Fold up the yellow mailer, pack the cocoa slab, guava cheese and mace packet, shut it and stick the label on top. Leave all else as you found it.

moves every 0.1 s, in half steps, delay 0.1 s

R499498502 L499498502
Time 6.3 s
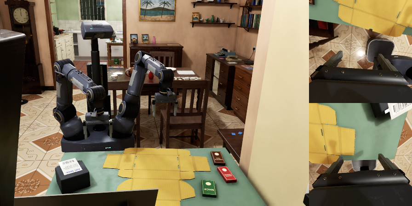C519 R432650542500600500401500484110e378574597 L516638591500600500401500484110e482570662

R499496502 L499494502
R499486502e500488500 L497486500e500488500
R497472500e500472500 L497472500e500472500
R497458500e500458500 L496460502e500458500
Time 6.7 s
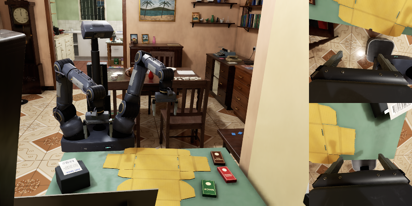C519 R432648542500600500401500484110e378573597 L516637591500600500401500484110e482570661

R498450503e500454500 L498450503e500456500
R498444503e499454502 L499442502e500454500
R499446502e499456502 L499444502e500456500
R497452500e500456500 L497452500e500456500
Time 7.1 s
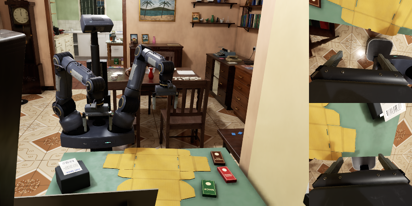C519 R432638542500600500401500484110e378564597 L516626591500600500401500484110e482561662

R499454502e500456500 L497454500e500456500
R497458500e500458500 L496458502e500456500
R499458502e500458500 L498458503e500458500
R496456502e500456500 L499456502e500456500
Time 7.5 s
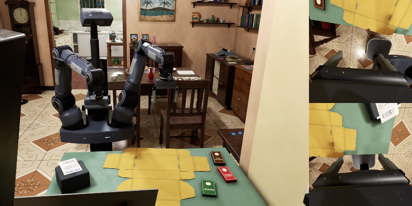C519 R432629542500600500401500484110e378555597 L516617591500600500401500484110e482552662

R498456503e500456500 L499456502e500456500
R499456502e500456500 L499454502e500456500
R499456502e500456500 L498454503e500456500
R497456500e500456500 L496454502e500456500
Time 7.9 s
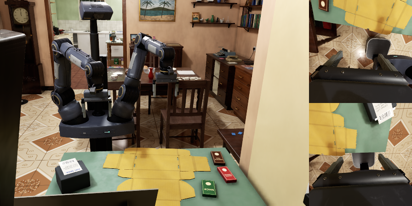C519 R432620542500600500401500484110e378546597 L516608591500600500401500484110e482543662

R496456502e500456500 L496456502e500456500
R499458502e500456500 L497460500e501456498
R499470502e502458497 L499470502e501458498
R499480502e501472498 L499480502e501470498
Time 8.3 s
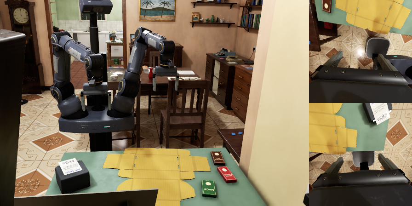C519 R432612542500600500401500484110e378537597 L516600591500600500401500484110e482534662

R496494502
hold
hold
hold
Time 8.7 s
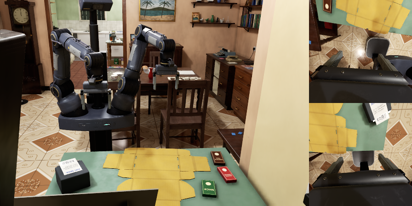C519 R432611542500600500401500484110e378534597 L516599591500600500401500484110e482530661

hold
B500502499
B500509497
B499520495
B498531492
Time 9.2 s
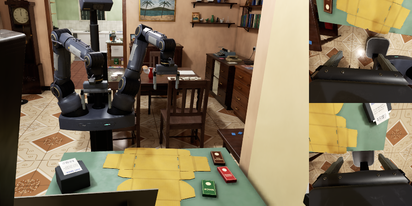C519 R433611542500600500401500485110e379534597 L517598591500600500401500485110e484530661

B498541489
B498549486
B498556485
B498564483
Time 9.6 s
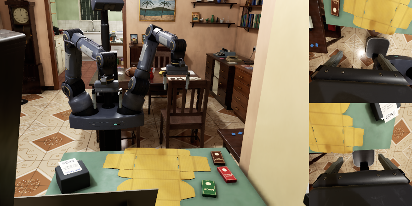C519 R447611545500600500401500488110e393534601 L532599591500600500401500488110e499530662

B498568481
B497571480
B497571481
B497573480
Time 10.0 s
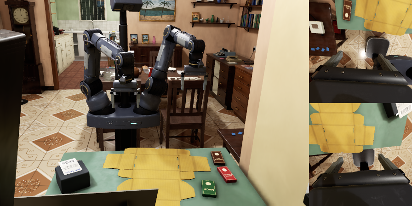C519 R468611548500600500400500493110e417534607 L557599589500600500400500493110e526530662

B498570481
B498566482
B498561484
B498554485
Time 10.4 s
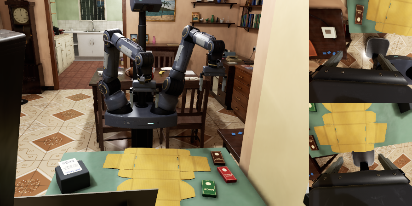C519 R491611550500600500400500499110e443534611 L581599586500600500400500499110e555530661

B498545488
B498536490
B498526493
B499516495
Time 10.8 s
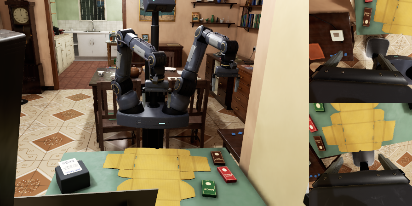C519 R505611551500600500400500502110e460534614 L596599584500600500400500502110e574530660

L497498503
hold
hold
hold
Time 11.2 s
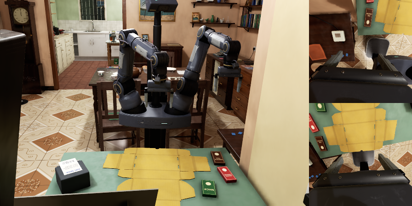C519 R506611551500600500400500503110e464534615 L598598584500600500400500503110e578530659

hold
hold
hold
E499500
E486505
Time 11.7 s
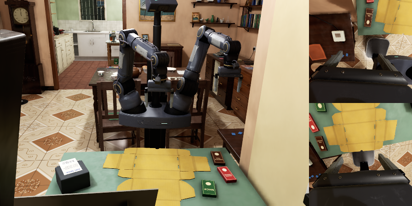C519 R507611551500600500400500503110e464534614 L598599584500600500400500503110e578530659

E459514
E428525
E408532
E410532
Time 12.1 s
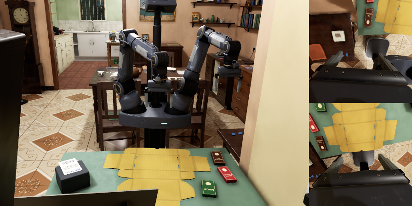C519 R507611551500600500400500503110e464534614 L598599584500600500400500503110e578530659

E434523
hold
hold
hold
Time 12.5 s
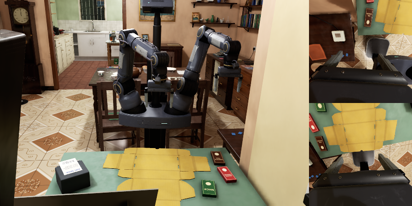C519 R507611551500600500400500503110e464534614 L598599584500600500400500503110e578530659

hold
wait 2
R483536478 L464524497496518496500
R469572455498500500496 L430550494492534492495
R458594439 L412564490490542490500
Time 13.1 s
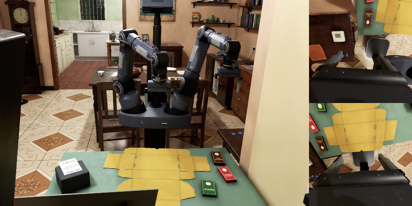C519 R506613550500600500400500503110e464534613 L596600584500600499400500507110e578531660

R458592441498500500494 L412562490490544490493
R460592441 L412562490490544490500
R460592441496500500500 L412562492490544490500
R460592441496500498497 L412562492490544492500
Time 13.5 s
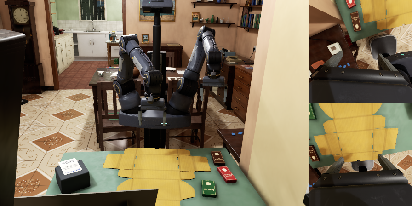C519 R499630539499600500400499503105e466541602 L581612581506600493406508533110e579531661

R462590443496500498496 L414562490490544492500
R475592451 L412562490490544492500
R491594462 L414562490490542492493
R511600478496500500500 L414564492490544492500
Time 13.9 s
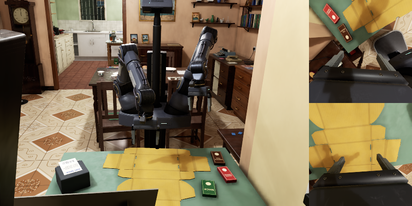C519 R491651525500600498400500503100e466552589 L561627579509598482424518562103e581531653

R526598491 L414564490490544492500
R524560499 L414562490490544492500
R510522502 L412562490490544492495
L412562492490542490500
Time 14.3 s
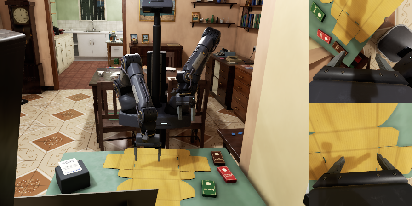C519 R494669522500600497400500503100e471563582 L546639577508596474444526579096e581531633

L414564492488544490500
L422570492488544492500
L432578494490544492500
L444586498490542490500
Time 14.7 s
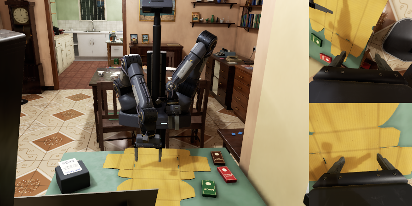C519 R495670522500600497400500503100e471563582 L526654575504593464476536590091e569536608

L458584499490540490500e427572396
L476556501492526494500
L490522500
hold
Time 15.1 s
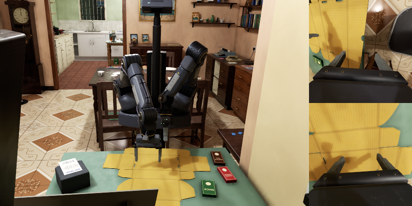C519 R495670522500600497400500503100e471562582 L517670574499591458502542591091e554548589

hold
hold
hold
L500500500e516508490
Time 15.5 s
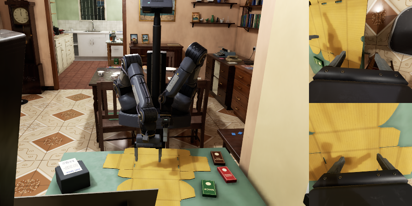C519 R495670522500600497400500503100e471562582 L517670574499591457503543590091e554549588

Le537526475
Le555542464
Le561552460
Le561558462
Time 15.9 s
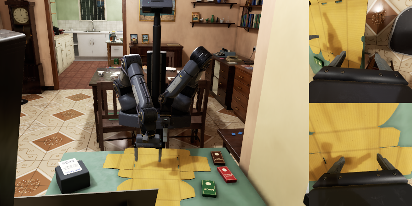C519 R495670522500600497400500503100e471563582 L517670574499591458503542590091e560553584

Le561564462
Le561572464
Le559578466
Le555586470
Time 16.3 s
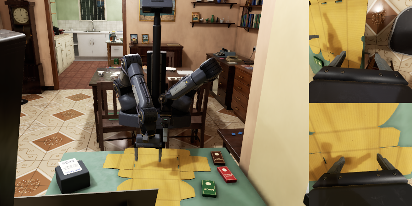C519 R495670522500600497400500503100e471562582 L517670574499591458503542591091e572566577

Le545578477
hold
L500500502500500500500
hold
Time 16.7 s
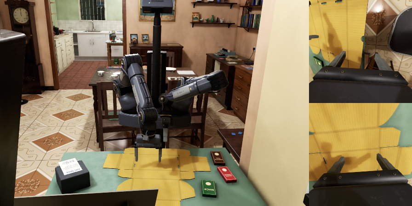C519 R495670522500600497400500503100e471562582 L517670574499591458502542591091e581580572

hold
hold
Re484506490
Re462508485 L498498502
Re447512479
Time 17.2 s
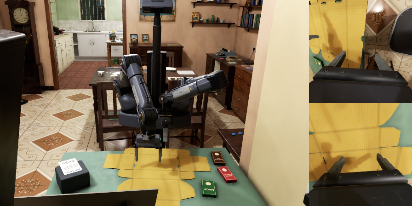C519 R495670522500600497400500503100e470563581 L517670574499591458502542591091e581580572

Re445516480
Re443520480
R500500502e445526480
Re445530480
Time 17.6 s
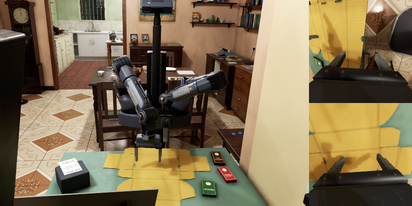C519 R495670522500600497400500503100e460565578 L517670574499591458502542591091e581580572

Re447534479
Re447538479
Re449542481
Re451548481
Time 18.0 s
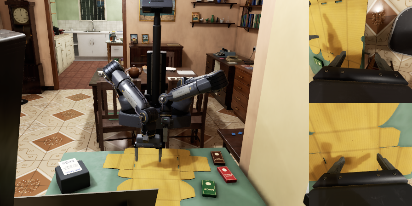C519 R495670522500600497400500503100e449571574 L517670574499591458502542591091e581580572

Re454552483
Re458556483
Re460560485
Re466562487
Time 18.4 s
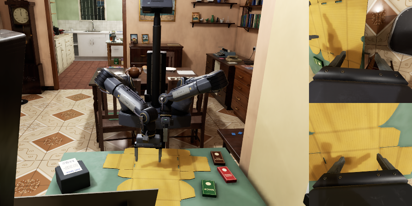C519 R495670522500600497400500503100e439581571 L517670574499591458503542591091e581580572

Re478548491
R500498502
hold
hold
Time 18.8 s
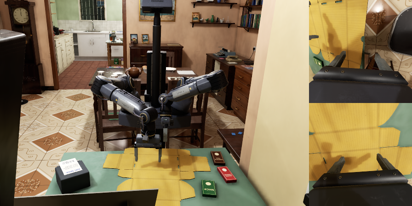C519 R495670522500600497400500503100e434590569 L517670574499591458503542591091e581580572

R500504502
R502526500
R502548500
R502556500
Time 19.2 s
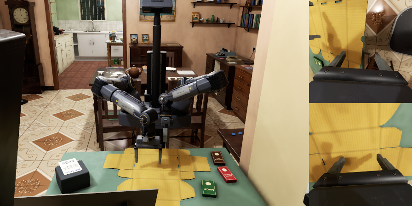C519 R495673522500600497400500503100e434591569 L517670574499591458503542591091e581580572

R500546500
R500528500
hold
hold
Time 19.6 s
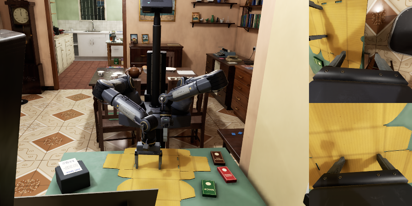C519 R495680522500600497400500503100e435595567 L517670574499591458503542591091e581580572

hold
R498512516e490510500
R499512530
R501512542
R501512546
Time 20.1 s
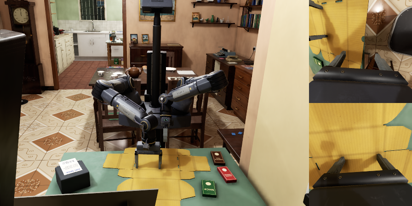C519 R495680523500600496400500503100e434595568 L517670574499591458502542591091e581580572

R501512546
R499512544
R499512532
hold
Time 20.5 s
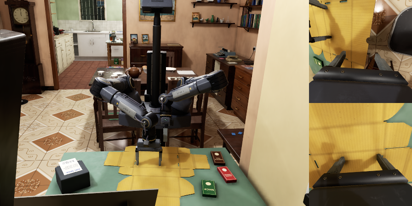C519 R495680529500600495400500503100e432592569 L517670574499591458502542591091e581580572

hold
hold
R500514510 L500524488492500500500e496532486
L501548472484502500500e489556476
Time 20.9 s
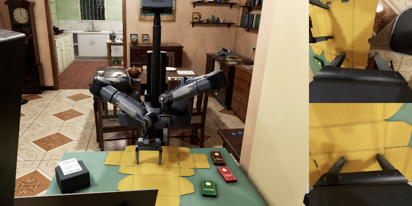C519 R495680532500600495400500503100e432591569 L517670574499590457502543590091e581580572

L501556466480502501500e485564474
L501538468482500501492
L499498476488500500500
L499458480496500500474
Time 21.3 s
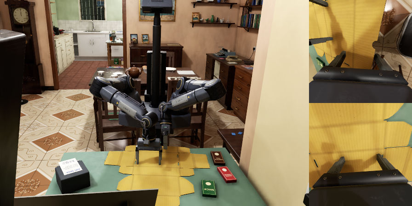C519 R495680532500600496400500503100e432591569 L517680567499585447503553585091e578591568

L499442480510500500500
L501450470522500499460
L497474460534500499471e541462531
L497498462544498499472e532494517
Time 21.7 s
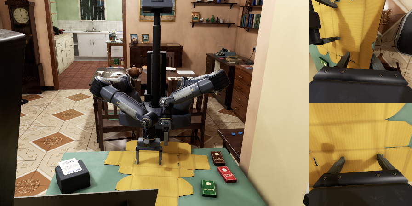C519 R495680532500600495400500503100e432591569 L518670563499590455504545589056e583580573

L497520470550498501500e520522501
L498534484550498501489e510542488
L498536502544500501500
R498512508 L499536518532500499474
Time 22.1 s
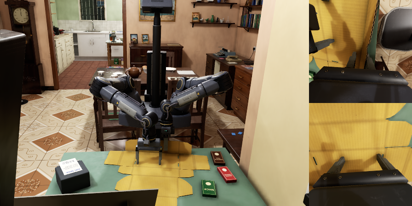C519 R495680532500600496400500503100e432591569 L517675559500599489503511599026e587582574

R498498508 L500526516518500499500
R498486508 L498512508
R500484504
R500488504
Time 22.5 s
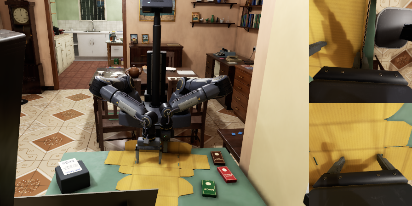C519 R495679532500600497400500503100e432590569 L517678560500600499504501600003e587587572

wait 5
R500498502
hold
hold
R486464510500500500487e480484511 L500510508
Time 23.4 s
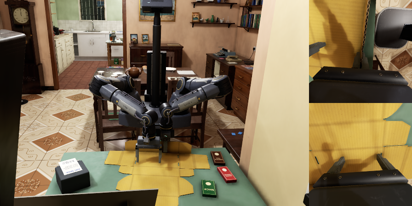C519 R495678533500600497400500503100e431590570 L517678560500600498504502600003e587587572

R469434521500500500460e461462523 L500514508
R443428534500502500460e441452536
R427442546500500500460
R421454554500500500460
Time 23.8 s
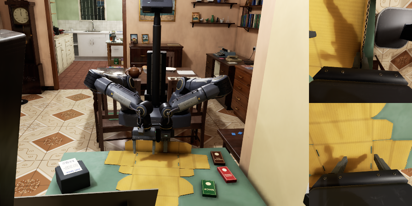C519 R489667536500600496400500503083e424583574 L517678560500600498504502600003e587587572

R428456560498500498460
R436466572494500494460e426454572
R442474582492500492460e426456580
R452490589490500490460e436460582
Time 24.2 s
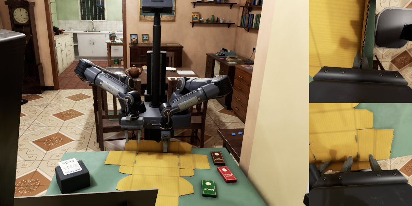C519 R475659548502600494400502503050e409572587 L517678560500600498505502600003e587587572

R465504591492500490464e450466573
R478528585494498492500e467482549
R490548574496498494500e481502521
R501568540498500496500e495532480
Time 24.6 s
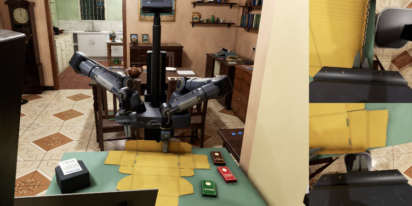C519 R466661568509599487400509502000e398565602 L517678560500600498505502600003e587587572

R508576506500500496500e501554456
R503558474504500494500e493554464
R495530452506498490500e482546487
R494512440510498484500
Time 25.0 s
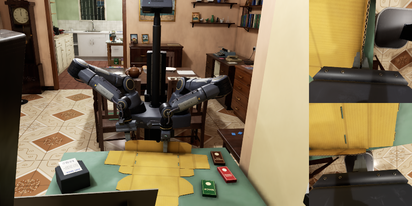C519 R467674568513598488401513502000e397574596 L517678560500600498505502600003e587587572

R504506438511498482500
R520504439513500480500
R536502445511500480500
R553500461507500480500e509552470
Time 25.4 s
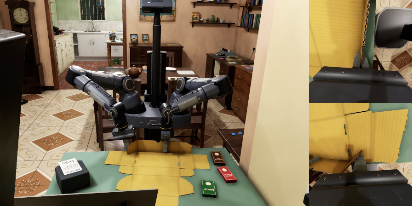C519 R469676555526596497404526503000e393583594 L517678560500600498505502600003e587587572

R565500476501500480500e511548472
R570500498499500480500
R566500516497500482500
R557500538
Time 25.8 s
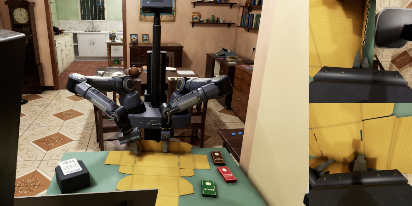C519 R481676552539592499408539503000e395592589 L517678560500600498504502600003e587587572

R547502549500500496500
R527500537
R506498512
R481494481e482514511 L500514504
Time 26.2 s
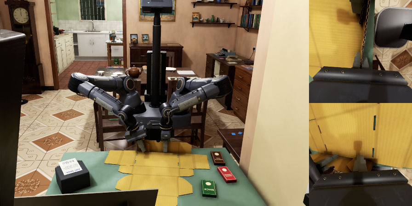C519 R489676558542591498409542503000e398591587 L517678561500600498505502600003e587587573

R455488457e471522521
R427490462
R415494480502502498500
R422490490512512494500
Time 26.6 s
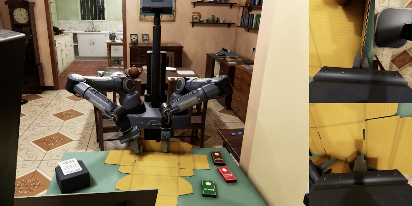C519 R478675552542591499409542503000e394593591 L517678561500600499505501600003e587587573

R438480484526522489500
R453470469542534483500e482534512
R465466455551542479500e496542494
R473466449555546476500e507540482
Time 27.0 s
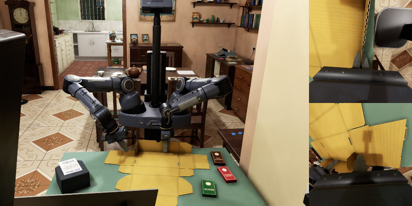C519 R466670547551585509417547529000e386597598 L517678561500600499505501600003e587587573

R481468447555546476500e513538478
R485472446555546476500e519540471
R486474444555546476500e521542471
R486476446555546476500
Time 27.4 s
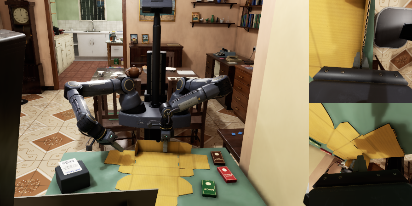C519 R462664536570569520441539570000e388605594 L517678561500600499505501600003e587587573

R486476446555546476500
R488476444555546476500
R490474440555546476500 L500512504502496502500
R492476440553546478500 L504496504504496514500
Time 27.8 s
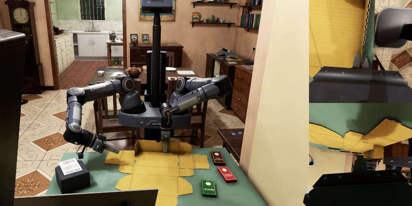C519 R459659524586548518473512596000e393612589 L517678561500600499505501600003e587587572

R496478440551544479500 L508480504505496526500
R501484460534530485500 L510466506507498536500
L508460506507500538500e583514550
L508460504507498538500e577524550
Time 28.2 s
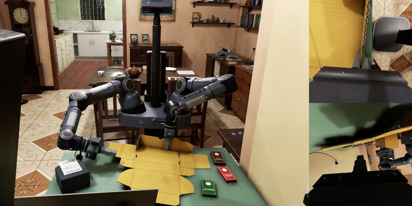C519 R458656514594532507497485599000e397617585 L518673561485599502505499600003e596587577

L508462504507498536500e569528548
R500498502 L504476504505498524500e547522533
L500490504
hold
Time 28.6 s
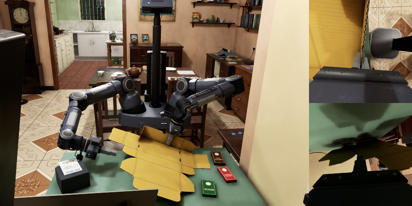C519 R458655514594532507498485599000e397617586 L520667561468595503505498600003e609590586

hold
R534510501e510514492 L498500504502500504500
R568520500e518520486
R590526499e525520481
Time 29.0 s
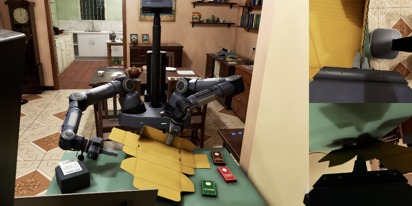C519 R462657514594532507498485599000e397618586 L520666561468595504505498600003e609590586

R586524500e525514481
R578510500e525508481
R562494500496500500500e520500483
R538482501480492501500e512498492 L500504502502500502500
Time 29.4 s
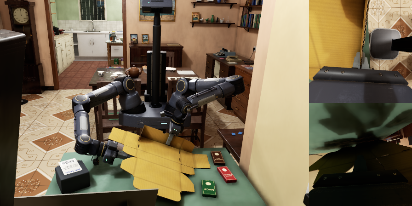C519 R478660513594532507497485599000e402621582 L520666561468595504505497600002e609590586

R518482501460484499500 L498506502502500500500
R508478500450480497500 L498506502502500498500
R508480502448480495500 L496508502502500496500
R504486508450480493500 L496512502502500492500
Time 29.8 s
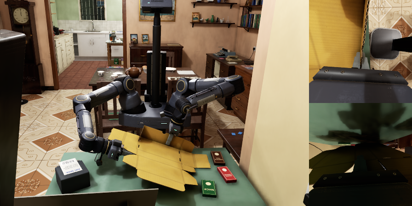C519 R482657513594534508487512598000e403620581 L520667561469595503504498600003e608589586

R500496512454480491500 L494516504504500488500
R500500516456480491500 L494518502506500486500
R500502516456478491500 L494520502506500486500
R501504520458478493500 L496518502506500486500
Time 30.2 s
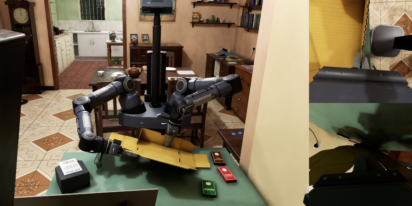C519 R482657514594533509476545586000e403622582 L519669561475597502504499600003e604588583

R499506524460480495500 L496518502506500484500
R499506526460480497500e492522512 L496518500504500484500
R499508526460480497500e492520512 L496518500504500484500
R499510528464482499500 L498516500502498484500
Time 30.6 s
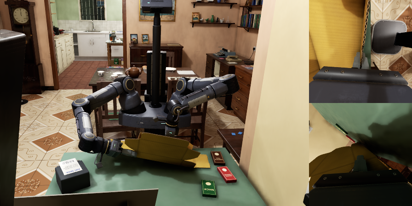C519 R481659517593534512467568566000e401626583 L518672561484599502504499600003e599587579

R501512532468484503500 L498516502500498484500
R499514532472486505500 L498514500498498486500
R499516534474486507500 L498514500496498486500
R501512532478490507500 L500510498486498488500
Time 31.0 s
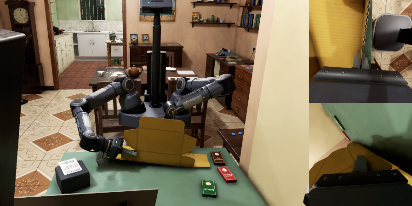C519 R480662522591538513460579547000e398627586 L517675561492600500504500600003e593586576

R503510534480492509500 L500506500476496493500
R503510534480494509500 L498502500468496497500e484484496
R503510534482494508500 L498500500466496499500
R501514532488494510500 L498502500464498499500
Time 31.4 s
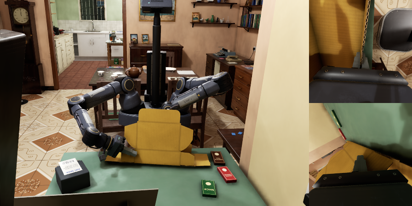C519 R480664528588546511453583530000e394625590 L517678562498599483504517598003e588583574

R501520530492494510500 L498506498464498499500
R501522532494496510500e490502510 L500508498464498499500
R503520530494496508500 L500512498468498499500
R501514520 L500512498480498499500
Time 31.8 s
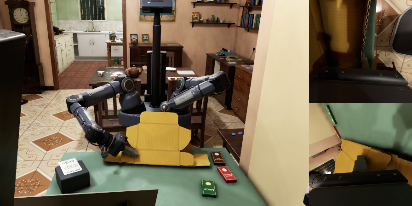C519 R480668533584553510446581523000e391624593 L517678562497591459504541591002e584583573

L500512498492496498500
hold
hold
R496494486502500498500
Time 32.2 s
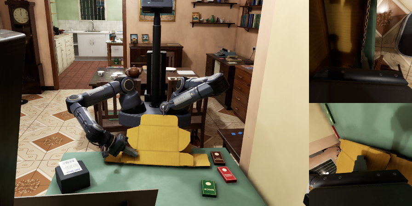C519 R480669534584554510445581521000e390624594 L517678562497588452504548588002e582584571

R489486462498500496500 L500512496506496498500
R479488447490500500500 L500512496520496495500
R471500449482498508500 L502512496536496495500
R463512459478498515500 L502512494546496495500e516496508
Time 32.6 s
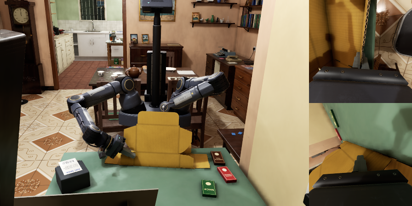C519 R478667527584553508447582519000e392624591 L517678562497590457504544590002e582583572

R457522467477498521500 L502512496548496497500e514510504
R449536477479498527500 L502514496546496497500e508522496
R446542486483500528500 L502514496542496497500e504530490
R462530493491500518500 L500514498528496497500
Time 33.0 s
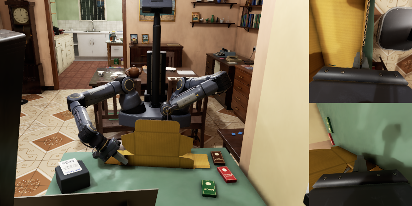C519 R468673520575567500434575504000e392620590 L517678561499600491505509600002e586582574

R484512498
L502514500502498500500
hold
hold
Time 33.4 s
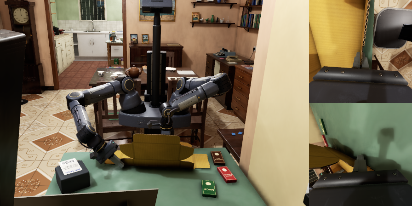C519 R464676519571570498430571502000e392619591 L517678561500600499504501600002e586585573

hold
hold
R504498500
hold
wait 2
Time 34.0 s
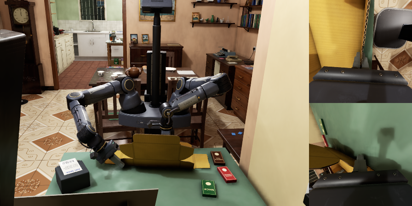C519 R465676519571570498430571502000e392619590 L517678561500600500504500600002e586585573

R501504526494504500500
R499506550486506502500e453498553
R500498560476504505500
R508486554468502505500
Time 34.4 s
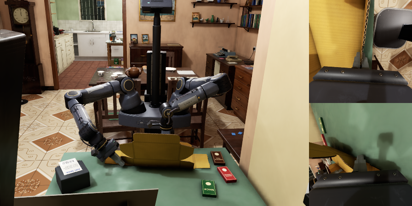C519 R465677524570571493429571501000e388619595 L517678561500600500504500600002e586585573

R517482546468502511500
R527482541468504517500
R537482533475506523500
R545486529479506527500e533380469
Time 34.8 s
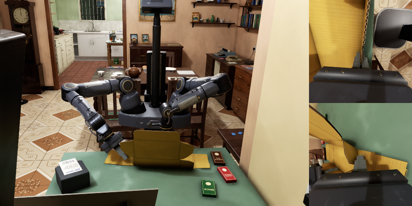C519 R467674533564573476424564488000e381610604 L517678561500600500504500600002e586585573

R549490519483508526500
R550492511487510526500e582386442
R552496497491510522500e574440444
R556502482494508516500
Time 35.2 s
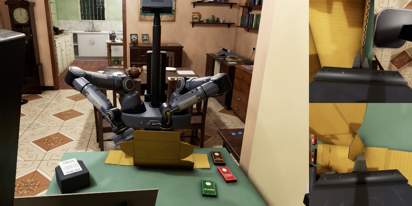C519 R478672537546580462412544485000e392585595 L517678561500600500504500600002e586585573

R551510467498506510500
R543518455
R527516463
hold
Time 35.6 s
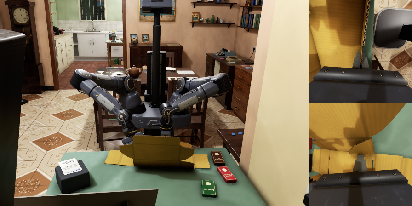C519 R487674531540582459409539488000e403586585 L517678561500600500504500600002e586585573

R486490516
R465478545
R439478548
R425486530500500500510
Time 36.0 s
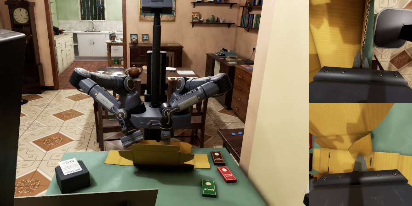C519 R484672534540582459409539488000e401584587 L517678561500600500504500600002e586585573

R424482510508502508509
R438466498519506519525e505448526
R464442495531508533500
R486422500541510543538
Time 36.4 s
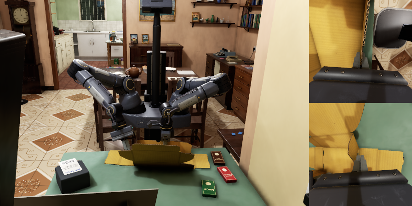C519 R470667536532588465405531493007e397575595 L517678561500600500504500600002e586585573

R520428495543510543500
R546454483539510539504
R545504479527508527500
R526546485512504514488e549540447
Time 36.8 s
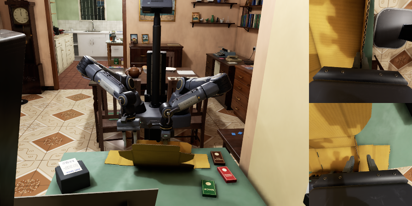C519 R474656533504599490400504505038e413568587 L517678561500600500504500600002e586585573

R508572494504502506500e519546463
R502578496500500502467e509546472
R502556498
R500526498
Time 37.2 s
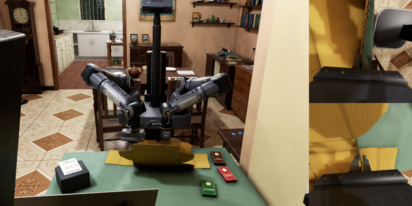C519 R476670532500600494400500506007e419577578 L517678561500600500504500600002e586585573

hold
hold
hold
hold
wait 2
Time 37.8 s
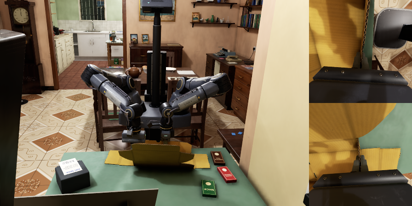C519 R477670531501600493400501505002e420578578 L517678561500600499504501600002e586585573

R490514502488504504500
R490518508472504505500
R492520510458502505500
R492520508456502505500e512468512
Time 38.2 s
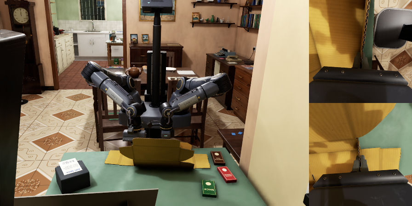C519 R477670533500598479400501505002e420575579 L517678561500600499504501600002e586585573

R492520508458502505500e516484504 L502514502
R492520508460504505500
R492520506462504505500 L502510502
R494520506460504505500 L502504504502498498500
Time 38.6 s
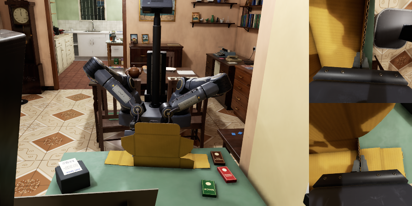C519 R478673535498586450400501505002e423569581 L517678561499600499504501600002e586585573

R482516505472502503500 L490502504
R462512503488502500500 L472500505
R446508504 L454500505
R442508504 L452502505
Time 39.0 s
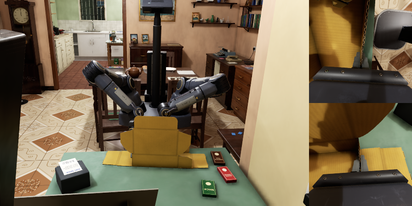C519 R474674536498576435400501504002e422574579 L513678561500600500503500600002e583585572

R456508503 L466502505
L484502504
hold
hold
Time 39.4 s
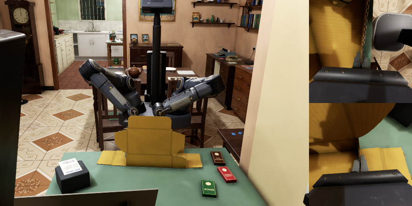C519 R468674536498576435400501504002e416572582 L507678561500600500503500600002e577585569

R492522502502504502508 L500500504500500498508
R492534502 L500500504500500498514
R492536502 L500492504e504504500
L500486504e506500502
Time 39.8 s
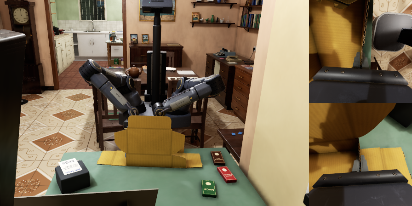C519 R468674536497576435400500504002e417573582 L507678561500600499503501600002e577585569

R490534502502504500500 L500486502500500500500e506492504
L502486500e506492504
L514456500
L530422499498494500497
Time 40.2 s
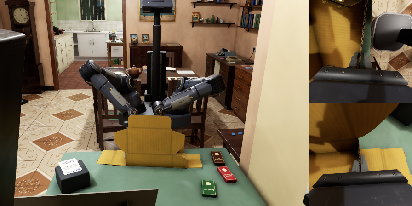C519 R468675536497576436400500504003e417573582 L507675562500600500503500600016e578585569

L550420497498480504500
L568436494496462508500e576450560
L582460492496446510497e584462568
L590474491494432512500e584460580
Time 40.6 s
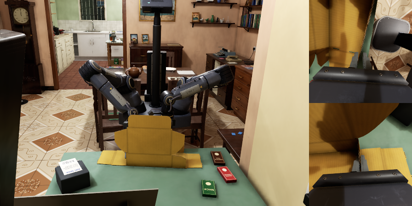C519 R468675536497577436400500504003e417573582 L519660560497600497485502599011e589575578

L584490502494432514497e568464580
L573502518494434514500e554466577
L551524543494442510497e536472557
L526548555496456508500
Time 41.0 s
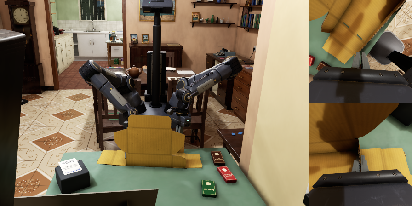C519 R468675536497577436400500504003e417573582 L534658561490599491446502584005e604567595

L503570540498472506500
L492578510502482506500
L493558474506484508500
L501532452510480512500
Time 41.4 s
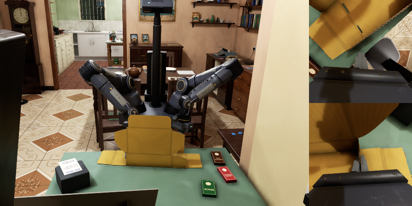C519 R468675536497577436400500504003e417573582 L537671568488598487427500569000e605569594

L502512442514476516500e520544493
L494504444516472516500e518544492
L485502448518470515500
L475502457518470513500
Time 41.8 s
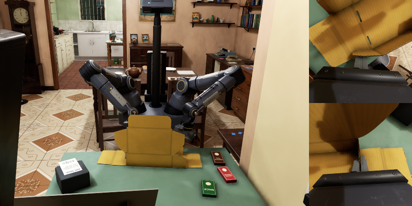C519 R468675536497577436400500504003e417573582 L536675558480598494418486555000e608578591

L463502463518470513500
L451502469516470516500
L445502482514470516500
L436502494512468518500
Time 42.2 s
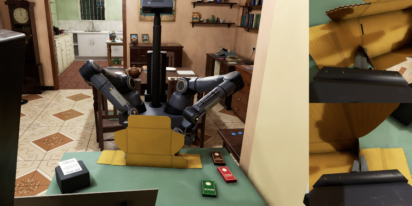C519 R467675536497577436400500505003e417573582 L530676550470595502410470531000e607585586

L426502510513468520500e485520480
L433500524510470516500e490512486
R502522504 L449500541508480510500
L462502553504490504500
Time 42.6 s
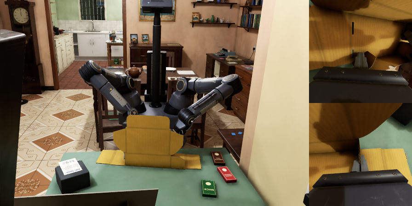C519 R467676536496576436400500506003e417574581 L517676552459591503409459508000e604588582

L479502539
L494500514500500502500
L519494477
L545488451
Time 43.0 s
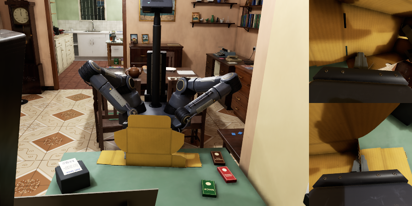C519 R467676536498577436400500504003e416574581 L513677557458591503409458505000e602586581

L569490454
L581496474498500500500e551512543
L583498476488500500500e553508551
L581494460476502503500
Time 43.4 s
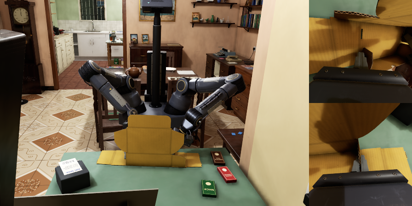C519 R467676536498577436400500504003e416574582 L528675549457590502410457506000e609588587

L570492438464502505500
L560492418456502507500
L543496403454502509500e529538523
L523498395456502509500e518554505
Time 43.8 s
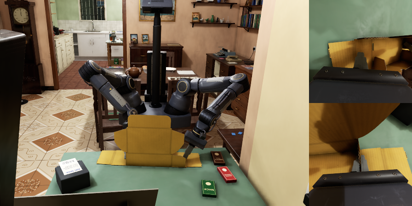C519 R467676536498577436400500504003e416574582 L542674535454586479412457518000e619590597

L503504400460502509500
L484506412466504511500
L460508443479508519500
L446508484491512522500
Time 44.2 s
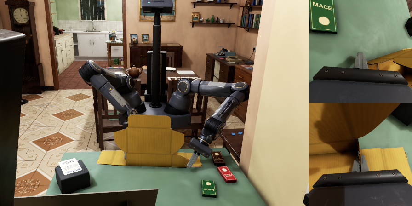C519 R467676536498577436400500504003e416574582 L542675516446574460416456532000e621602596

L457506523499510520500
L475502551502506512500e517526524
L490500566506502506500e521494529
L488500572508500500500e517470524
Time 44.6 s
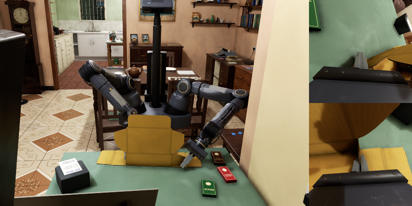C519 R467676536497577436400500504003e416574582 L535676519436567462423448537000e622613598

L476500569510498494500
L462500561510496488500
L447498546511492482500
L439498532511488476500e398364425
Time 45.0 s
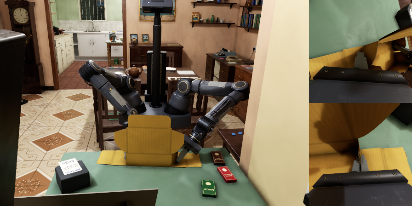C519 R467676536497577436400500504003e416574582 L531676532439571466421448532000e621601597

L432496508507488476500e390402427
L432496490501490482500e410456441
L437498468498494490500
L451502455
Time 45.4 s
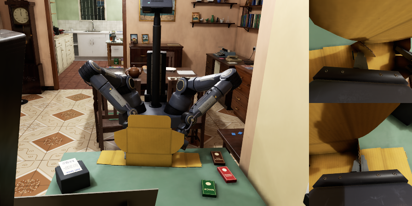C519 R467676536497577436400500504003e416574581 L517676534455582465411461524000e602581584

L471502467500500498500
L492500490
L523494523
L549492545
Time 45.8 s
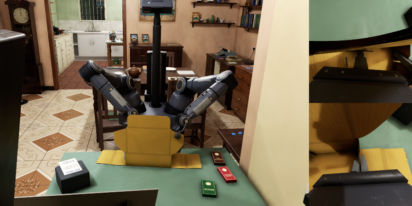C519 R467676536496577436400500506003e417574581 L512676530456582465410462524000e595583578

L573494538
L585498518
L590498501506498500500e559500552
L590496499512498500500e572528556
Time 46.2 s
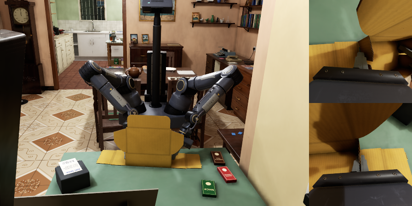C519 R467676536496577436400500506003e417574581 L527675536456582464410462523000e603578587

L596492507520500499500e578542564
L603488519524502497500e572538568
L603488525526502499500
L601492525526502499500
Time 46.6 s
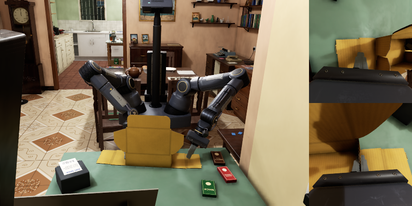C519 R467676536496577436400500506003e417574581 L547673538457587476410460517000e618584600

L580514516520500499500
L562536506
L532536501504500498500
L514516502
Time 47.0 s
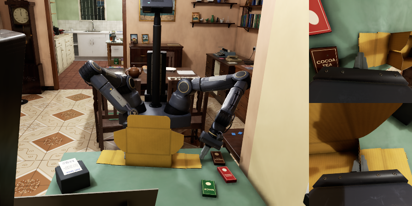C519 R467676536496577436400500506003e417574581 L563677540456589486410458513000e625589607

hold
hold
hold
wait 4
R498514504498500492490
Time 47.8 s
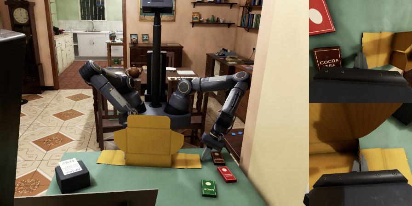C519 R467676536496577436400500506003e417574581 L564678540457589487410459513000e625590607

R496508504498500486500
R496504504497500482500
R496500504497500482500 L496498502
R496498504 L482498503
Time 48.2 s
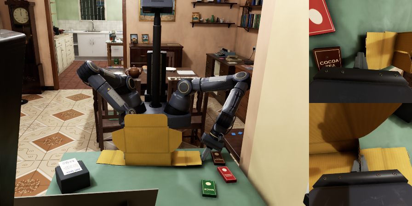C519 R467676536501577436400506506002e413575583 L564678540457589487410459513000e625590607

L468494505e494498488
L462468505496500500500
R500500502 L462438503492500500500
R506504502498498504500 L452422503
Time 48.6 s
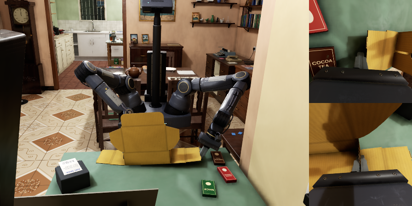C519 R466676536504577436401511507002e410575585 L560676540457589486410459513000e624588606

R510510502498498510500 L444426506496502500525
R510514502498498512500 L440438504494500500500
R508518502498498512500 L436448500490500498540e472460489
L434460500492498494540
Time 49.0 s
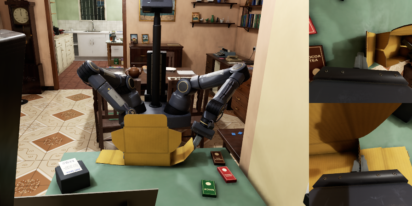C519 R466676536498577436400503507002e415574582 L549661541458589482410460515000e620577606

L434470500496498490540
R504518502498496500500 L430480502498496486540
L432488504497496482532
L438498506493494476500e419454456
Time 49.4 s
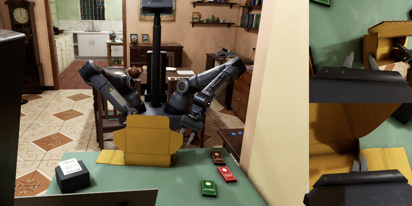C519 R466676536495577436400500507002e417574581 L536655541464591478407466515048e610568601

L446506502487492472500e413458456
L456514497481490471500e409462459
L464520495475490473500e411474460
L476530493473490477500
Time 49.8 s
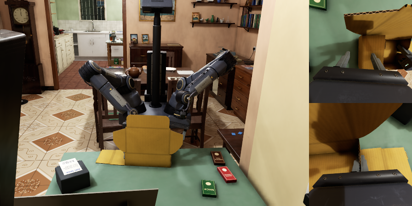C519 R466676536495577436400500507002e416574581 L526655541480594471402482512065e592559592

L488538490472490483489
L498546488474494491500
L504554488476498497486
L508558492482498501500
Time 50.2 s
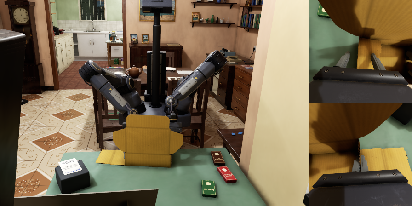C519 R466676536495577436400499507002e417574581 L521663539496587451400500506060e579559584

L508556498488498500474
L508538500494500500500
L508514500498500498462
L514504500500498498500
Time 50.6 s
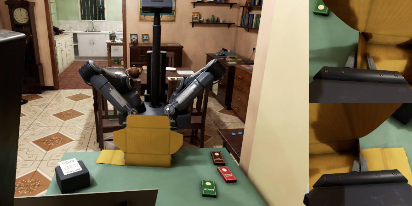C519 R466676536495577436400499507002e417574581 L521673538496582443400499507027e578569577

L516504500
L514502502
L512498502
L512496504
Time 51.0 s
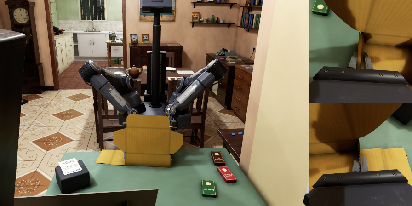C519 R467676536495577436400500507002e417574581 L522672538494582443400497506018e580568578

L508494504
hold
hold
hold
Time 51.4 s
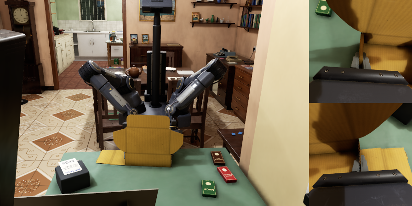C519 R467676536496577436400500506002e416574581 L523672539497582443400500505009e579568578

L502512502500502500508
L502528500
L502540500
L502552498
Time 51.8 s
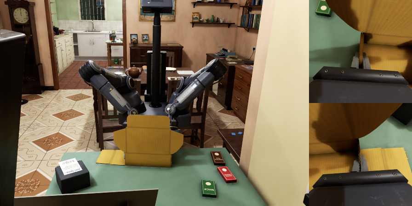C519 R467676536496577436400500506002e417574581 L523672539497582442400500505009e579568578

L502538498
hold
hold
R502506500498500498518 L502518498498502500490
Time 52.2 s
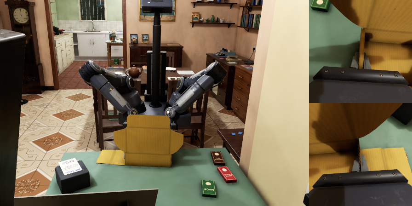C519 R467676536496577436400500506002e417574581 L523677539497583444400500505009e579572575

R502496500 L502516496
R502494500
R502488504500498500500
R499458520512496496500
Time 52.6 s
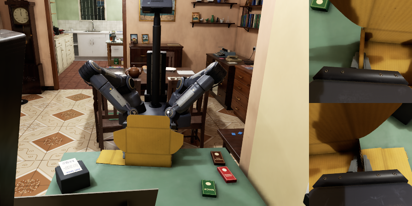C519 R467676536496577436400500506020e417574581 L523677539497583444400500506009e579572576

R497428538526494489496
R489420544530492485500
R483430540529490481487
R469458529527490477500
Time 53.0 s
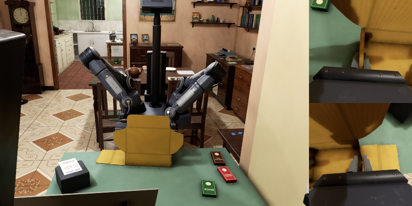C519 R466665542503585447400505503017e415558594 L523677539497583444400500506009e579572575

R454480517523490475495e450482567
R438504508521490475500e419524552
R428518506519492475500e399558545
R418530506517492476500e391582543
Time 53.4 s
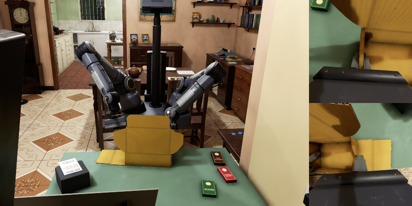C519 R455660547522591465403523498000e405553608 L523677539497583444400500506009e579572575

R414540508517492480500e397592543
R412548508517494482500e413598538
R418548506516496484500
R428554504512496488500 L504512496496500506500
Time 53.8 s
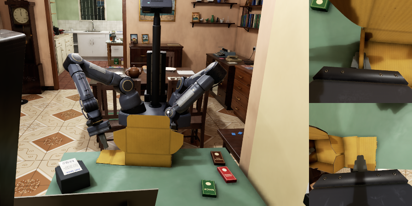C519 R438668548537590478407538498000e385570617 L523677539497583444400500506009e579572576

R446556503506498494500 L504508496496500512500
R470542503 L504502496497500518500
R490516502500500500500 L504498498497500518500
R512502500 L504498498496500514500
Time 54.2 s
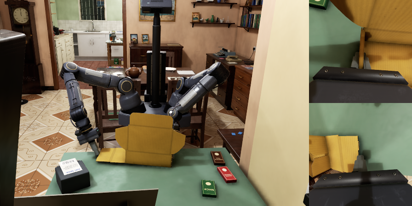C519 R428678548542589482409542498000e378583620 L523677539490582444400492506009e583572577

R528496501
R538472499496500502500
R538442499492500502500e514460504
R548426499 L496502500498500496500
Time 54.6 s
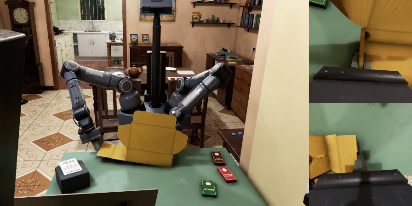C519 R432676548541589481409542498000e379581619 L524677538487582444401489506009e586573578

R558426500496498498525 L492506500498502492500
R562436498496498500500 L490510500496502490500
R566442496492500502540 L492514500496500488500
R566456492492502506540 L492514500496500492500
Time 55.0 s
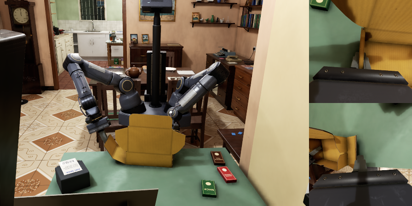C519 R443660548540589477409541496000e383571620 L524677538495583444400498506009e582572577

R566470492494502510540
R570478494498502514540 L496514500496500500500
R570486496500504518540e569456454
R562496498497508524527e579456452
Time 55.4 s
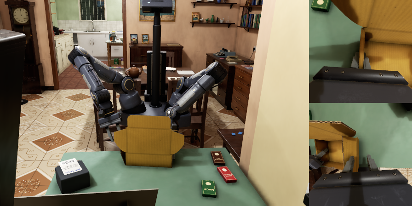C519 R456654546533591474406533497046e394560614 L524677538497583444400500506009e579571576

R556504496493508528500e589456452
R546512493487510530500e595460453
R538518491481510531500e595474453
R526528489475510527500
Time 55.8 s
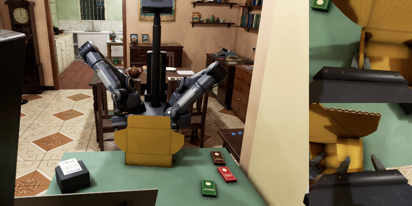C519 R467656545512593467401514502066e411552604 L524677538497583444400500506009e579571576

R514536490473510523488
R502546490474508515500
R496554490476504509486
R494558492482500503500
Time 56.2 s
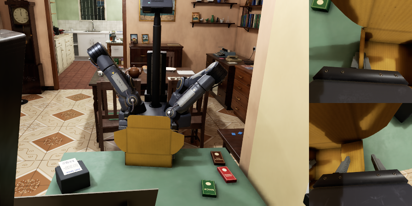C519 R470662543498587452400501506066e425552594 L524677538497583444400501506009e579571576

R492556496486500500468
R494542500
R494520502496502500462 L496514500
R490502502
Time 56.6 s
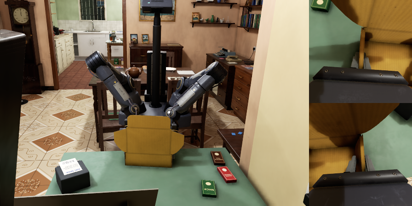C519 R470673542498582443400501505024e425562585 L524677538497583444400500506009e579571576

R488502502
R490500502
R492498502
R494496504
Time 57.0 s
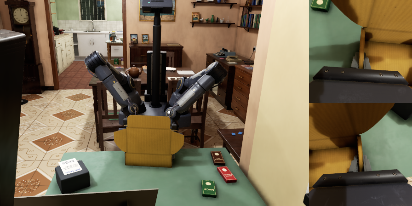C519 R469672542498581442400502506014e423562586 L524677538497583444400500506009e579571576

R500494504
R500492504
hold
hold
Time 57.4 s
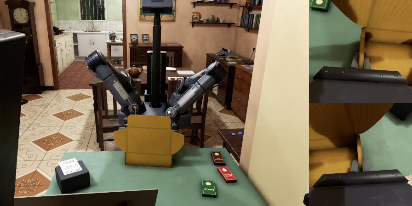C519 R468672542496582442400500507009e424561586 L524677538496583444400500507009e580571576

hold
R500512502502498498508
R500528502
R500540500
R502548498
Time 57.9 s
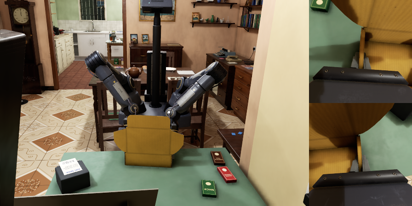C519 R468673542496582442400500507009e424562585 L524677538497583444400500507009e579571576

R500536498
hold
hold
R500520498
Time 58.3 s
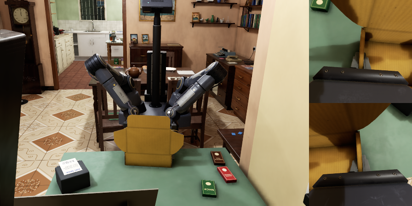C519 R468677542496583444400500507010e424565583 L524677538497583444400500506009e579572576

hold
hold
R500504498496498500525 L498502500496500500526
R500492498 L498492500
R502490498 L498490500
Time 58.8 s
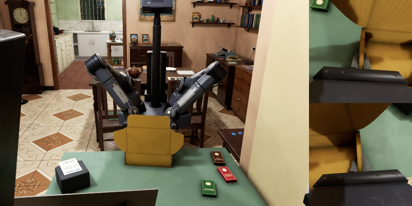C519 R468677542496583445400500507009e424565583 L524677538497583444400500506009e579571576

R502484502 L498484504
R501454520 L501458518
R499418538498500500509 L503426534498498500508
R493404550502500500500 L507410544
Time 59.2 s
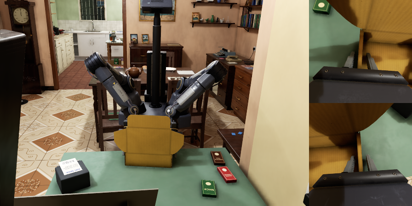C519 R468673543496582444400500506034e424562586 L523673539497582443400500506035e579568578

R479410551508500500510 L517414544502500500537
R453428549516498500500 L539430539508500500500
R433442550524496499511 L563450534512500500530
R421452550530496497500 L579470522514500500500
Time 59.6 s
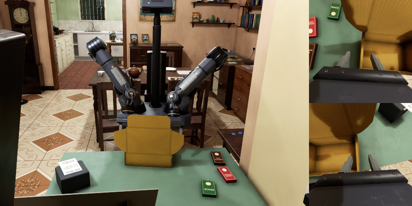C519 R464655553497585448400499505048e422544606 L527656548497583444400500506071e583552593

R425456544528496497500 L584488512514500500500
R443468534522496497500 L590498503514498500500
R471484519 L598502503514498500500
L604502503516498500500
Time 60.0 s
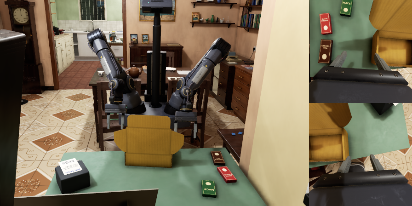C519 R449646562499593464400500502059e418536629 L544652551497588453400500506086e590544610

L606504501516500498500
L604508501516500498500
L600520503516500498500
L594532503516500498500
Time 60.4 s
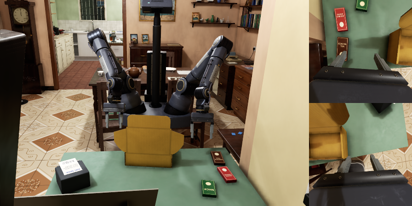C519 R448645562500594466400500502059e417536630 L566653551498593463400500505086e596542619

L590548501518500497500e550542487
L566544502514500500500
L532524503
R498498502
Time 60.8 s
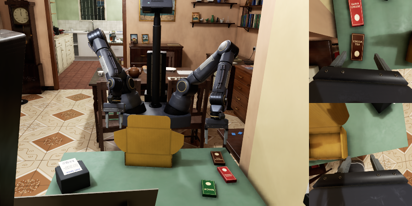C519 R448646562500594466400500502059e417536629 L582660551499596473400500505086e604549618

hold
hold
L506526498
L514552496500500500494
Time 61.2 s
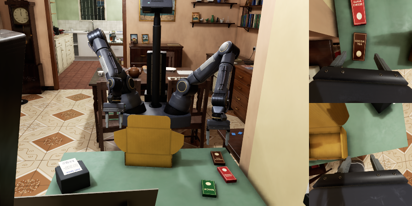C519 R448645562500594466400500502059e417536630 L584662551499597474400500505086e605550618

L514564496
L510556494500500500483
L504548492
L500540492
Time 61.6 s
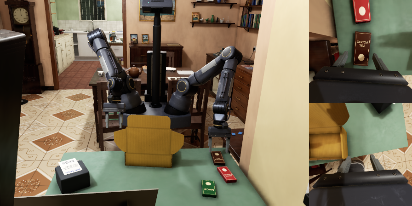C519 R448645562499594466400500502059e417536630 L587673550498597475400500505070e607556611

L498524496
hold
hold
L500498502498500498460
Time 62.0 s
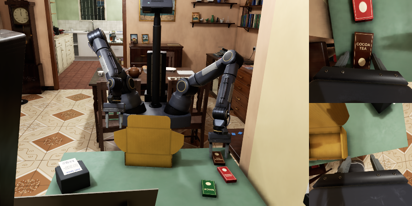C519 R448645562499594466400500502059e417536630 L587679548499597475400500505069e608560606

L500500502500500500460
L500500502500500500460
hold
L500498502500500500460
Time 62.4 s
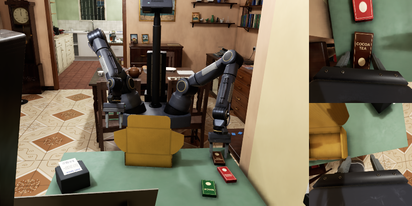C519 R448645562499594466400500502059e417536630 L587679548499597474400500505058e608560606

L500498502500500500490
L500498500500500500490
L500498500500500500490
hold
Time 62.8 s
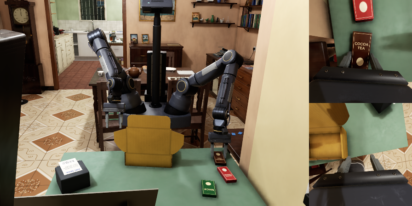C519 R448645562499594466400500502059e417536630 L587679548499597474400500505054e608560606

hold
hold
hold
L496464502
L492428502e495464544
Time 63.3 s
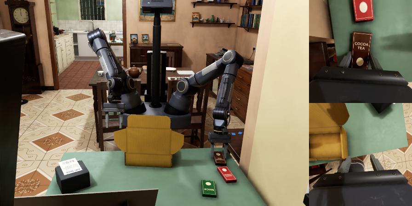C519 R448645562499594466400500502059e417536630 L587679548499597474400500505054e608560606

L482402503e488452554
L468406503500502500500e481454547
L454416499500512500500
L442436498500524500500
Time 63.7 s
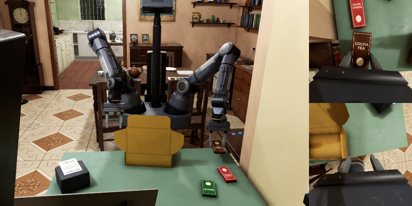C519 R448645562499594466400500502059e417536630 L584663548499597474400500505054e605551616

L430464498500538500500
L422484498500548500500
L418498500500554500500
L416498498500556500500
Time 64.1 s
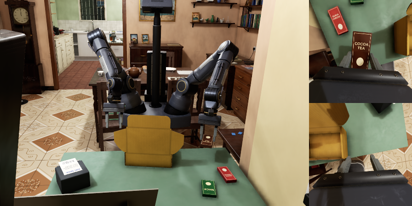C519 R448645562499594466400500502059e417536629 L568654548492597476406500533054e603549617

L416498498500556500500e511530462
L416498498500556502500
L418500498500556502500
L416498498500556500500
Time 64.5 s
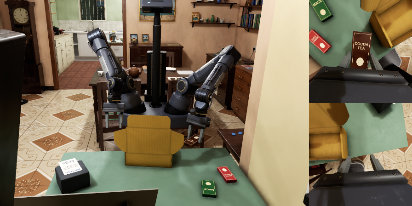C519 R448645562499594466400500502059e417535629 L551654547483597481426500568054e604554609

L414498500498556500500
L416498500498556502500
L416498500500556502500
L416498498500556500500e476546437
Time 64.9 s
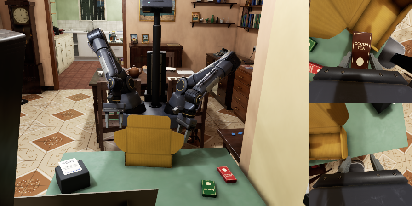C519 R448645562499594466400500502059e417535629 L534654547476597489459500591054e602561598

L416498498500554500500e468548437
L416498498500552500500e460544439
L412502498500542500500e446536439
L406506499498532500500e436532442
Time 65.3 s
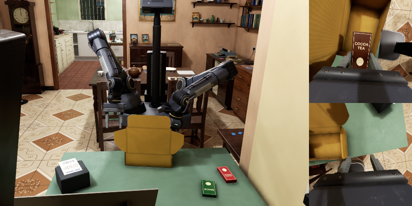C519 R448646562499594466400500502059e417536630 L519654546474597498492500600054e596570586

L406516499498516500500
L412526498
L438544498
L464560499500500502500
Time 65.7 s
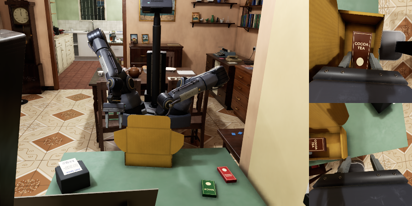C519 R448645562500594466400500502059e417536630 L498659545475597502506500600054e582575575

L490570500
L498572502e491544480
L502562502498500500500
L502548502498500500510
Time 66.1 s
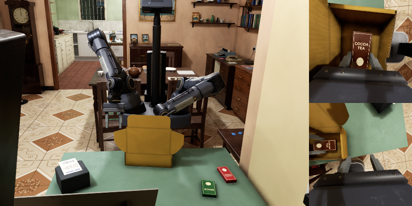C519 R448645562500594466400500502059e417536630 L495671545474597502507500600054e577583570

L502528502
L500508502500500500500
hold
hold
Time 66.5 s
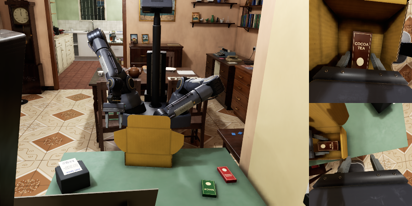C519 R448645562500594466400500502059e417536630 L495678545474597502507500600064e576587568

hold
hold
hold
L502498502
L504498502
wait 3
L512456500
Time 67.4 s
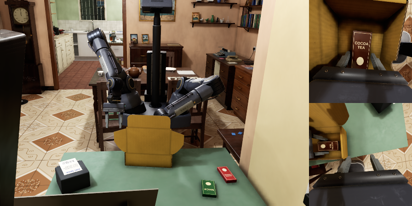C519 R448645562500594466400500502059e417536630 L495678545474597502507500600064e576587568

L524412499
L536394501500496500500e543444537
L546408505500490500506e547452541
L566432510500474500500
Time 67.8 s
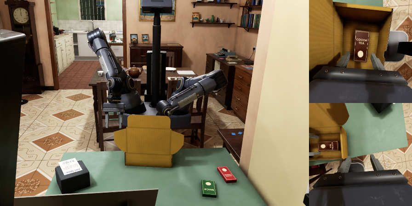C519 R448645562500594466400500502059e417536630 L499667545474597501506501600064e581579573

L588458516500460500512
L603476519502450500500
L611480519500446500512
L612484515500442500500e554450587
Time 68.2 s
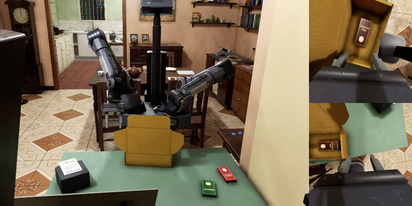C519 R448645562500594466400500502059e417536630 L516654547475597495481500598076e593567586

L612488509500444500500
L610490503500446500500
L612490497500444500500
L608494489500444500500
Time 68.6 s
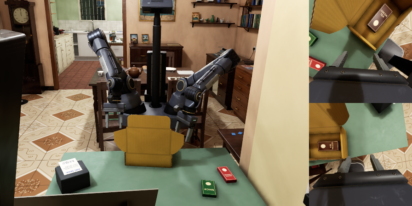C519 R448645562500594466400500502059e417536630 L539652549479597485444501583080e603557604

L605496479500444500500e513484542
L597498463500444500500
L591502447500444500500
L578504432500444500500
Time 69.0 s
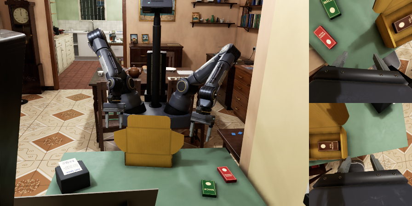C519 R448645562500594466400500502059e417536629 L558651546485597479419500558080e605553613

L572508418500444500500
L564516414500446498500
L560526414500444498500
L556542420498444498500e492548436
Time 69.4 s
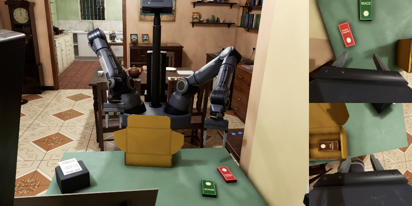C519 R448645562499594466400500502059e417536629 L576653528495597475402500517080e605557606

L550550431498448498500e490552438
L531538457498466498500e491536458
L510512484e493512482
hold
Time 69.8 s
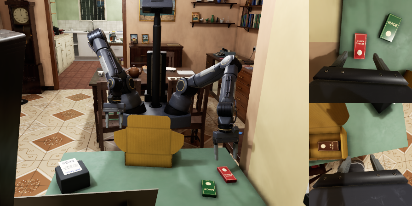C519 R448646562499594466400500502059e417536630 L586662515505597475401500483080e603566595

hold
hold
hold
L496498502
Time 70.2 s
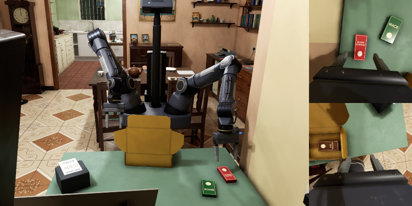C519 R448645562500594466400500502059e417536630 L586662514505597474402501482080e603566594

hold
hold
hold
L502526496
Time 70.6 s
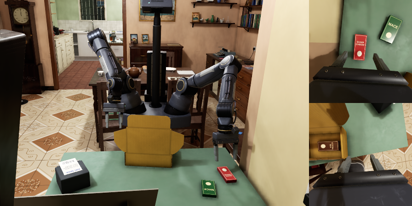C519 R448645562499594466400500502059e417536630 L586662514505596474402501482080e602565594

L502552490500502502500
L502566488
L504556488500502500494
L502548490
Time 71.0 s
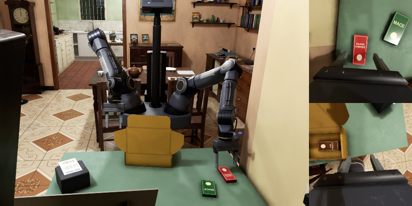C519 R448645562499594466400500502059e417536630 L586672512504597475401500483080e603571590

L502540492
L500524494
hold
L500498502
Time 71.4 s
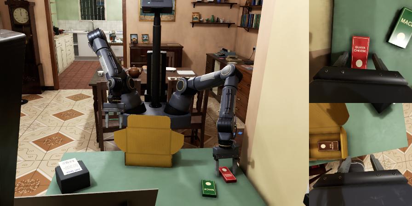C519 R448645562499594466400500502059e417536630 L587679510504597474401500484074e602576586

L500498504500500500460
L500498502500500500460
L500498502500500500460
L500498502500500500460
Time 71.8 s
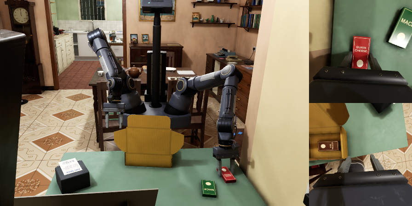C519 R448645562499594466400500502059e417536630 L587679510504597475401500484049e602576586

L500498502500500500490
L500498502500500500490
L500498502500500500490
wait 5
L498464502
L494430504
L484404510e499450532
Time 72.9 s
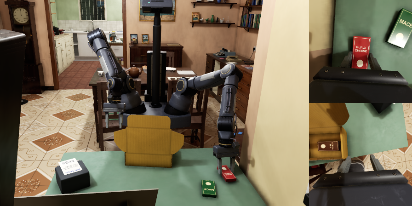C519 R448645562499594466400500502059e417536630 L587675510504597475401500484049e602575587

L475404521
L467416529500510500500
L455432533500520500500
L443460542500534500500
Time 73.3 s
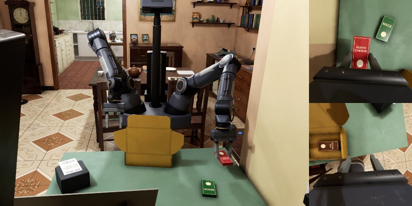C519 R448645562500594466400500502059e417536630 L581657515503597474401500488049e601564594

L435478548500546500500
L433492554500552500500
L431494552500554500500
L429496554502556500500e512500514
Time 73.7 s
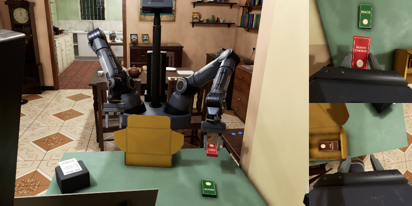C519 R448645562500594466400500502059e417536630 L568653524495596474402501520049e601558600

L429496554502556500500
L431496552500554502500
L429494552500554502500
L431494554500554500500
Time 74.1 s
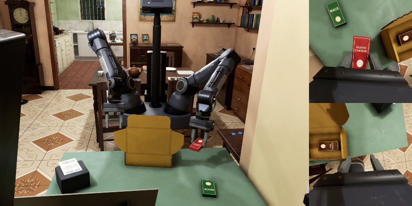C519 R448645562500594466400500502059e417536630 L554653535485597478418500557049e603558603

L431494554500556500500
L429496550500556500500
L429498546502554500500e499520476
L427498536502554500500e495528464
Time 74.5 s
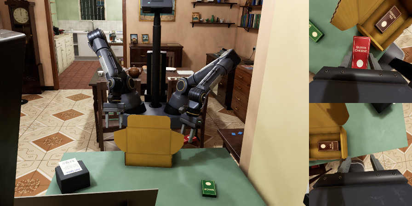C519 R448645562499594466400500502059e417536630 L540652545479597486446501584049e603558602

L425500524500554500500e487534454
L420504510500554500500
L416506500500554500500
L412508494500548502500
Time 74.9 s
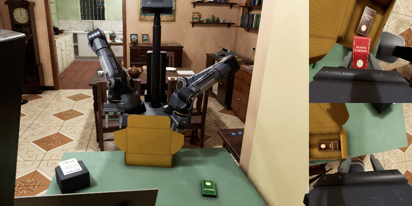C519 R448645562499594466400500502059e417536630 L524653549475597495482500598049e600565593

L410510491500538502500
L406514491500524500500
L406518491498512500500e426532444
L422530492498504500500
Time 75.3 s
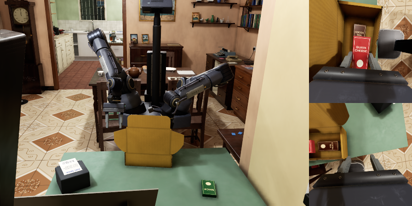C519 R448645562499594466400500502059e417536630 L507655547474597502505499600049e588573579

L446546494
L472560497
L492568498
L500560500
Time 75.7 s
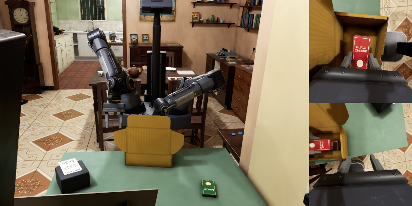C519 R448645562500594466400500502059e417536630 L495664545475597502507500600049e578579572

L502546502500500500510
L502524502
L502508502
Le506510498
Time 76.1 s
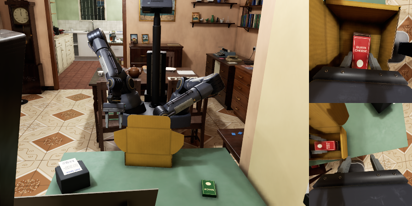C519 R448645562500594466400500502059e417536630 L495674545475597502507500600049e576584569

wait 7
L502500502
hold
hold
hold
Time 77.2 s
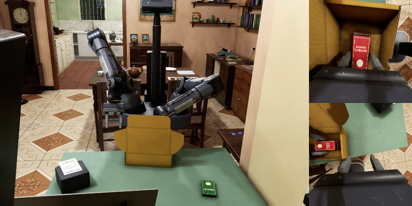C519 R448645562500594466400500502059e417535629 L495675545475597502507500600059e577585569

L512454502
L526412501498500500504
L546400503498494500500
L562422508500484500515
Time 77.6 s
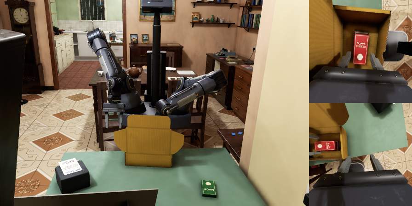C519 R448645562500594466400500502059e417535629 L499663545475597501507501600059e580580572

L584450512502474500500e568454558
L601472517502466502511e576460568
L613482519500462500500e576460578
L615484517500460500505
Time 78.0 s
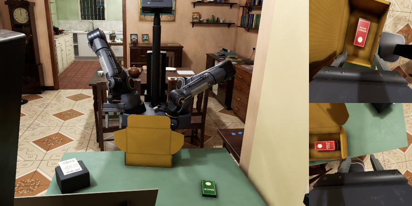C519 R448646562500594466400500502059e417536630 L517654548474597497487500599083e593569584

L612486511500460500500
L612488505500460500500
L614490497500460500500
L612494491500460500500e532482563
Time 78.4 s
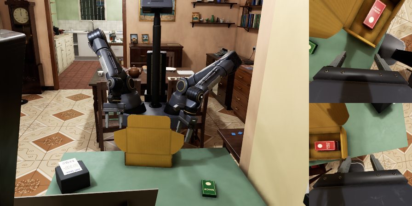C519 R448645562500594466400500502059e417536630 L540651549476597489459500591088e604561601

L599496477500460500500e523492541
L583498460500460500500e513500518
L556498438500460498500e500508488
L538500423500460498500
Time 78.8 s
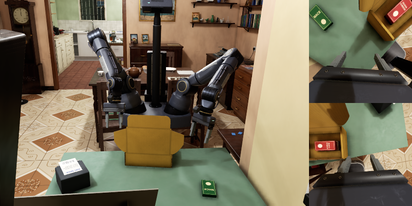C519 R448645562500594466400500502059e417536629 L559651543480596483435500576088e609558611

L517502405500460498500
L503504392500460500500
L495504386500460500500
L493506386498460500500
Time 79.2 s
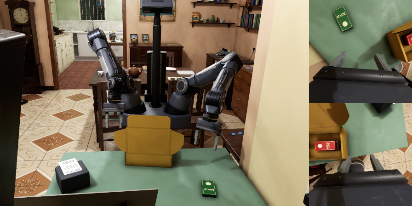C519 R448645562499594466400500502059e417536629 L562652523486597479416499555088e606563600

L493512388498460498500e454550421
L495524392498460498500
L495540400498460500500
L495550410498462500500
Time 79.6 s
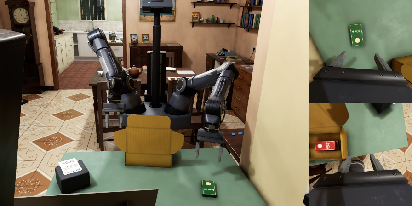C519 R448645562499594466400500502059e417536630 L562656500492597476404500529088e597573585

L496538444498476498500
hold
hold
L500498502498500500500
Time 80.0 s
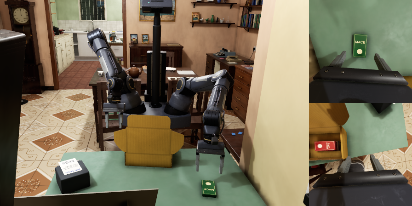C519 R448645562500594466400500502059e417536630 L561662490497597475401500515088e589581575

L500504500
L502526488500496500500
L503548478500494500500
L503560474500494500500
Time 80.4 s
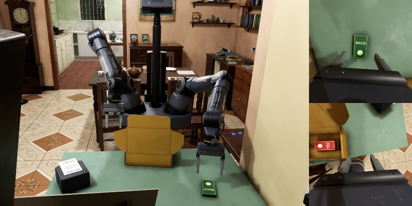C519 R448645562500594466400500502059e417536630 L561664489497597474401501514088e588582575

L505556478500496500494
L502550484
L500544490
L498522496
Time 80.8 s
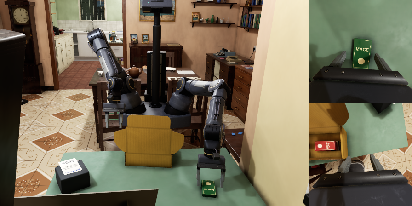C519 R448645562500594466400500502059e417536630 L562677484497597475401500511088e584592570

L500506500
hold
L500498502498500500460
L500498502498500500460
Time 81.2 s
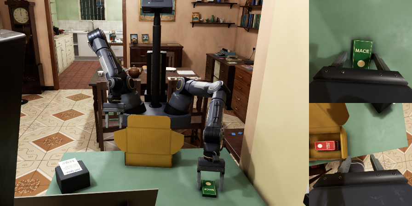C519 R448645562500594466400500502059e417536630 L562679483497597474401500511075e584594569

L500498502500500500460
L500498502500500500490
L498500502500500500490
L500498502500500500490
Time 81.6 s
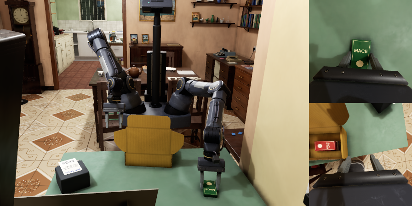C519 R448645562500594466400500502059e417536630 L562679483497596474401500511056e584594569

L500498502500500500490
hold
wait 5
L500462504
L500426510e510460514
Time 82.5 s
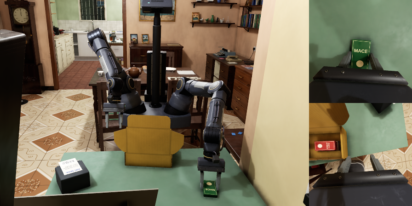C519 R448645562500594466400500502059e417536630 L562679483497597474401500511056e584594569

L501400520e517442524
L501400538502502500500e523434531
L500416558502510500500
L500434576500520500500
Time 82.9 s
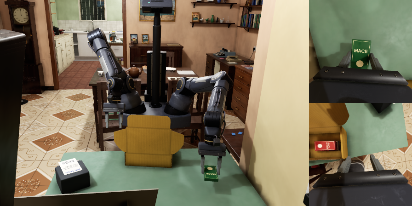C519 R448645562500594466400500502059e417536630 L562660488497597474401501512056e587583574

L503462598500534500500
L503478612502544502500
L503492618502548502500e560462574
L501494618502548500500e554468575
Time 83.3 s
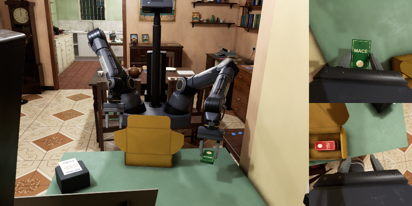C519 R448645562500594466400500502059e417535629 L562652508491597475407500536056e597569587

L501494618502548500500e546470575
L499492618502548500500e538468575
L491492612502548502500e532474569
L479494599500548502500e522482553
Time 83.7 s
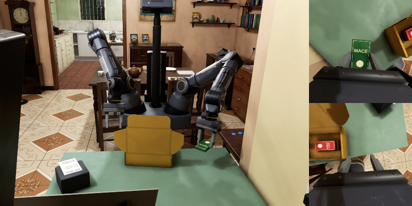C519 R448645562500594466400500502059e417536630 L563651532484597480424501565056e607562603

L458498579500548500500e513492530
L438500564500550500500e502500504
L415500542502550500500e491512472
L397502527502548500500e482520446
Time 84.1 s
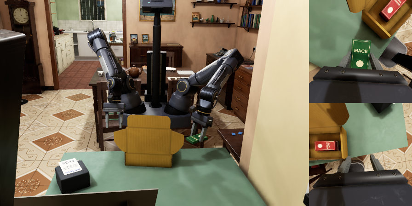C519 R448645562499594466400500502059e417536630 L553651547478597487451501587056e610559610

L388504515500546500500e472528429
L384506507500548502500e462534421
L386508499500546500500e452540415
L386510493500544500500
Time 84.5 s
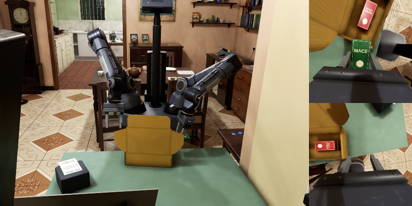C519 R448646562500594466400500502059e417536629 L530652549475597496482500598056e604564597

L386512489500536500500
L386514489500528502500
L392518489498516500500
L404526489e425532448
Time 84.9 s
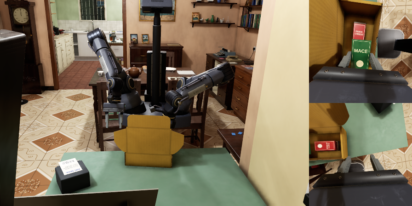C519 R448645562499594466400500502059e417536629 L507655547474597502506499600056e590572581

L436544492e447538459
L468560495
L494560498
L500550502500500502511
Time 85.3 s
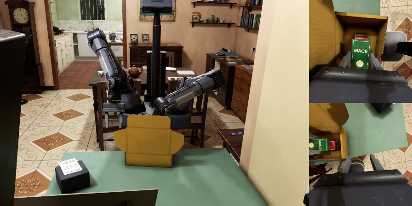C519 R448645562500594466400500502059e417535630 L495665545475597502507500600056e578579572

L502528502
L502510502
hold
hold
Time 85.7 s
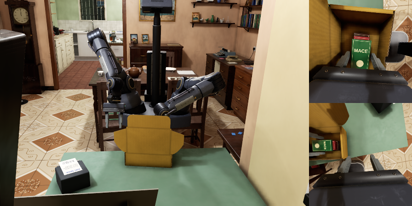C519 R448645562500594466400500502059e417535630 L495671545474597502508500600067e577582570

hold
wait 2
R524462489502472506497 L512458500
R547426477504444510493 L526418499
R563404470504430512500 L544404499e541452537
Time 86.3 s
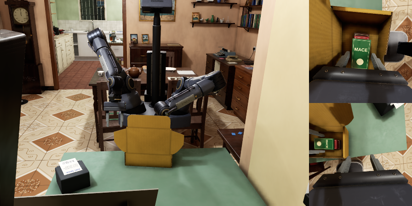C519 R451641561501594467401498490059e417535630 L497665545474597502507500600067e578581571

R563406470504428510491 L558416500500500498496e547462539
R563406468504428510500e489510480 L570426498e551466545
R561408468504428510497 L578432498500500496493e551466549
R559412466504428512500 L584434498
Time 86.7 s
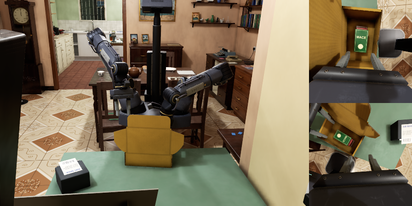C519 R464622554510596473418492443046e417535631 L509648544475597501507501600060e588572580

R555420458504428512500 L584434498502500496500
R544442443504430512500 L584434498
R534466423504430512500 L582434496500500496495
R523490405502430512500 L576438490
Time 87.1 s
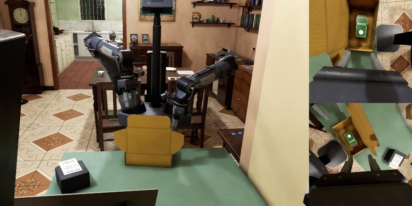C519 R474607544514597482457489410046e416541618 L526635544477597502507500600055e597565591

R517504403502434510500 L564448482500498496500e519490525
R508508436500458506500 L541464461
R501504476 L516482440500500496500
R498500498498498502500 L494494418
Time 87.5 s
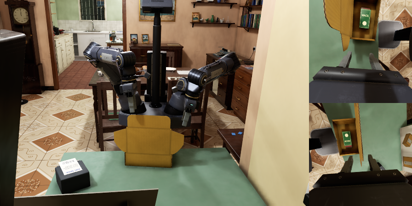C519 R477607528514598489493490401046e420552597 L538626537479598501506500600055e601562597

L480504415500500496500
R500500502 L482508440
hold
hold
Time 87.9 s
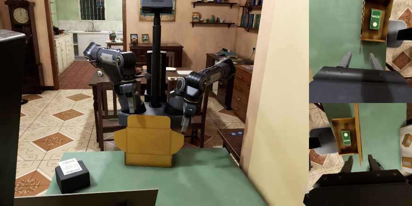C519 R477608528513599489494490401046e421552596 L535627523481598502507499600055e593567586

hold
hold
hold
R498500502
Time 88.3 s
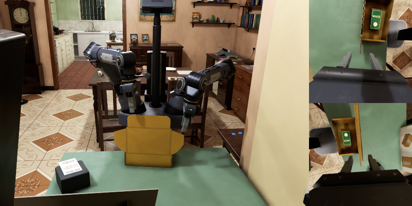C519 R477608528513599489494490401046e420552597 L535627523481598501507500600055e593567585

R496500502 L498498500
hold
hold
hold
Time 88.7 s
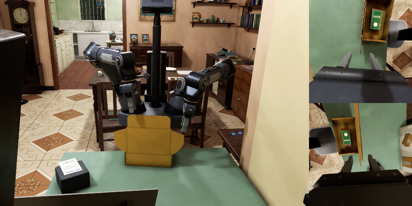C519 R476608528513599489494490401046e420552597 L535626523481598501507500600055e593567585

Re496508494
Re488520486
Re481532479
Re477542473
Re479544473
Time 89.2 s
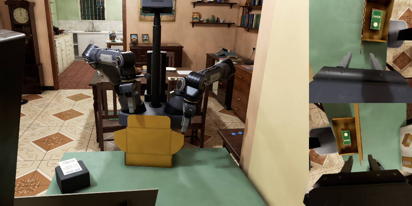C519 R476608528513599489494490401046e418555595 L535626523481598501507500600055e593567585

Re481546473
Re485548470
Re487546472
hold
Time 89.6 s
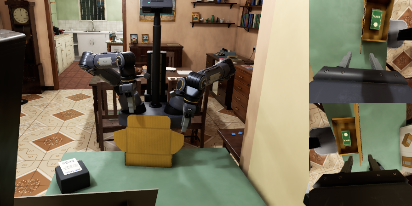C519 R476608528513598489494490401046e414564589 L535626523481598501507500600055e593567585

hold
hold
R504516500500500500491 L496524502500500500495
R506534498500500500483 L492548502500500500490e504526486
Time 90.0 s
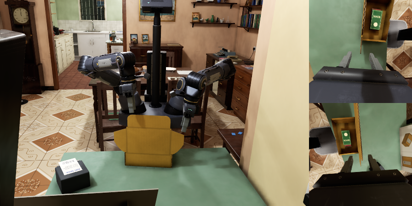C519 R476608528513599489494490401046e413567588 L535626523481598501507500600055e593567585

R508546494 L490564502
R508540496500500500468 L490556502500500500468
R504524498 L494534504
R500510502500500500473 L496512506498500500465
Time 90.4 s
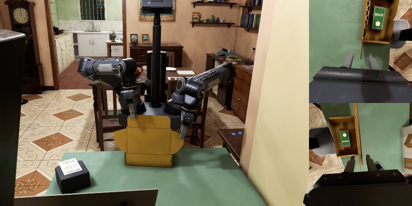C519 R478616527513599489494490401027e413570586 L533638523481598502507500600035e593572583

L500500506
hold
L500498504
R500498502492502500500e492504502 L500498504
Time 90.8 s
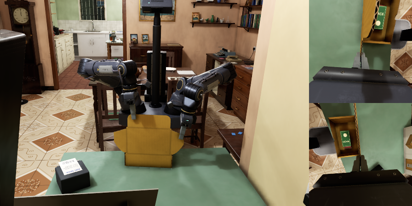C519 R478617527513599490494490401002e413571585 L533639524481598501506501600002e594572583

R500502514468502501500e467486531
R499504530444502504500e446464566
R499508536428502504500e448450581
R499512532426502506500e466452573 L500498504502500500500
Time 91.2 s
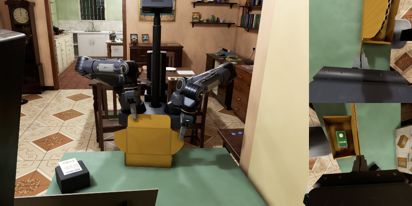C519 R478617528513596476494477403002e407567592 L533639524481598501507501600002e594572583

R499514524430502506500e487460552
R501516522432502506500e509458536
R500512516452500503500e518466517
R500506510480500503513
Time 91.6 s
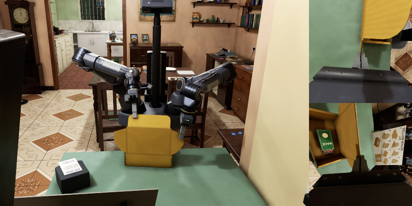C519 R478620535509568427495427431002e403558604 L533639524481598500507501600002e594572583

R498498498516502500500e500500500
R496490488546502499500e496508496
R493484482564502496529e499520480
R495482482568500494500e509532456
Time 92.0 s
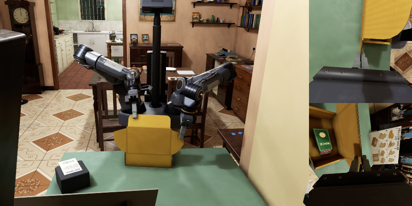C519 R478620534509572431495431428015e404556605 L533639524481598500507501600002e594572583

R482484491562498494519e503536458
R452486499548498495500e488530482
R424494504536498495506e470528503
R412508500530498495500
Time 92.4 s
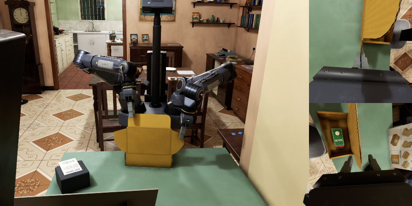C519 R473617531512593466494467406048e404562599 L533639524481598501507500600002e594572583

R416532492534500493500
R425554482540500491500
R447566481536500493495
R482566491e499550466
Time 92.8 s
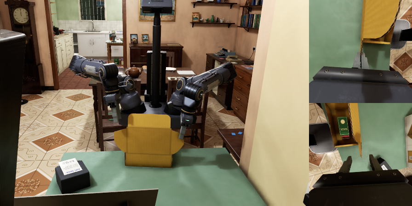C519 R456623530518598490493491401054e398571597 L533639524481598501507500600002e594572583

R506562500504500500490 L500498502
R512560502
R510548502500500500468
R506524504
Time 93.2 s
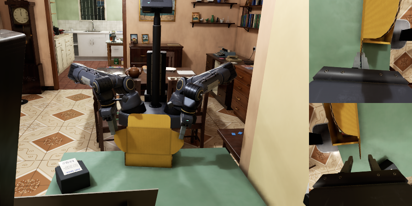C519 R455636528519598499494500400044e397579593 L533639524481598501507500600002e594572583

R502504506500500500470
hold
R500498504
hold
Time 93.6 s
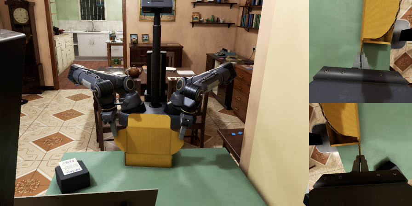C519 R455640529519598499494500400002e397580592 L533639524481598501507500600002e594572583

R502498510498512500500 L500498508500488500500
R505498518498534500500 L501498518498466500500
R507498526498550500500 L499498526498448502500
R509498528496556500500e493470528 L495500530498442502500e507468528
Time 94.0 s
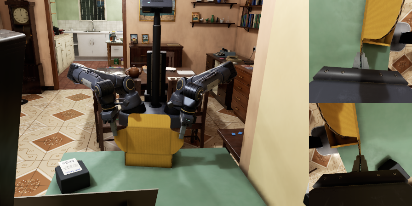C519 R456640530519598496483499401002e396578594 L533639525481598498496501600002e595570585

R511500530496558498500e495468528 L493500530496442502500e503466530
R513500530494558498500e503464526 L491500530494444502500e497464530
R515500528494558498500e509460524 L489502530494444504500
R517502528492558498500e513458522 L485502530492444504500
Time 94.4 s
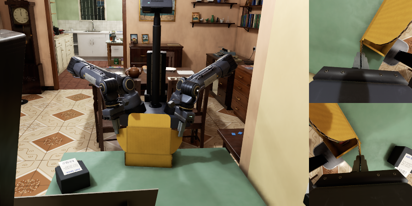C519 R457640535517598487450497414002e395570601 L532640530483598489461503592002e596562591

R519502525490558496500 L483504530490444506500
R521504527490558496500 L483506530488442506500
R523504525488558494500 L481506529486442508500
R525506525486558492500e532464505 L479508527486444510500
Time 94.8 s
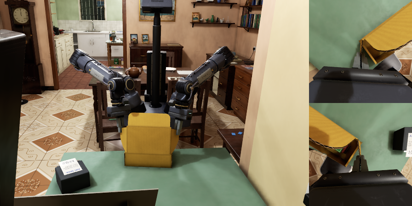C519 R461641541510596473417493445002e399561606 L528641536487596475424507565002e591553597

R525508523486558490500 L479510527484444512500
R525510519484556488500 L479510525482444514500e460476505
R525512519482554487500 L477512523482446514500
R524512517480554487500 L477514521478446517500
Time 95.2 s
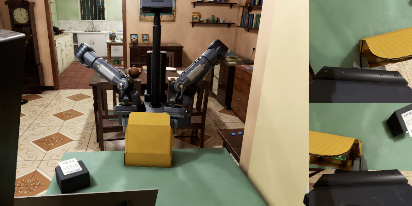C519 R466643545502591459402495483002e406554606 L524642541493591460404505529002e583546601

R521518519474544489500e531504467 L483522520472456517500
R513528524462528493500e525520455 L493530524462472513500
R505536526456512499500e522542437 L501538526454488507500
R501542522450504503500e530570413 L505546524448498503500
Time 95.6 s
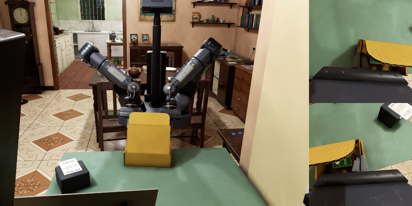C519 R470647549495581441401503513002e412554600 L521646545498581441400498500002e574544598

R499546518446500506500 L505550520446502502500
R499548518444498508500 L505552518446504500500
R500538516452498507500 L502544516454502501500
R502520512472498505500 L502528514474502503500
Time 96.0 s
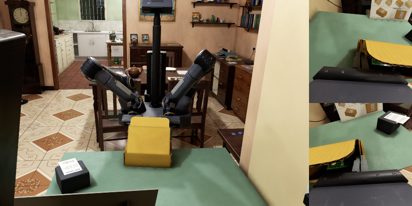C519 R470656553493553416401505511002e420573580 L521655549496553415400497502002e563561579

L502510508492500500500
R502496502500500500500
hold
hold
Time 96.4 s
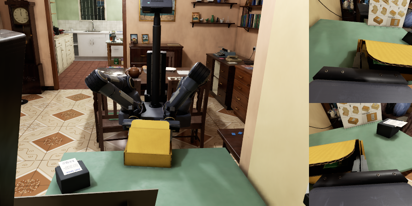C519 R470659554493542410401504509002e426584573 L521658551495542409400496503002e557571571

L504502502500504496518
L506502502500506492500
R500496500 L504502502500506492500
L502500504
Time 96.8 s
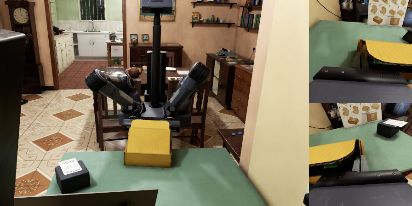C519 R470659554494542410401504509002e426584573 L522659551495542409400499505007e557571572

L505490522506502498500
L509478540514500498500
L517472548534498495500e562416560
L525472543554498494500e597380609
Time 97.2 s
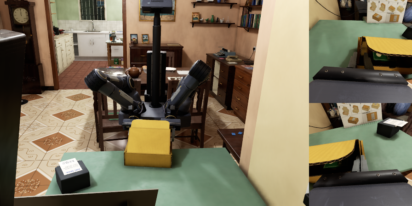C519 R470659554494543410401504509002e426583573 L522657555494546411400501507020e559567574

L543470527560498496500e612366655
L554466512558498498506
L552470495548502503500
L539476481536504509500
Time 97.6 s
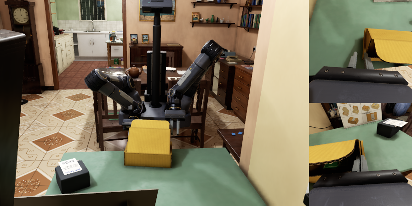C519 R470659554493543410401504509002e425583573 L531652560498576435400502506020e577544600

L533482473530504509520
L525486465528506513500
L511492452527508519500e546522493
L504500444527510523500e571552464
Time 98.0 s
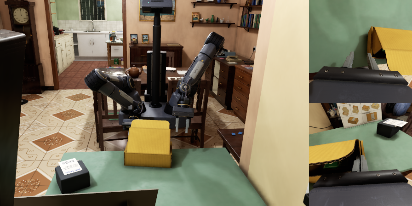C519 R470659554493543410401504509002e425583573 L537647555490588454401494509040e583537616

L496504438527514529516e587576448
L484502432527520535500e590600435
L466504435523528539516
L450504443513536542500
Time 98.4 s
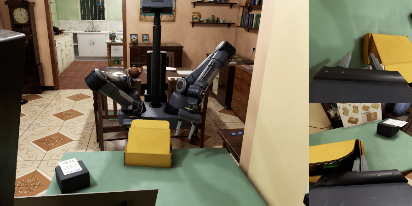C519 R470659554493543410401504509002e425583573 L537648542469591473405472514056e599551607

L431506460499542542513
L415506472485548540500
L403506483477552541514
L402504487473552541500
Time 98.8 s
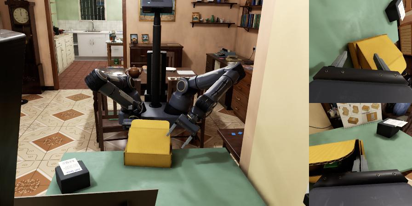C519 R470659554493543410401504509002e426583573 L524649532438578489425446539082e610577593

L404508491475546539509
L412514498479540533500e475622455
R498498502498498502518 L426520510485528522500
R496498502498496508500 L445530522490516512500
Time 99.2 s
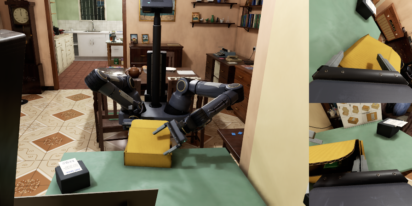C519 R470659554493543410401504509002e426583573 L505651530419558502459439568105e608603582

R496498502498494508500 L467526523
L484516516
R498490512502500502500 L496508508500500500500
R497482536510500502500
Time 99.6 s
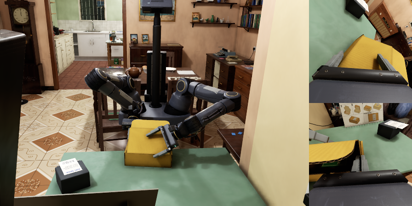C519 R470659554495543410400500506012e426582574 L497655533415553506467440573105e605611580

R497474552526500501500
R496472554548500497500
R504472556564500492488e427366626 L500500504
R522474563568496488500e444384632
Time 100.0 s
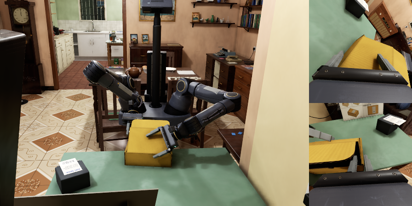C519 R470656561494554416400499506020e421569582 L497656533415553506467440573105e605611580

R540476567568494486480e467408615
R556474560566494482500e472450579
R567474550567494478500e469494537
R575474534569494474500e466534489
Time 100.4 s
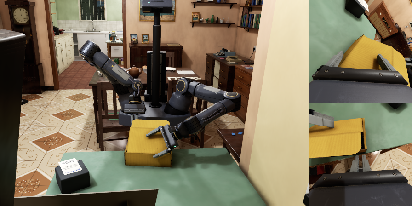C519 R476650575502588453400505505003e412550604 L497656533415553506467440573105e605611580

R581472522573494470500e469568449
R582474510573498468500e480594419
R582476498573500470500e497608406
R566488486559502476500e512596420
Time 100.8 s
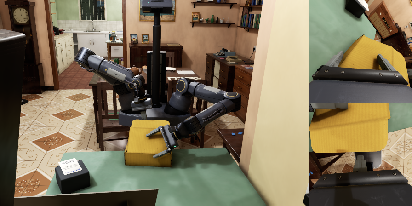C519 R491645580521598501403521508000e407562596 L497656533415553506467440573105e605611580

R543504479540502485500e516576442
R520522483518500493500
R506534490506500496500
R498542488496500498500
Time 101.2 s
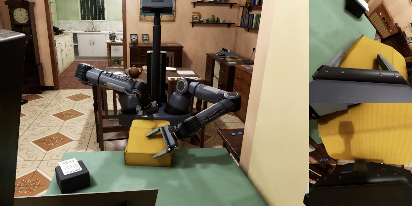C519 R501645576532589531406529516000e410577584 L497656533415553505467440573105e605611580

R495546482490502500500
R495542472484502502500
R495540466478502503500e502506496
R493534458472502501500
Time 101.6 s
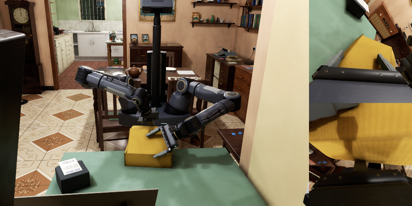C519 R501654574533591527406529515000e410580582 L497655532415553505467440573106e605611580

R493528452466502501500
R489514448464502503500 L498512514494506494500
R485502450466500503500 L498518516488510490500
R487496466476500501500 L496522516486512488500
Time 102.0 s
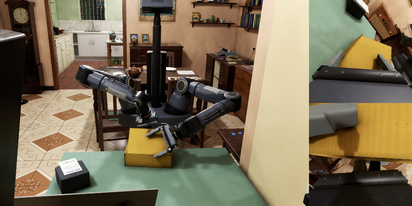C519 R500660567531595508405531509000e411578582 L497655532415552504467440573105e605611580

L496524514484514486497
R496492492 L496520512484512488500
L496512508488510492500
hold
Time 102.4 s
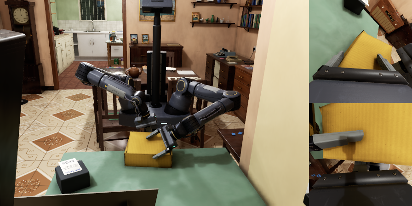C519 R499660562531595499405531506000e411576584 L496659534419558505469450581103e604609579

L498506506498504496500
hold
hold
hold
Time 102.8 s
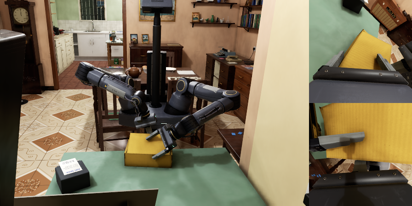C519 R499660562531595499405531506000e410576584 L496659534420560505470453583102e604609579

hold
R485482524496502502500
R465466547492502502500e471456547 L498502504498502498500
R441462550484500506500e462440569 L496504506492506496500
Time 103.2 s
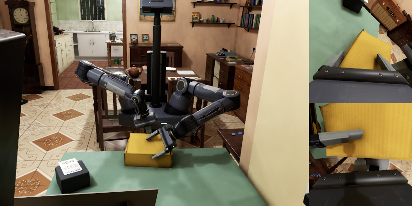C519 R497658565530595498405530507000e410574585 L496660534420560505470453583102e604609579

R423468534476500511500e462436583 L494508508484512494497
R413472522470502515500e469430593 L492512506480516493500
R408476517468504515500 L494512506478516493500
R408476515468502515500 L494510504478518493500
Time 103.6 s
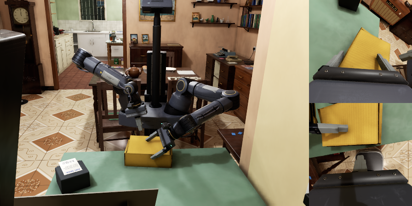C519 R483652571524596484403525503000e403561602 L495661535422563505475461589102e602608578

R416478514472502515500 L494510506478518493500
R444484512482500510500 L492512504478518491500
L494510504480516493500
L496508502486512494500
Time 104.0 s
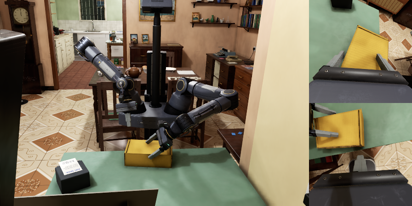C519 R467648574515593466401516500000e402548622 L494663536426567505485476596100e600607576

L498504502494504498500
hold
hold
L518468494500498498500e510486508
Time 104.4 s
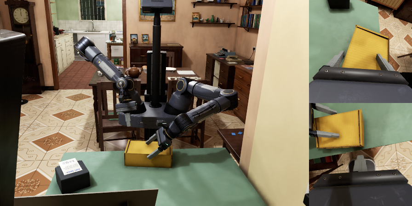C519 R467648574515593466401516500000e402547623 L493663536427569505489481598100e599607576

L534436489502494494488e520460517
L542430489506478488500
L540452497513462478475
L538474501519450471500
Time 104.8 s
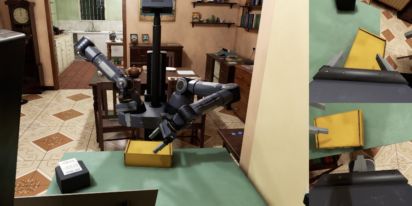C519 R467648574515593466401516500000e402547623 L500653534432573500478479595092e602599579

L538482501521444467477
L542486503521440465500
L542486503523440465487
L540486503523440465500e444424514
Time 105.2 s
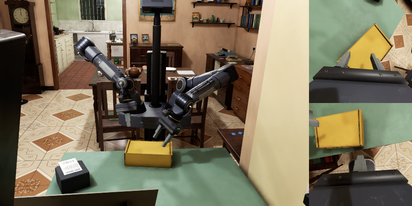C519 R467648574515593466401516500000e402547623 L508650534453587489438476575055e597575583

L540486503523440465487
L540486503523442465500
L540486503523440465487
L540486505523440465500
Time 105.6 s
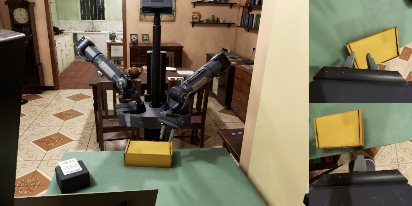C519 R467648574515593466401516500000e402547623 L516647535480598491409485538029e586561586

L538488505521444467500
L526492503513464478500
hold
hold
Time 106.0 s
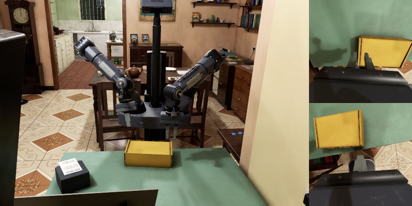C519 R467648574515593466401516500000e402547623 L522645535500600499400500507024e576557585

L500498502500500500500
hold
B499500500
B491496497
B477490492
B465485487
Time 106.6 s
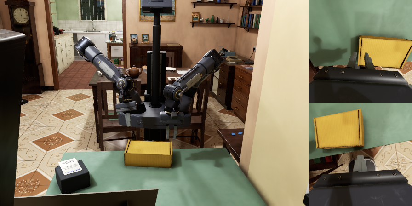C519 R467648574515593466401516500000e402547624 L522646535500600500400500506024e575557585

B463484486
B471487489
B484493494
hold
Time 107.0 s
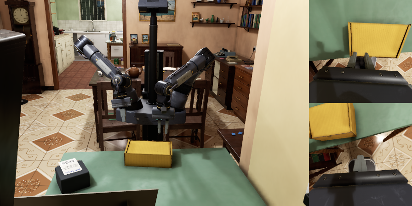C519 R458648591514593465401516504000e395547642 L511645550501600499401501510024e567557597

hold
hold
hold
hold
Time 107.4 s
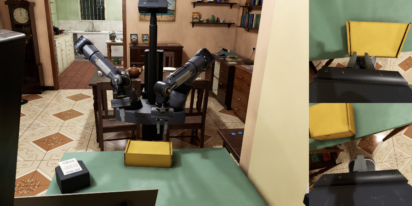C519 R458648591514593465401516504000e394548642 L511646550500600500401500510024e566557597

hold
hold
R468502472487480513510
R436504442474460528500
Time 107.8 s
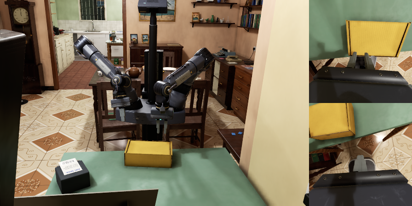C519 R457648591514593465401516504000e394547643 L511645550500600500401500510024e566557598

R417504426466452534500
R417504426466452534515
R417504428466450534500e469524512
R417504428466450534508e463532511
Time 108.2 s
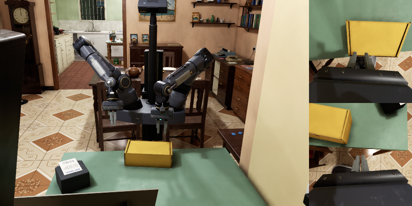C519 R445649579508587452403497477005e391549645 L511645550500600500401500510024e566557598

R417504426466450534500e459538511
R417504424466452536505
R417502426466452534500
R419502425466450534505
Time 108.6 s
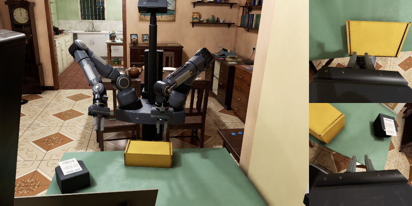C519 R426651562509575434424463447025e383556648 L511645550500600500401500510024e566557598

R417504428466450534500e443578516
R417506426464450535506e443588512
R415504424464452535500e454584503
R419504425466452534504e469572486
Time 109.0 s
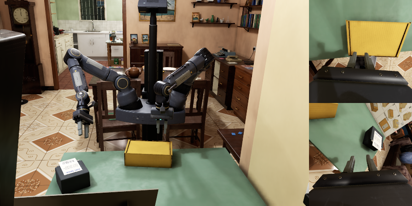C519 R409652546518561423458434438036e373570650 L511645550500600500401500510024e566557598

R429508427466452534500e484560465
R445510424464450535500e494556442
R480524419466450534500e503562424
R513534423468454532500e510566417
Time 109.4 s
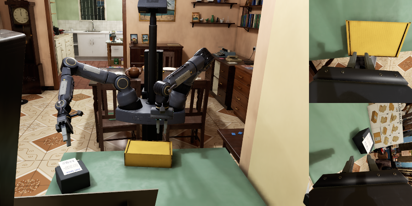C519 R395654533531550419491417445040e369582644 L511645550500600500401500510024e566557598

R525526450479472521500e510546441
R513508481491490509500e506518474
Re502500496
hold
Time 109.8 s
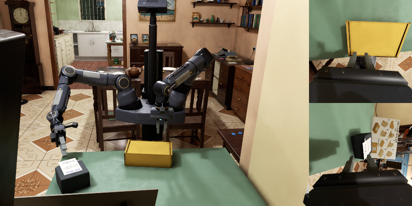C519 R396659520544542421520409463040e371591632 L511645550500600500401500510024e566557598

R504498498500500500492
R511502479500494500500e518500465
R519506457500488502490e534502436
R529504448500490502500e537506431
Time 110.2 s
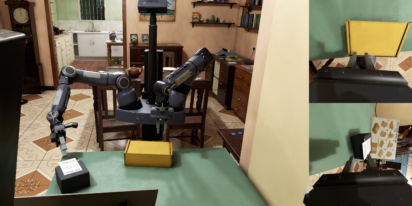C519 R396659518545542421520409463040e372591630 L511645550500600500401500510024e566557598

R529500450500494500500e536506441
R527498458e533504452
R525496462
R518498477
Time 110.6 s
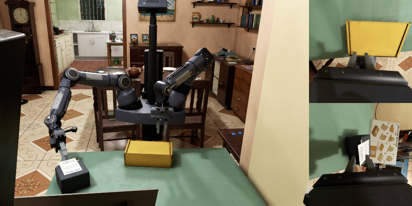C519 R401660508549542424523409465030e379592618 L511645550500600500401500510024e566557598

hold
R502498502
R502498502500500500470
hold
hold
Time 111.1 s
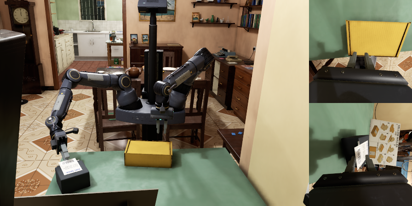C519 R404660505549542424522409464030e381592615 L511645550500600500401500510024e566557598

hold
hold
hold
R500502504500500502500
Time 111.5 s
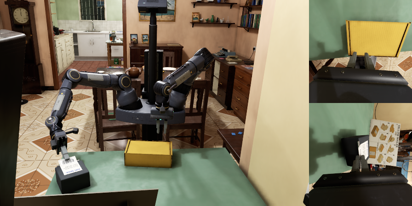C519 R404660504549542424522409465001e381592615 L511645550500600500401500510024e566557598

hold
hold
hold
R491496517
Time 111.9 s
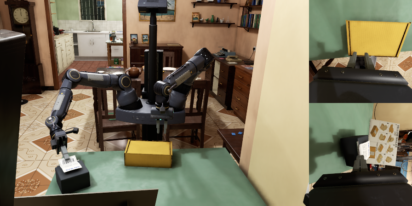C519 R404660504549541424522409465000e381592615 L511645550500600500401500510024e566557598

R480488531
R473476544
R475466544
R467456552
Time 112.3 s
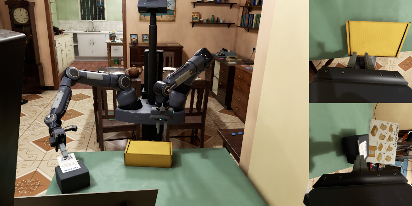C519 R401658509549542424523409465000e379589619 L511645550500600500401500510024e566557598

R470450554
R482450555500502500500
R500454554500506500500e492454555
R533466550500512500500
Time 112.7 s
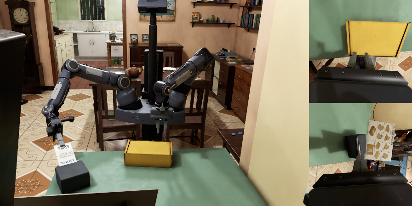C519 R394649520548542423523409464000e377579629 L511645550500600500401500510024e566557598

R559478544500516500500
R579488537500518500500
R584494532500518500500
R586502532500516500500
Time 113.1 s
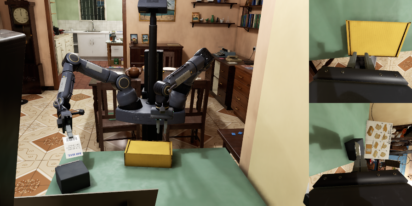C519 R404644528540542419519409462000e375573640 L511645550500600500401500510024e566557598

R574500529502514500500e435660553
R564496528500514500500e456666535
R568490523498516500500e484644501
R586494528498520500500e504642474
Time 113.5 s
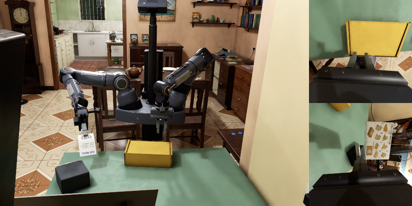C519 R420644534531543415515410460000e363600650 L511645550500600500401500510024e566557598

R596494532500522500500
R601494535500524500500
R603496537500524500500
R605496537498526500500
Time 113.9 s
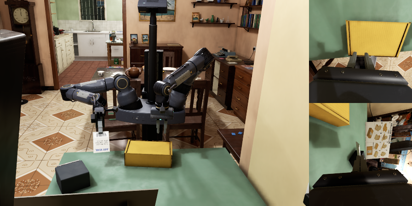C519 R438643541518543411508410458000e366624641 L511645550500600500401500510024e566557598

R601496535500524502500
R603498533500522502500e589494362
R598500527500518502500e597456367
R596502521500516500500e602452381
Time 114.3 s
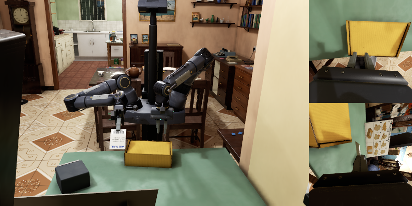C519 R459642548504542409501409458000e381630616 L511645550500600500401500510024e566557598

R593502516500512500500e609444396
R587506508e603446421
R584506504e596442437
R582508500e593442450
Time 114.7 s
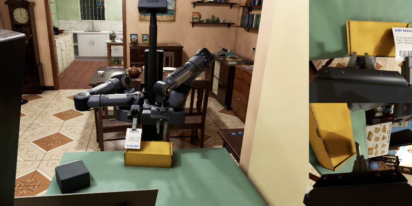C519 R478643551496542409498409458000e403619595 L511645550500600500401500510024e566557598

R568506499e580452462
R538502499
R510498501502500500500
hold
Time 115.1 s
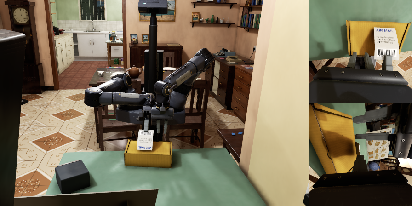C519 R491644550496542409498409458000e418610587 L511645550500600500401500510024e566557598

R498498502500500500500
R500506502
R500520504e504486498
R500530506e514478497 L487502491
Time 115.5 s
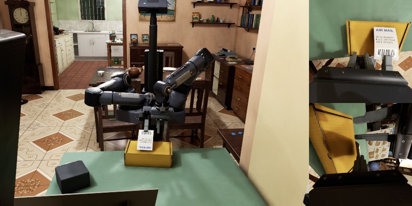C519 R491645550496542409498409458000e418610587 L511645550500600500401500510024e566557598

R501532508e514470495 L462512471500498500500
R501534512e516476495 L441522452500496500500
R499532512e524478496 L430524445500494500500
R499534514e520480495 L432524445500494500500
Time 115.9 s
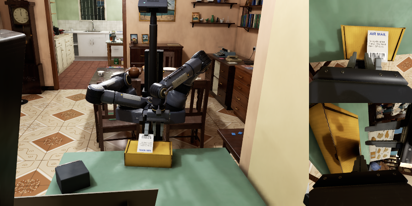C519 R491651551496542409498409458000e421605586 L506647546500600500400500509024e560561592

R501532514e524480494 L430522443498494500500
R501526512e524488496 L447528454498496500500
Re510492497 L470544476
L494550494
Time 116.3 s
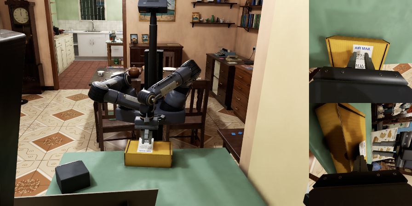C519 R491658554496542409498409458000e426602585 L491653533500600500400500505024e546572585

L500546502
R500500502 L500536502
L500516502
R500496502500500500514 L500502506
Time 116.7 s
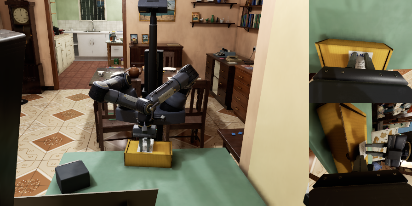C519 R491659554496542409498409458000e426601585 L490662532500600500400500505023e544576582

R500492502e506484502 L501486516
R500488502e504478502 L502484526
L502500532
L502520528
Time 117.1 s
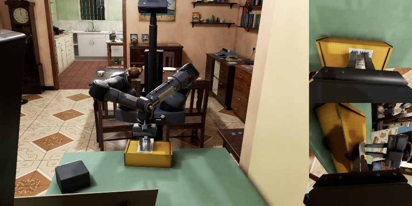C519 R491658554496542409498409458010e427599585 L490660535500600500400500505024e545574584

hold
R499496512e510488501 L503508508
R498488536502500500500e522462502
R483478549508500501510e515430511
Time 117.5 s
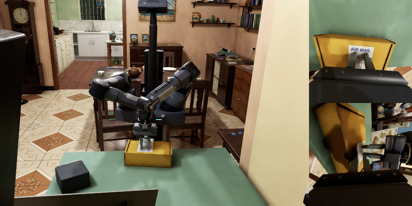C519 R491657554496542409498409458014e427598585 L490662538500600499400500505024e546573584

R453474539516500501500e472408530
R421472523526502498522e415404554 L503500510
R403470513534502498500e373410581 L502484522
R394468507538500499517 L502484530
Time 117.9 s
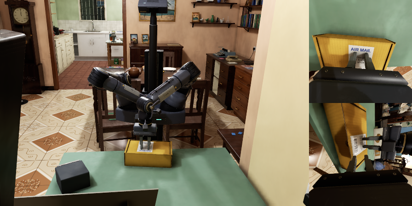C519 R482653562496551414498414449031e422581591 L490662538500600499400500505024e547573584

R390468508540500499500 L500500530
R392468507540500497512 L502520522
R390466506540500497500e430418647 L503516512
R414472504530500498500e462444613 L503498510
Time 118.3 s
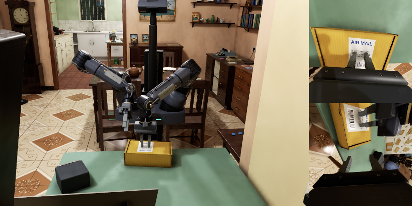C519 R460647563496573432497432427060e398562617 L490662544500600500400500505023e548570586

R454484503516500497500 L503484522
L502482528
R502498502 L502502528
R502498502500500502500 L502520524
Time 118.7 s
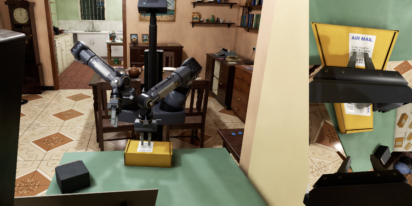C519 R448643564498582443495443418060e393554632 L491660547500600500400500505024e549568587

L503516512
L503498510
L503482522
L502480530e513486509
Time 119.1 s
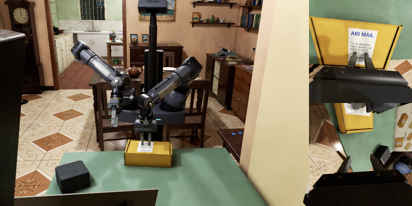C519 R449643563497582443496443418060e393554632 L491663550500600500400500505024e549567588

L502502530
L503522522
L501518512
hold
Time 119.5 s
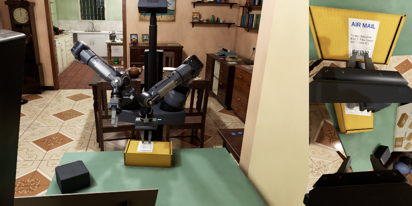C519 R449643564497582443496443418060e393554632 L491662555500600500400500505024e551565589

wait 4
R502498502
hold
hold
hold
L506468506
L517436507500500500510
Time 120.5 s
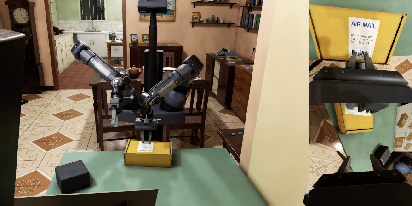C519 R449643564497582443496443418060e393554632 L491663555500600499400500505023e551565589

L543430509
L571456513500500500519
L591472518502500500500
L597478517502500500522e573474541
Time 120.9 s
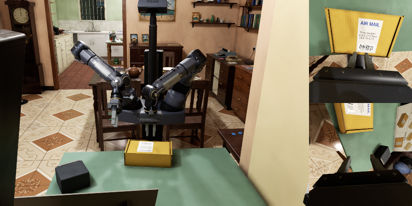C519 R449643564497582443496443418060e393554632 L499652557500600499400500505029e558558595

L600478519e571476545
L597480517500500500510e564476550
L598480519e558474554
L596480520500500500509e552476555
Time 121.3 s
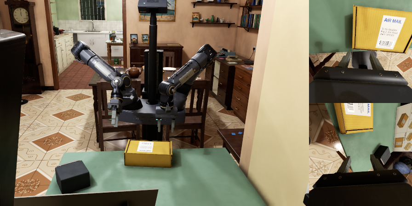C519 R449643564497582443496443418060e393554632 L519648560500600500400500505061e572552605

L600478519e546478559
L591480518
L561488512
hold
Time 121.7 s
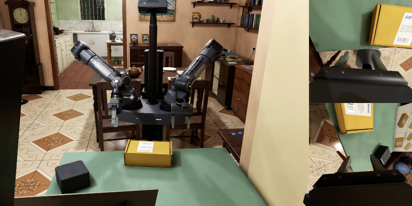C519 R449643564497582443496443418060e393554631 L539644564499600499400499505070e582547617

hold
L498498500
hold
hold
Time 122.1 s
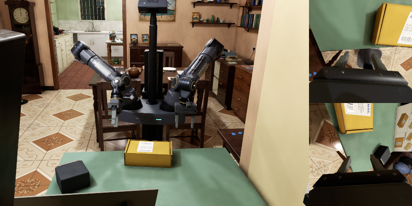C519 R449643563497582443496443418060e393554631 L541643564500600500400500505070e583546619

hold
hold
hold
hold
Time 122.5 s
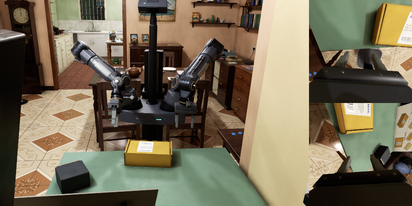C519 R449643564497582443496443418060e393554631 L541643564500600500400500505070e583546619

hold
hold
hold
hold
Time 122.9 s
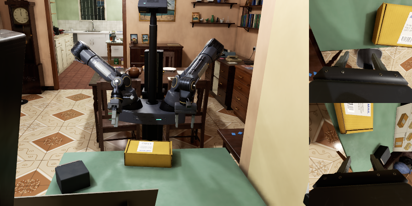C519 R449643564497582443496443418060e393554631 L541643564500600500400500505070e583546619

done
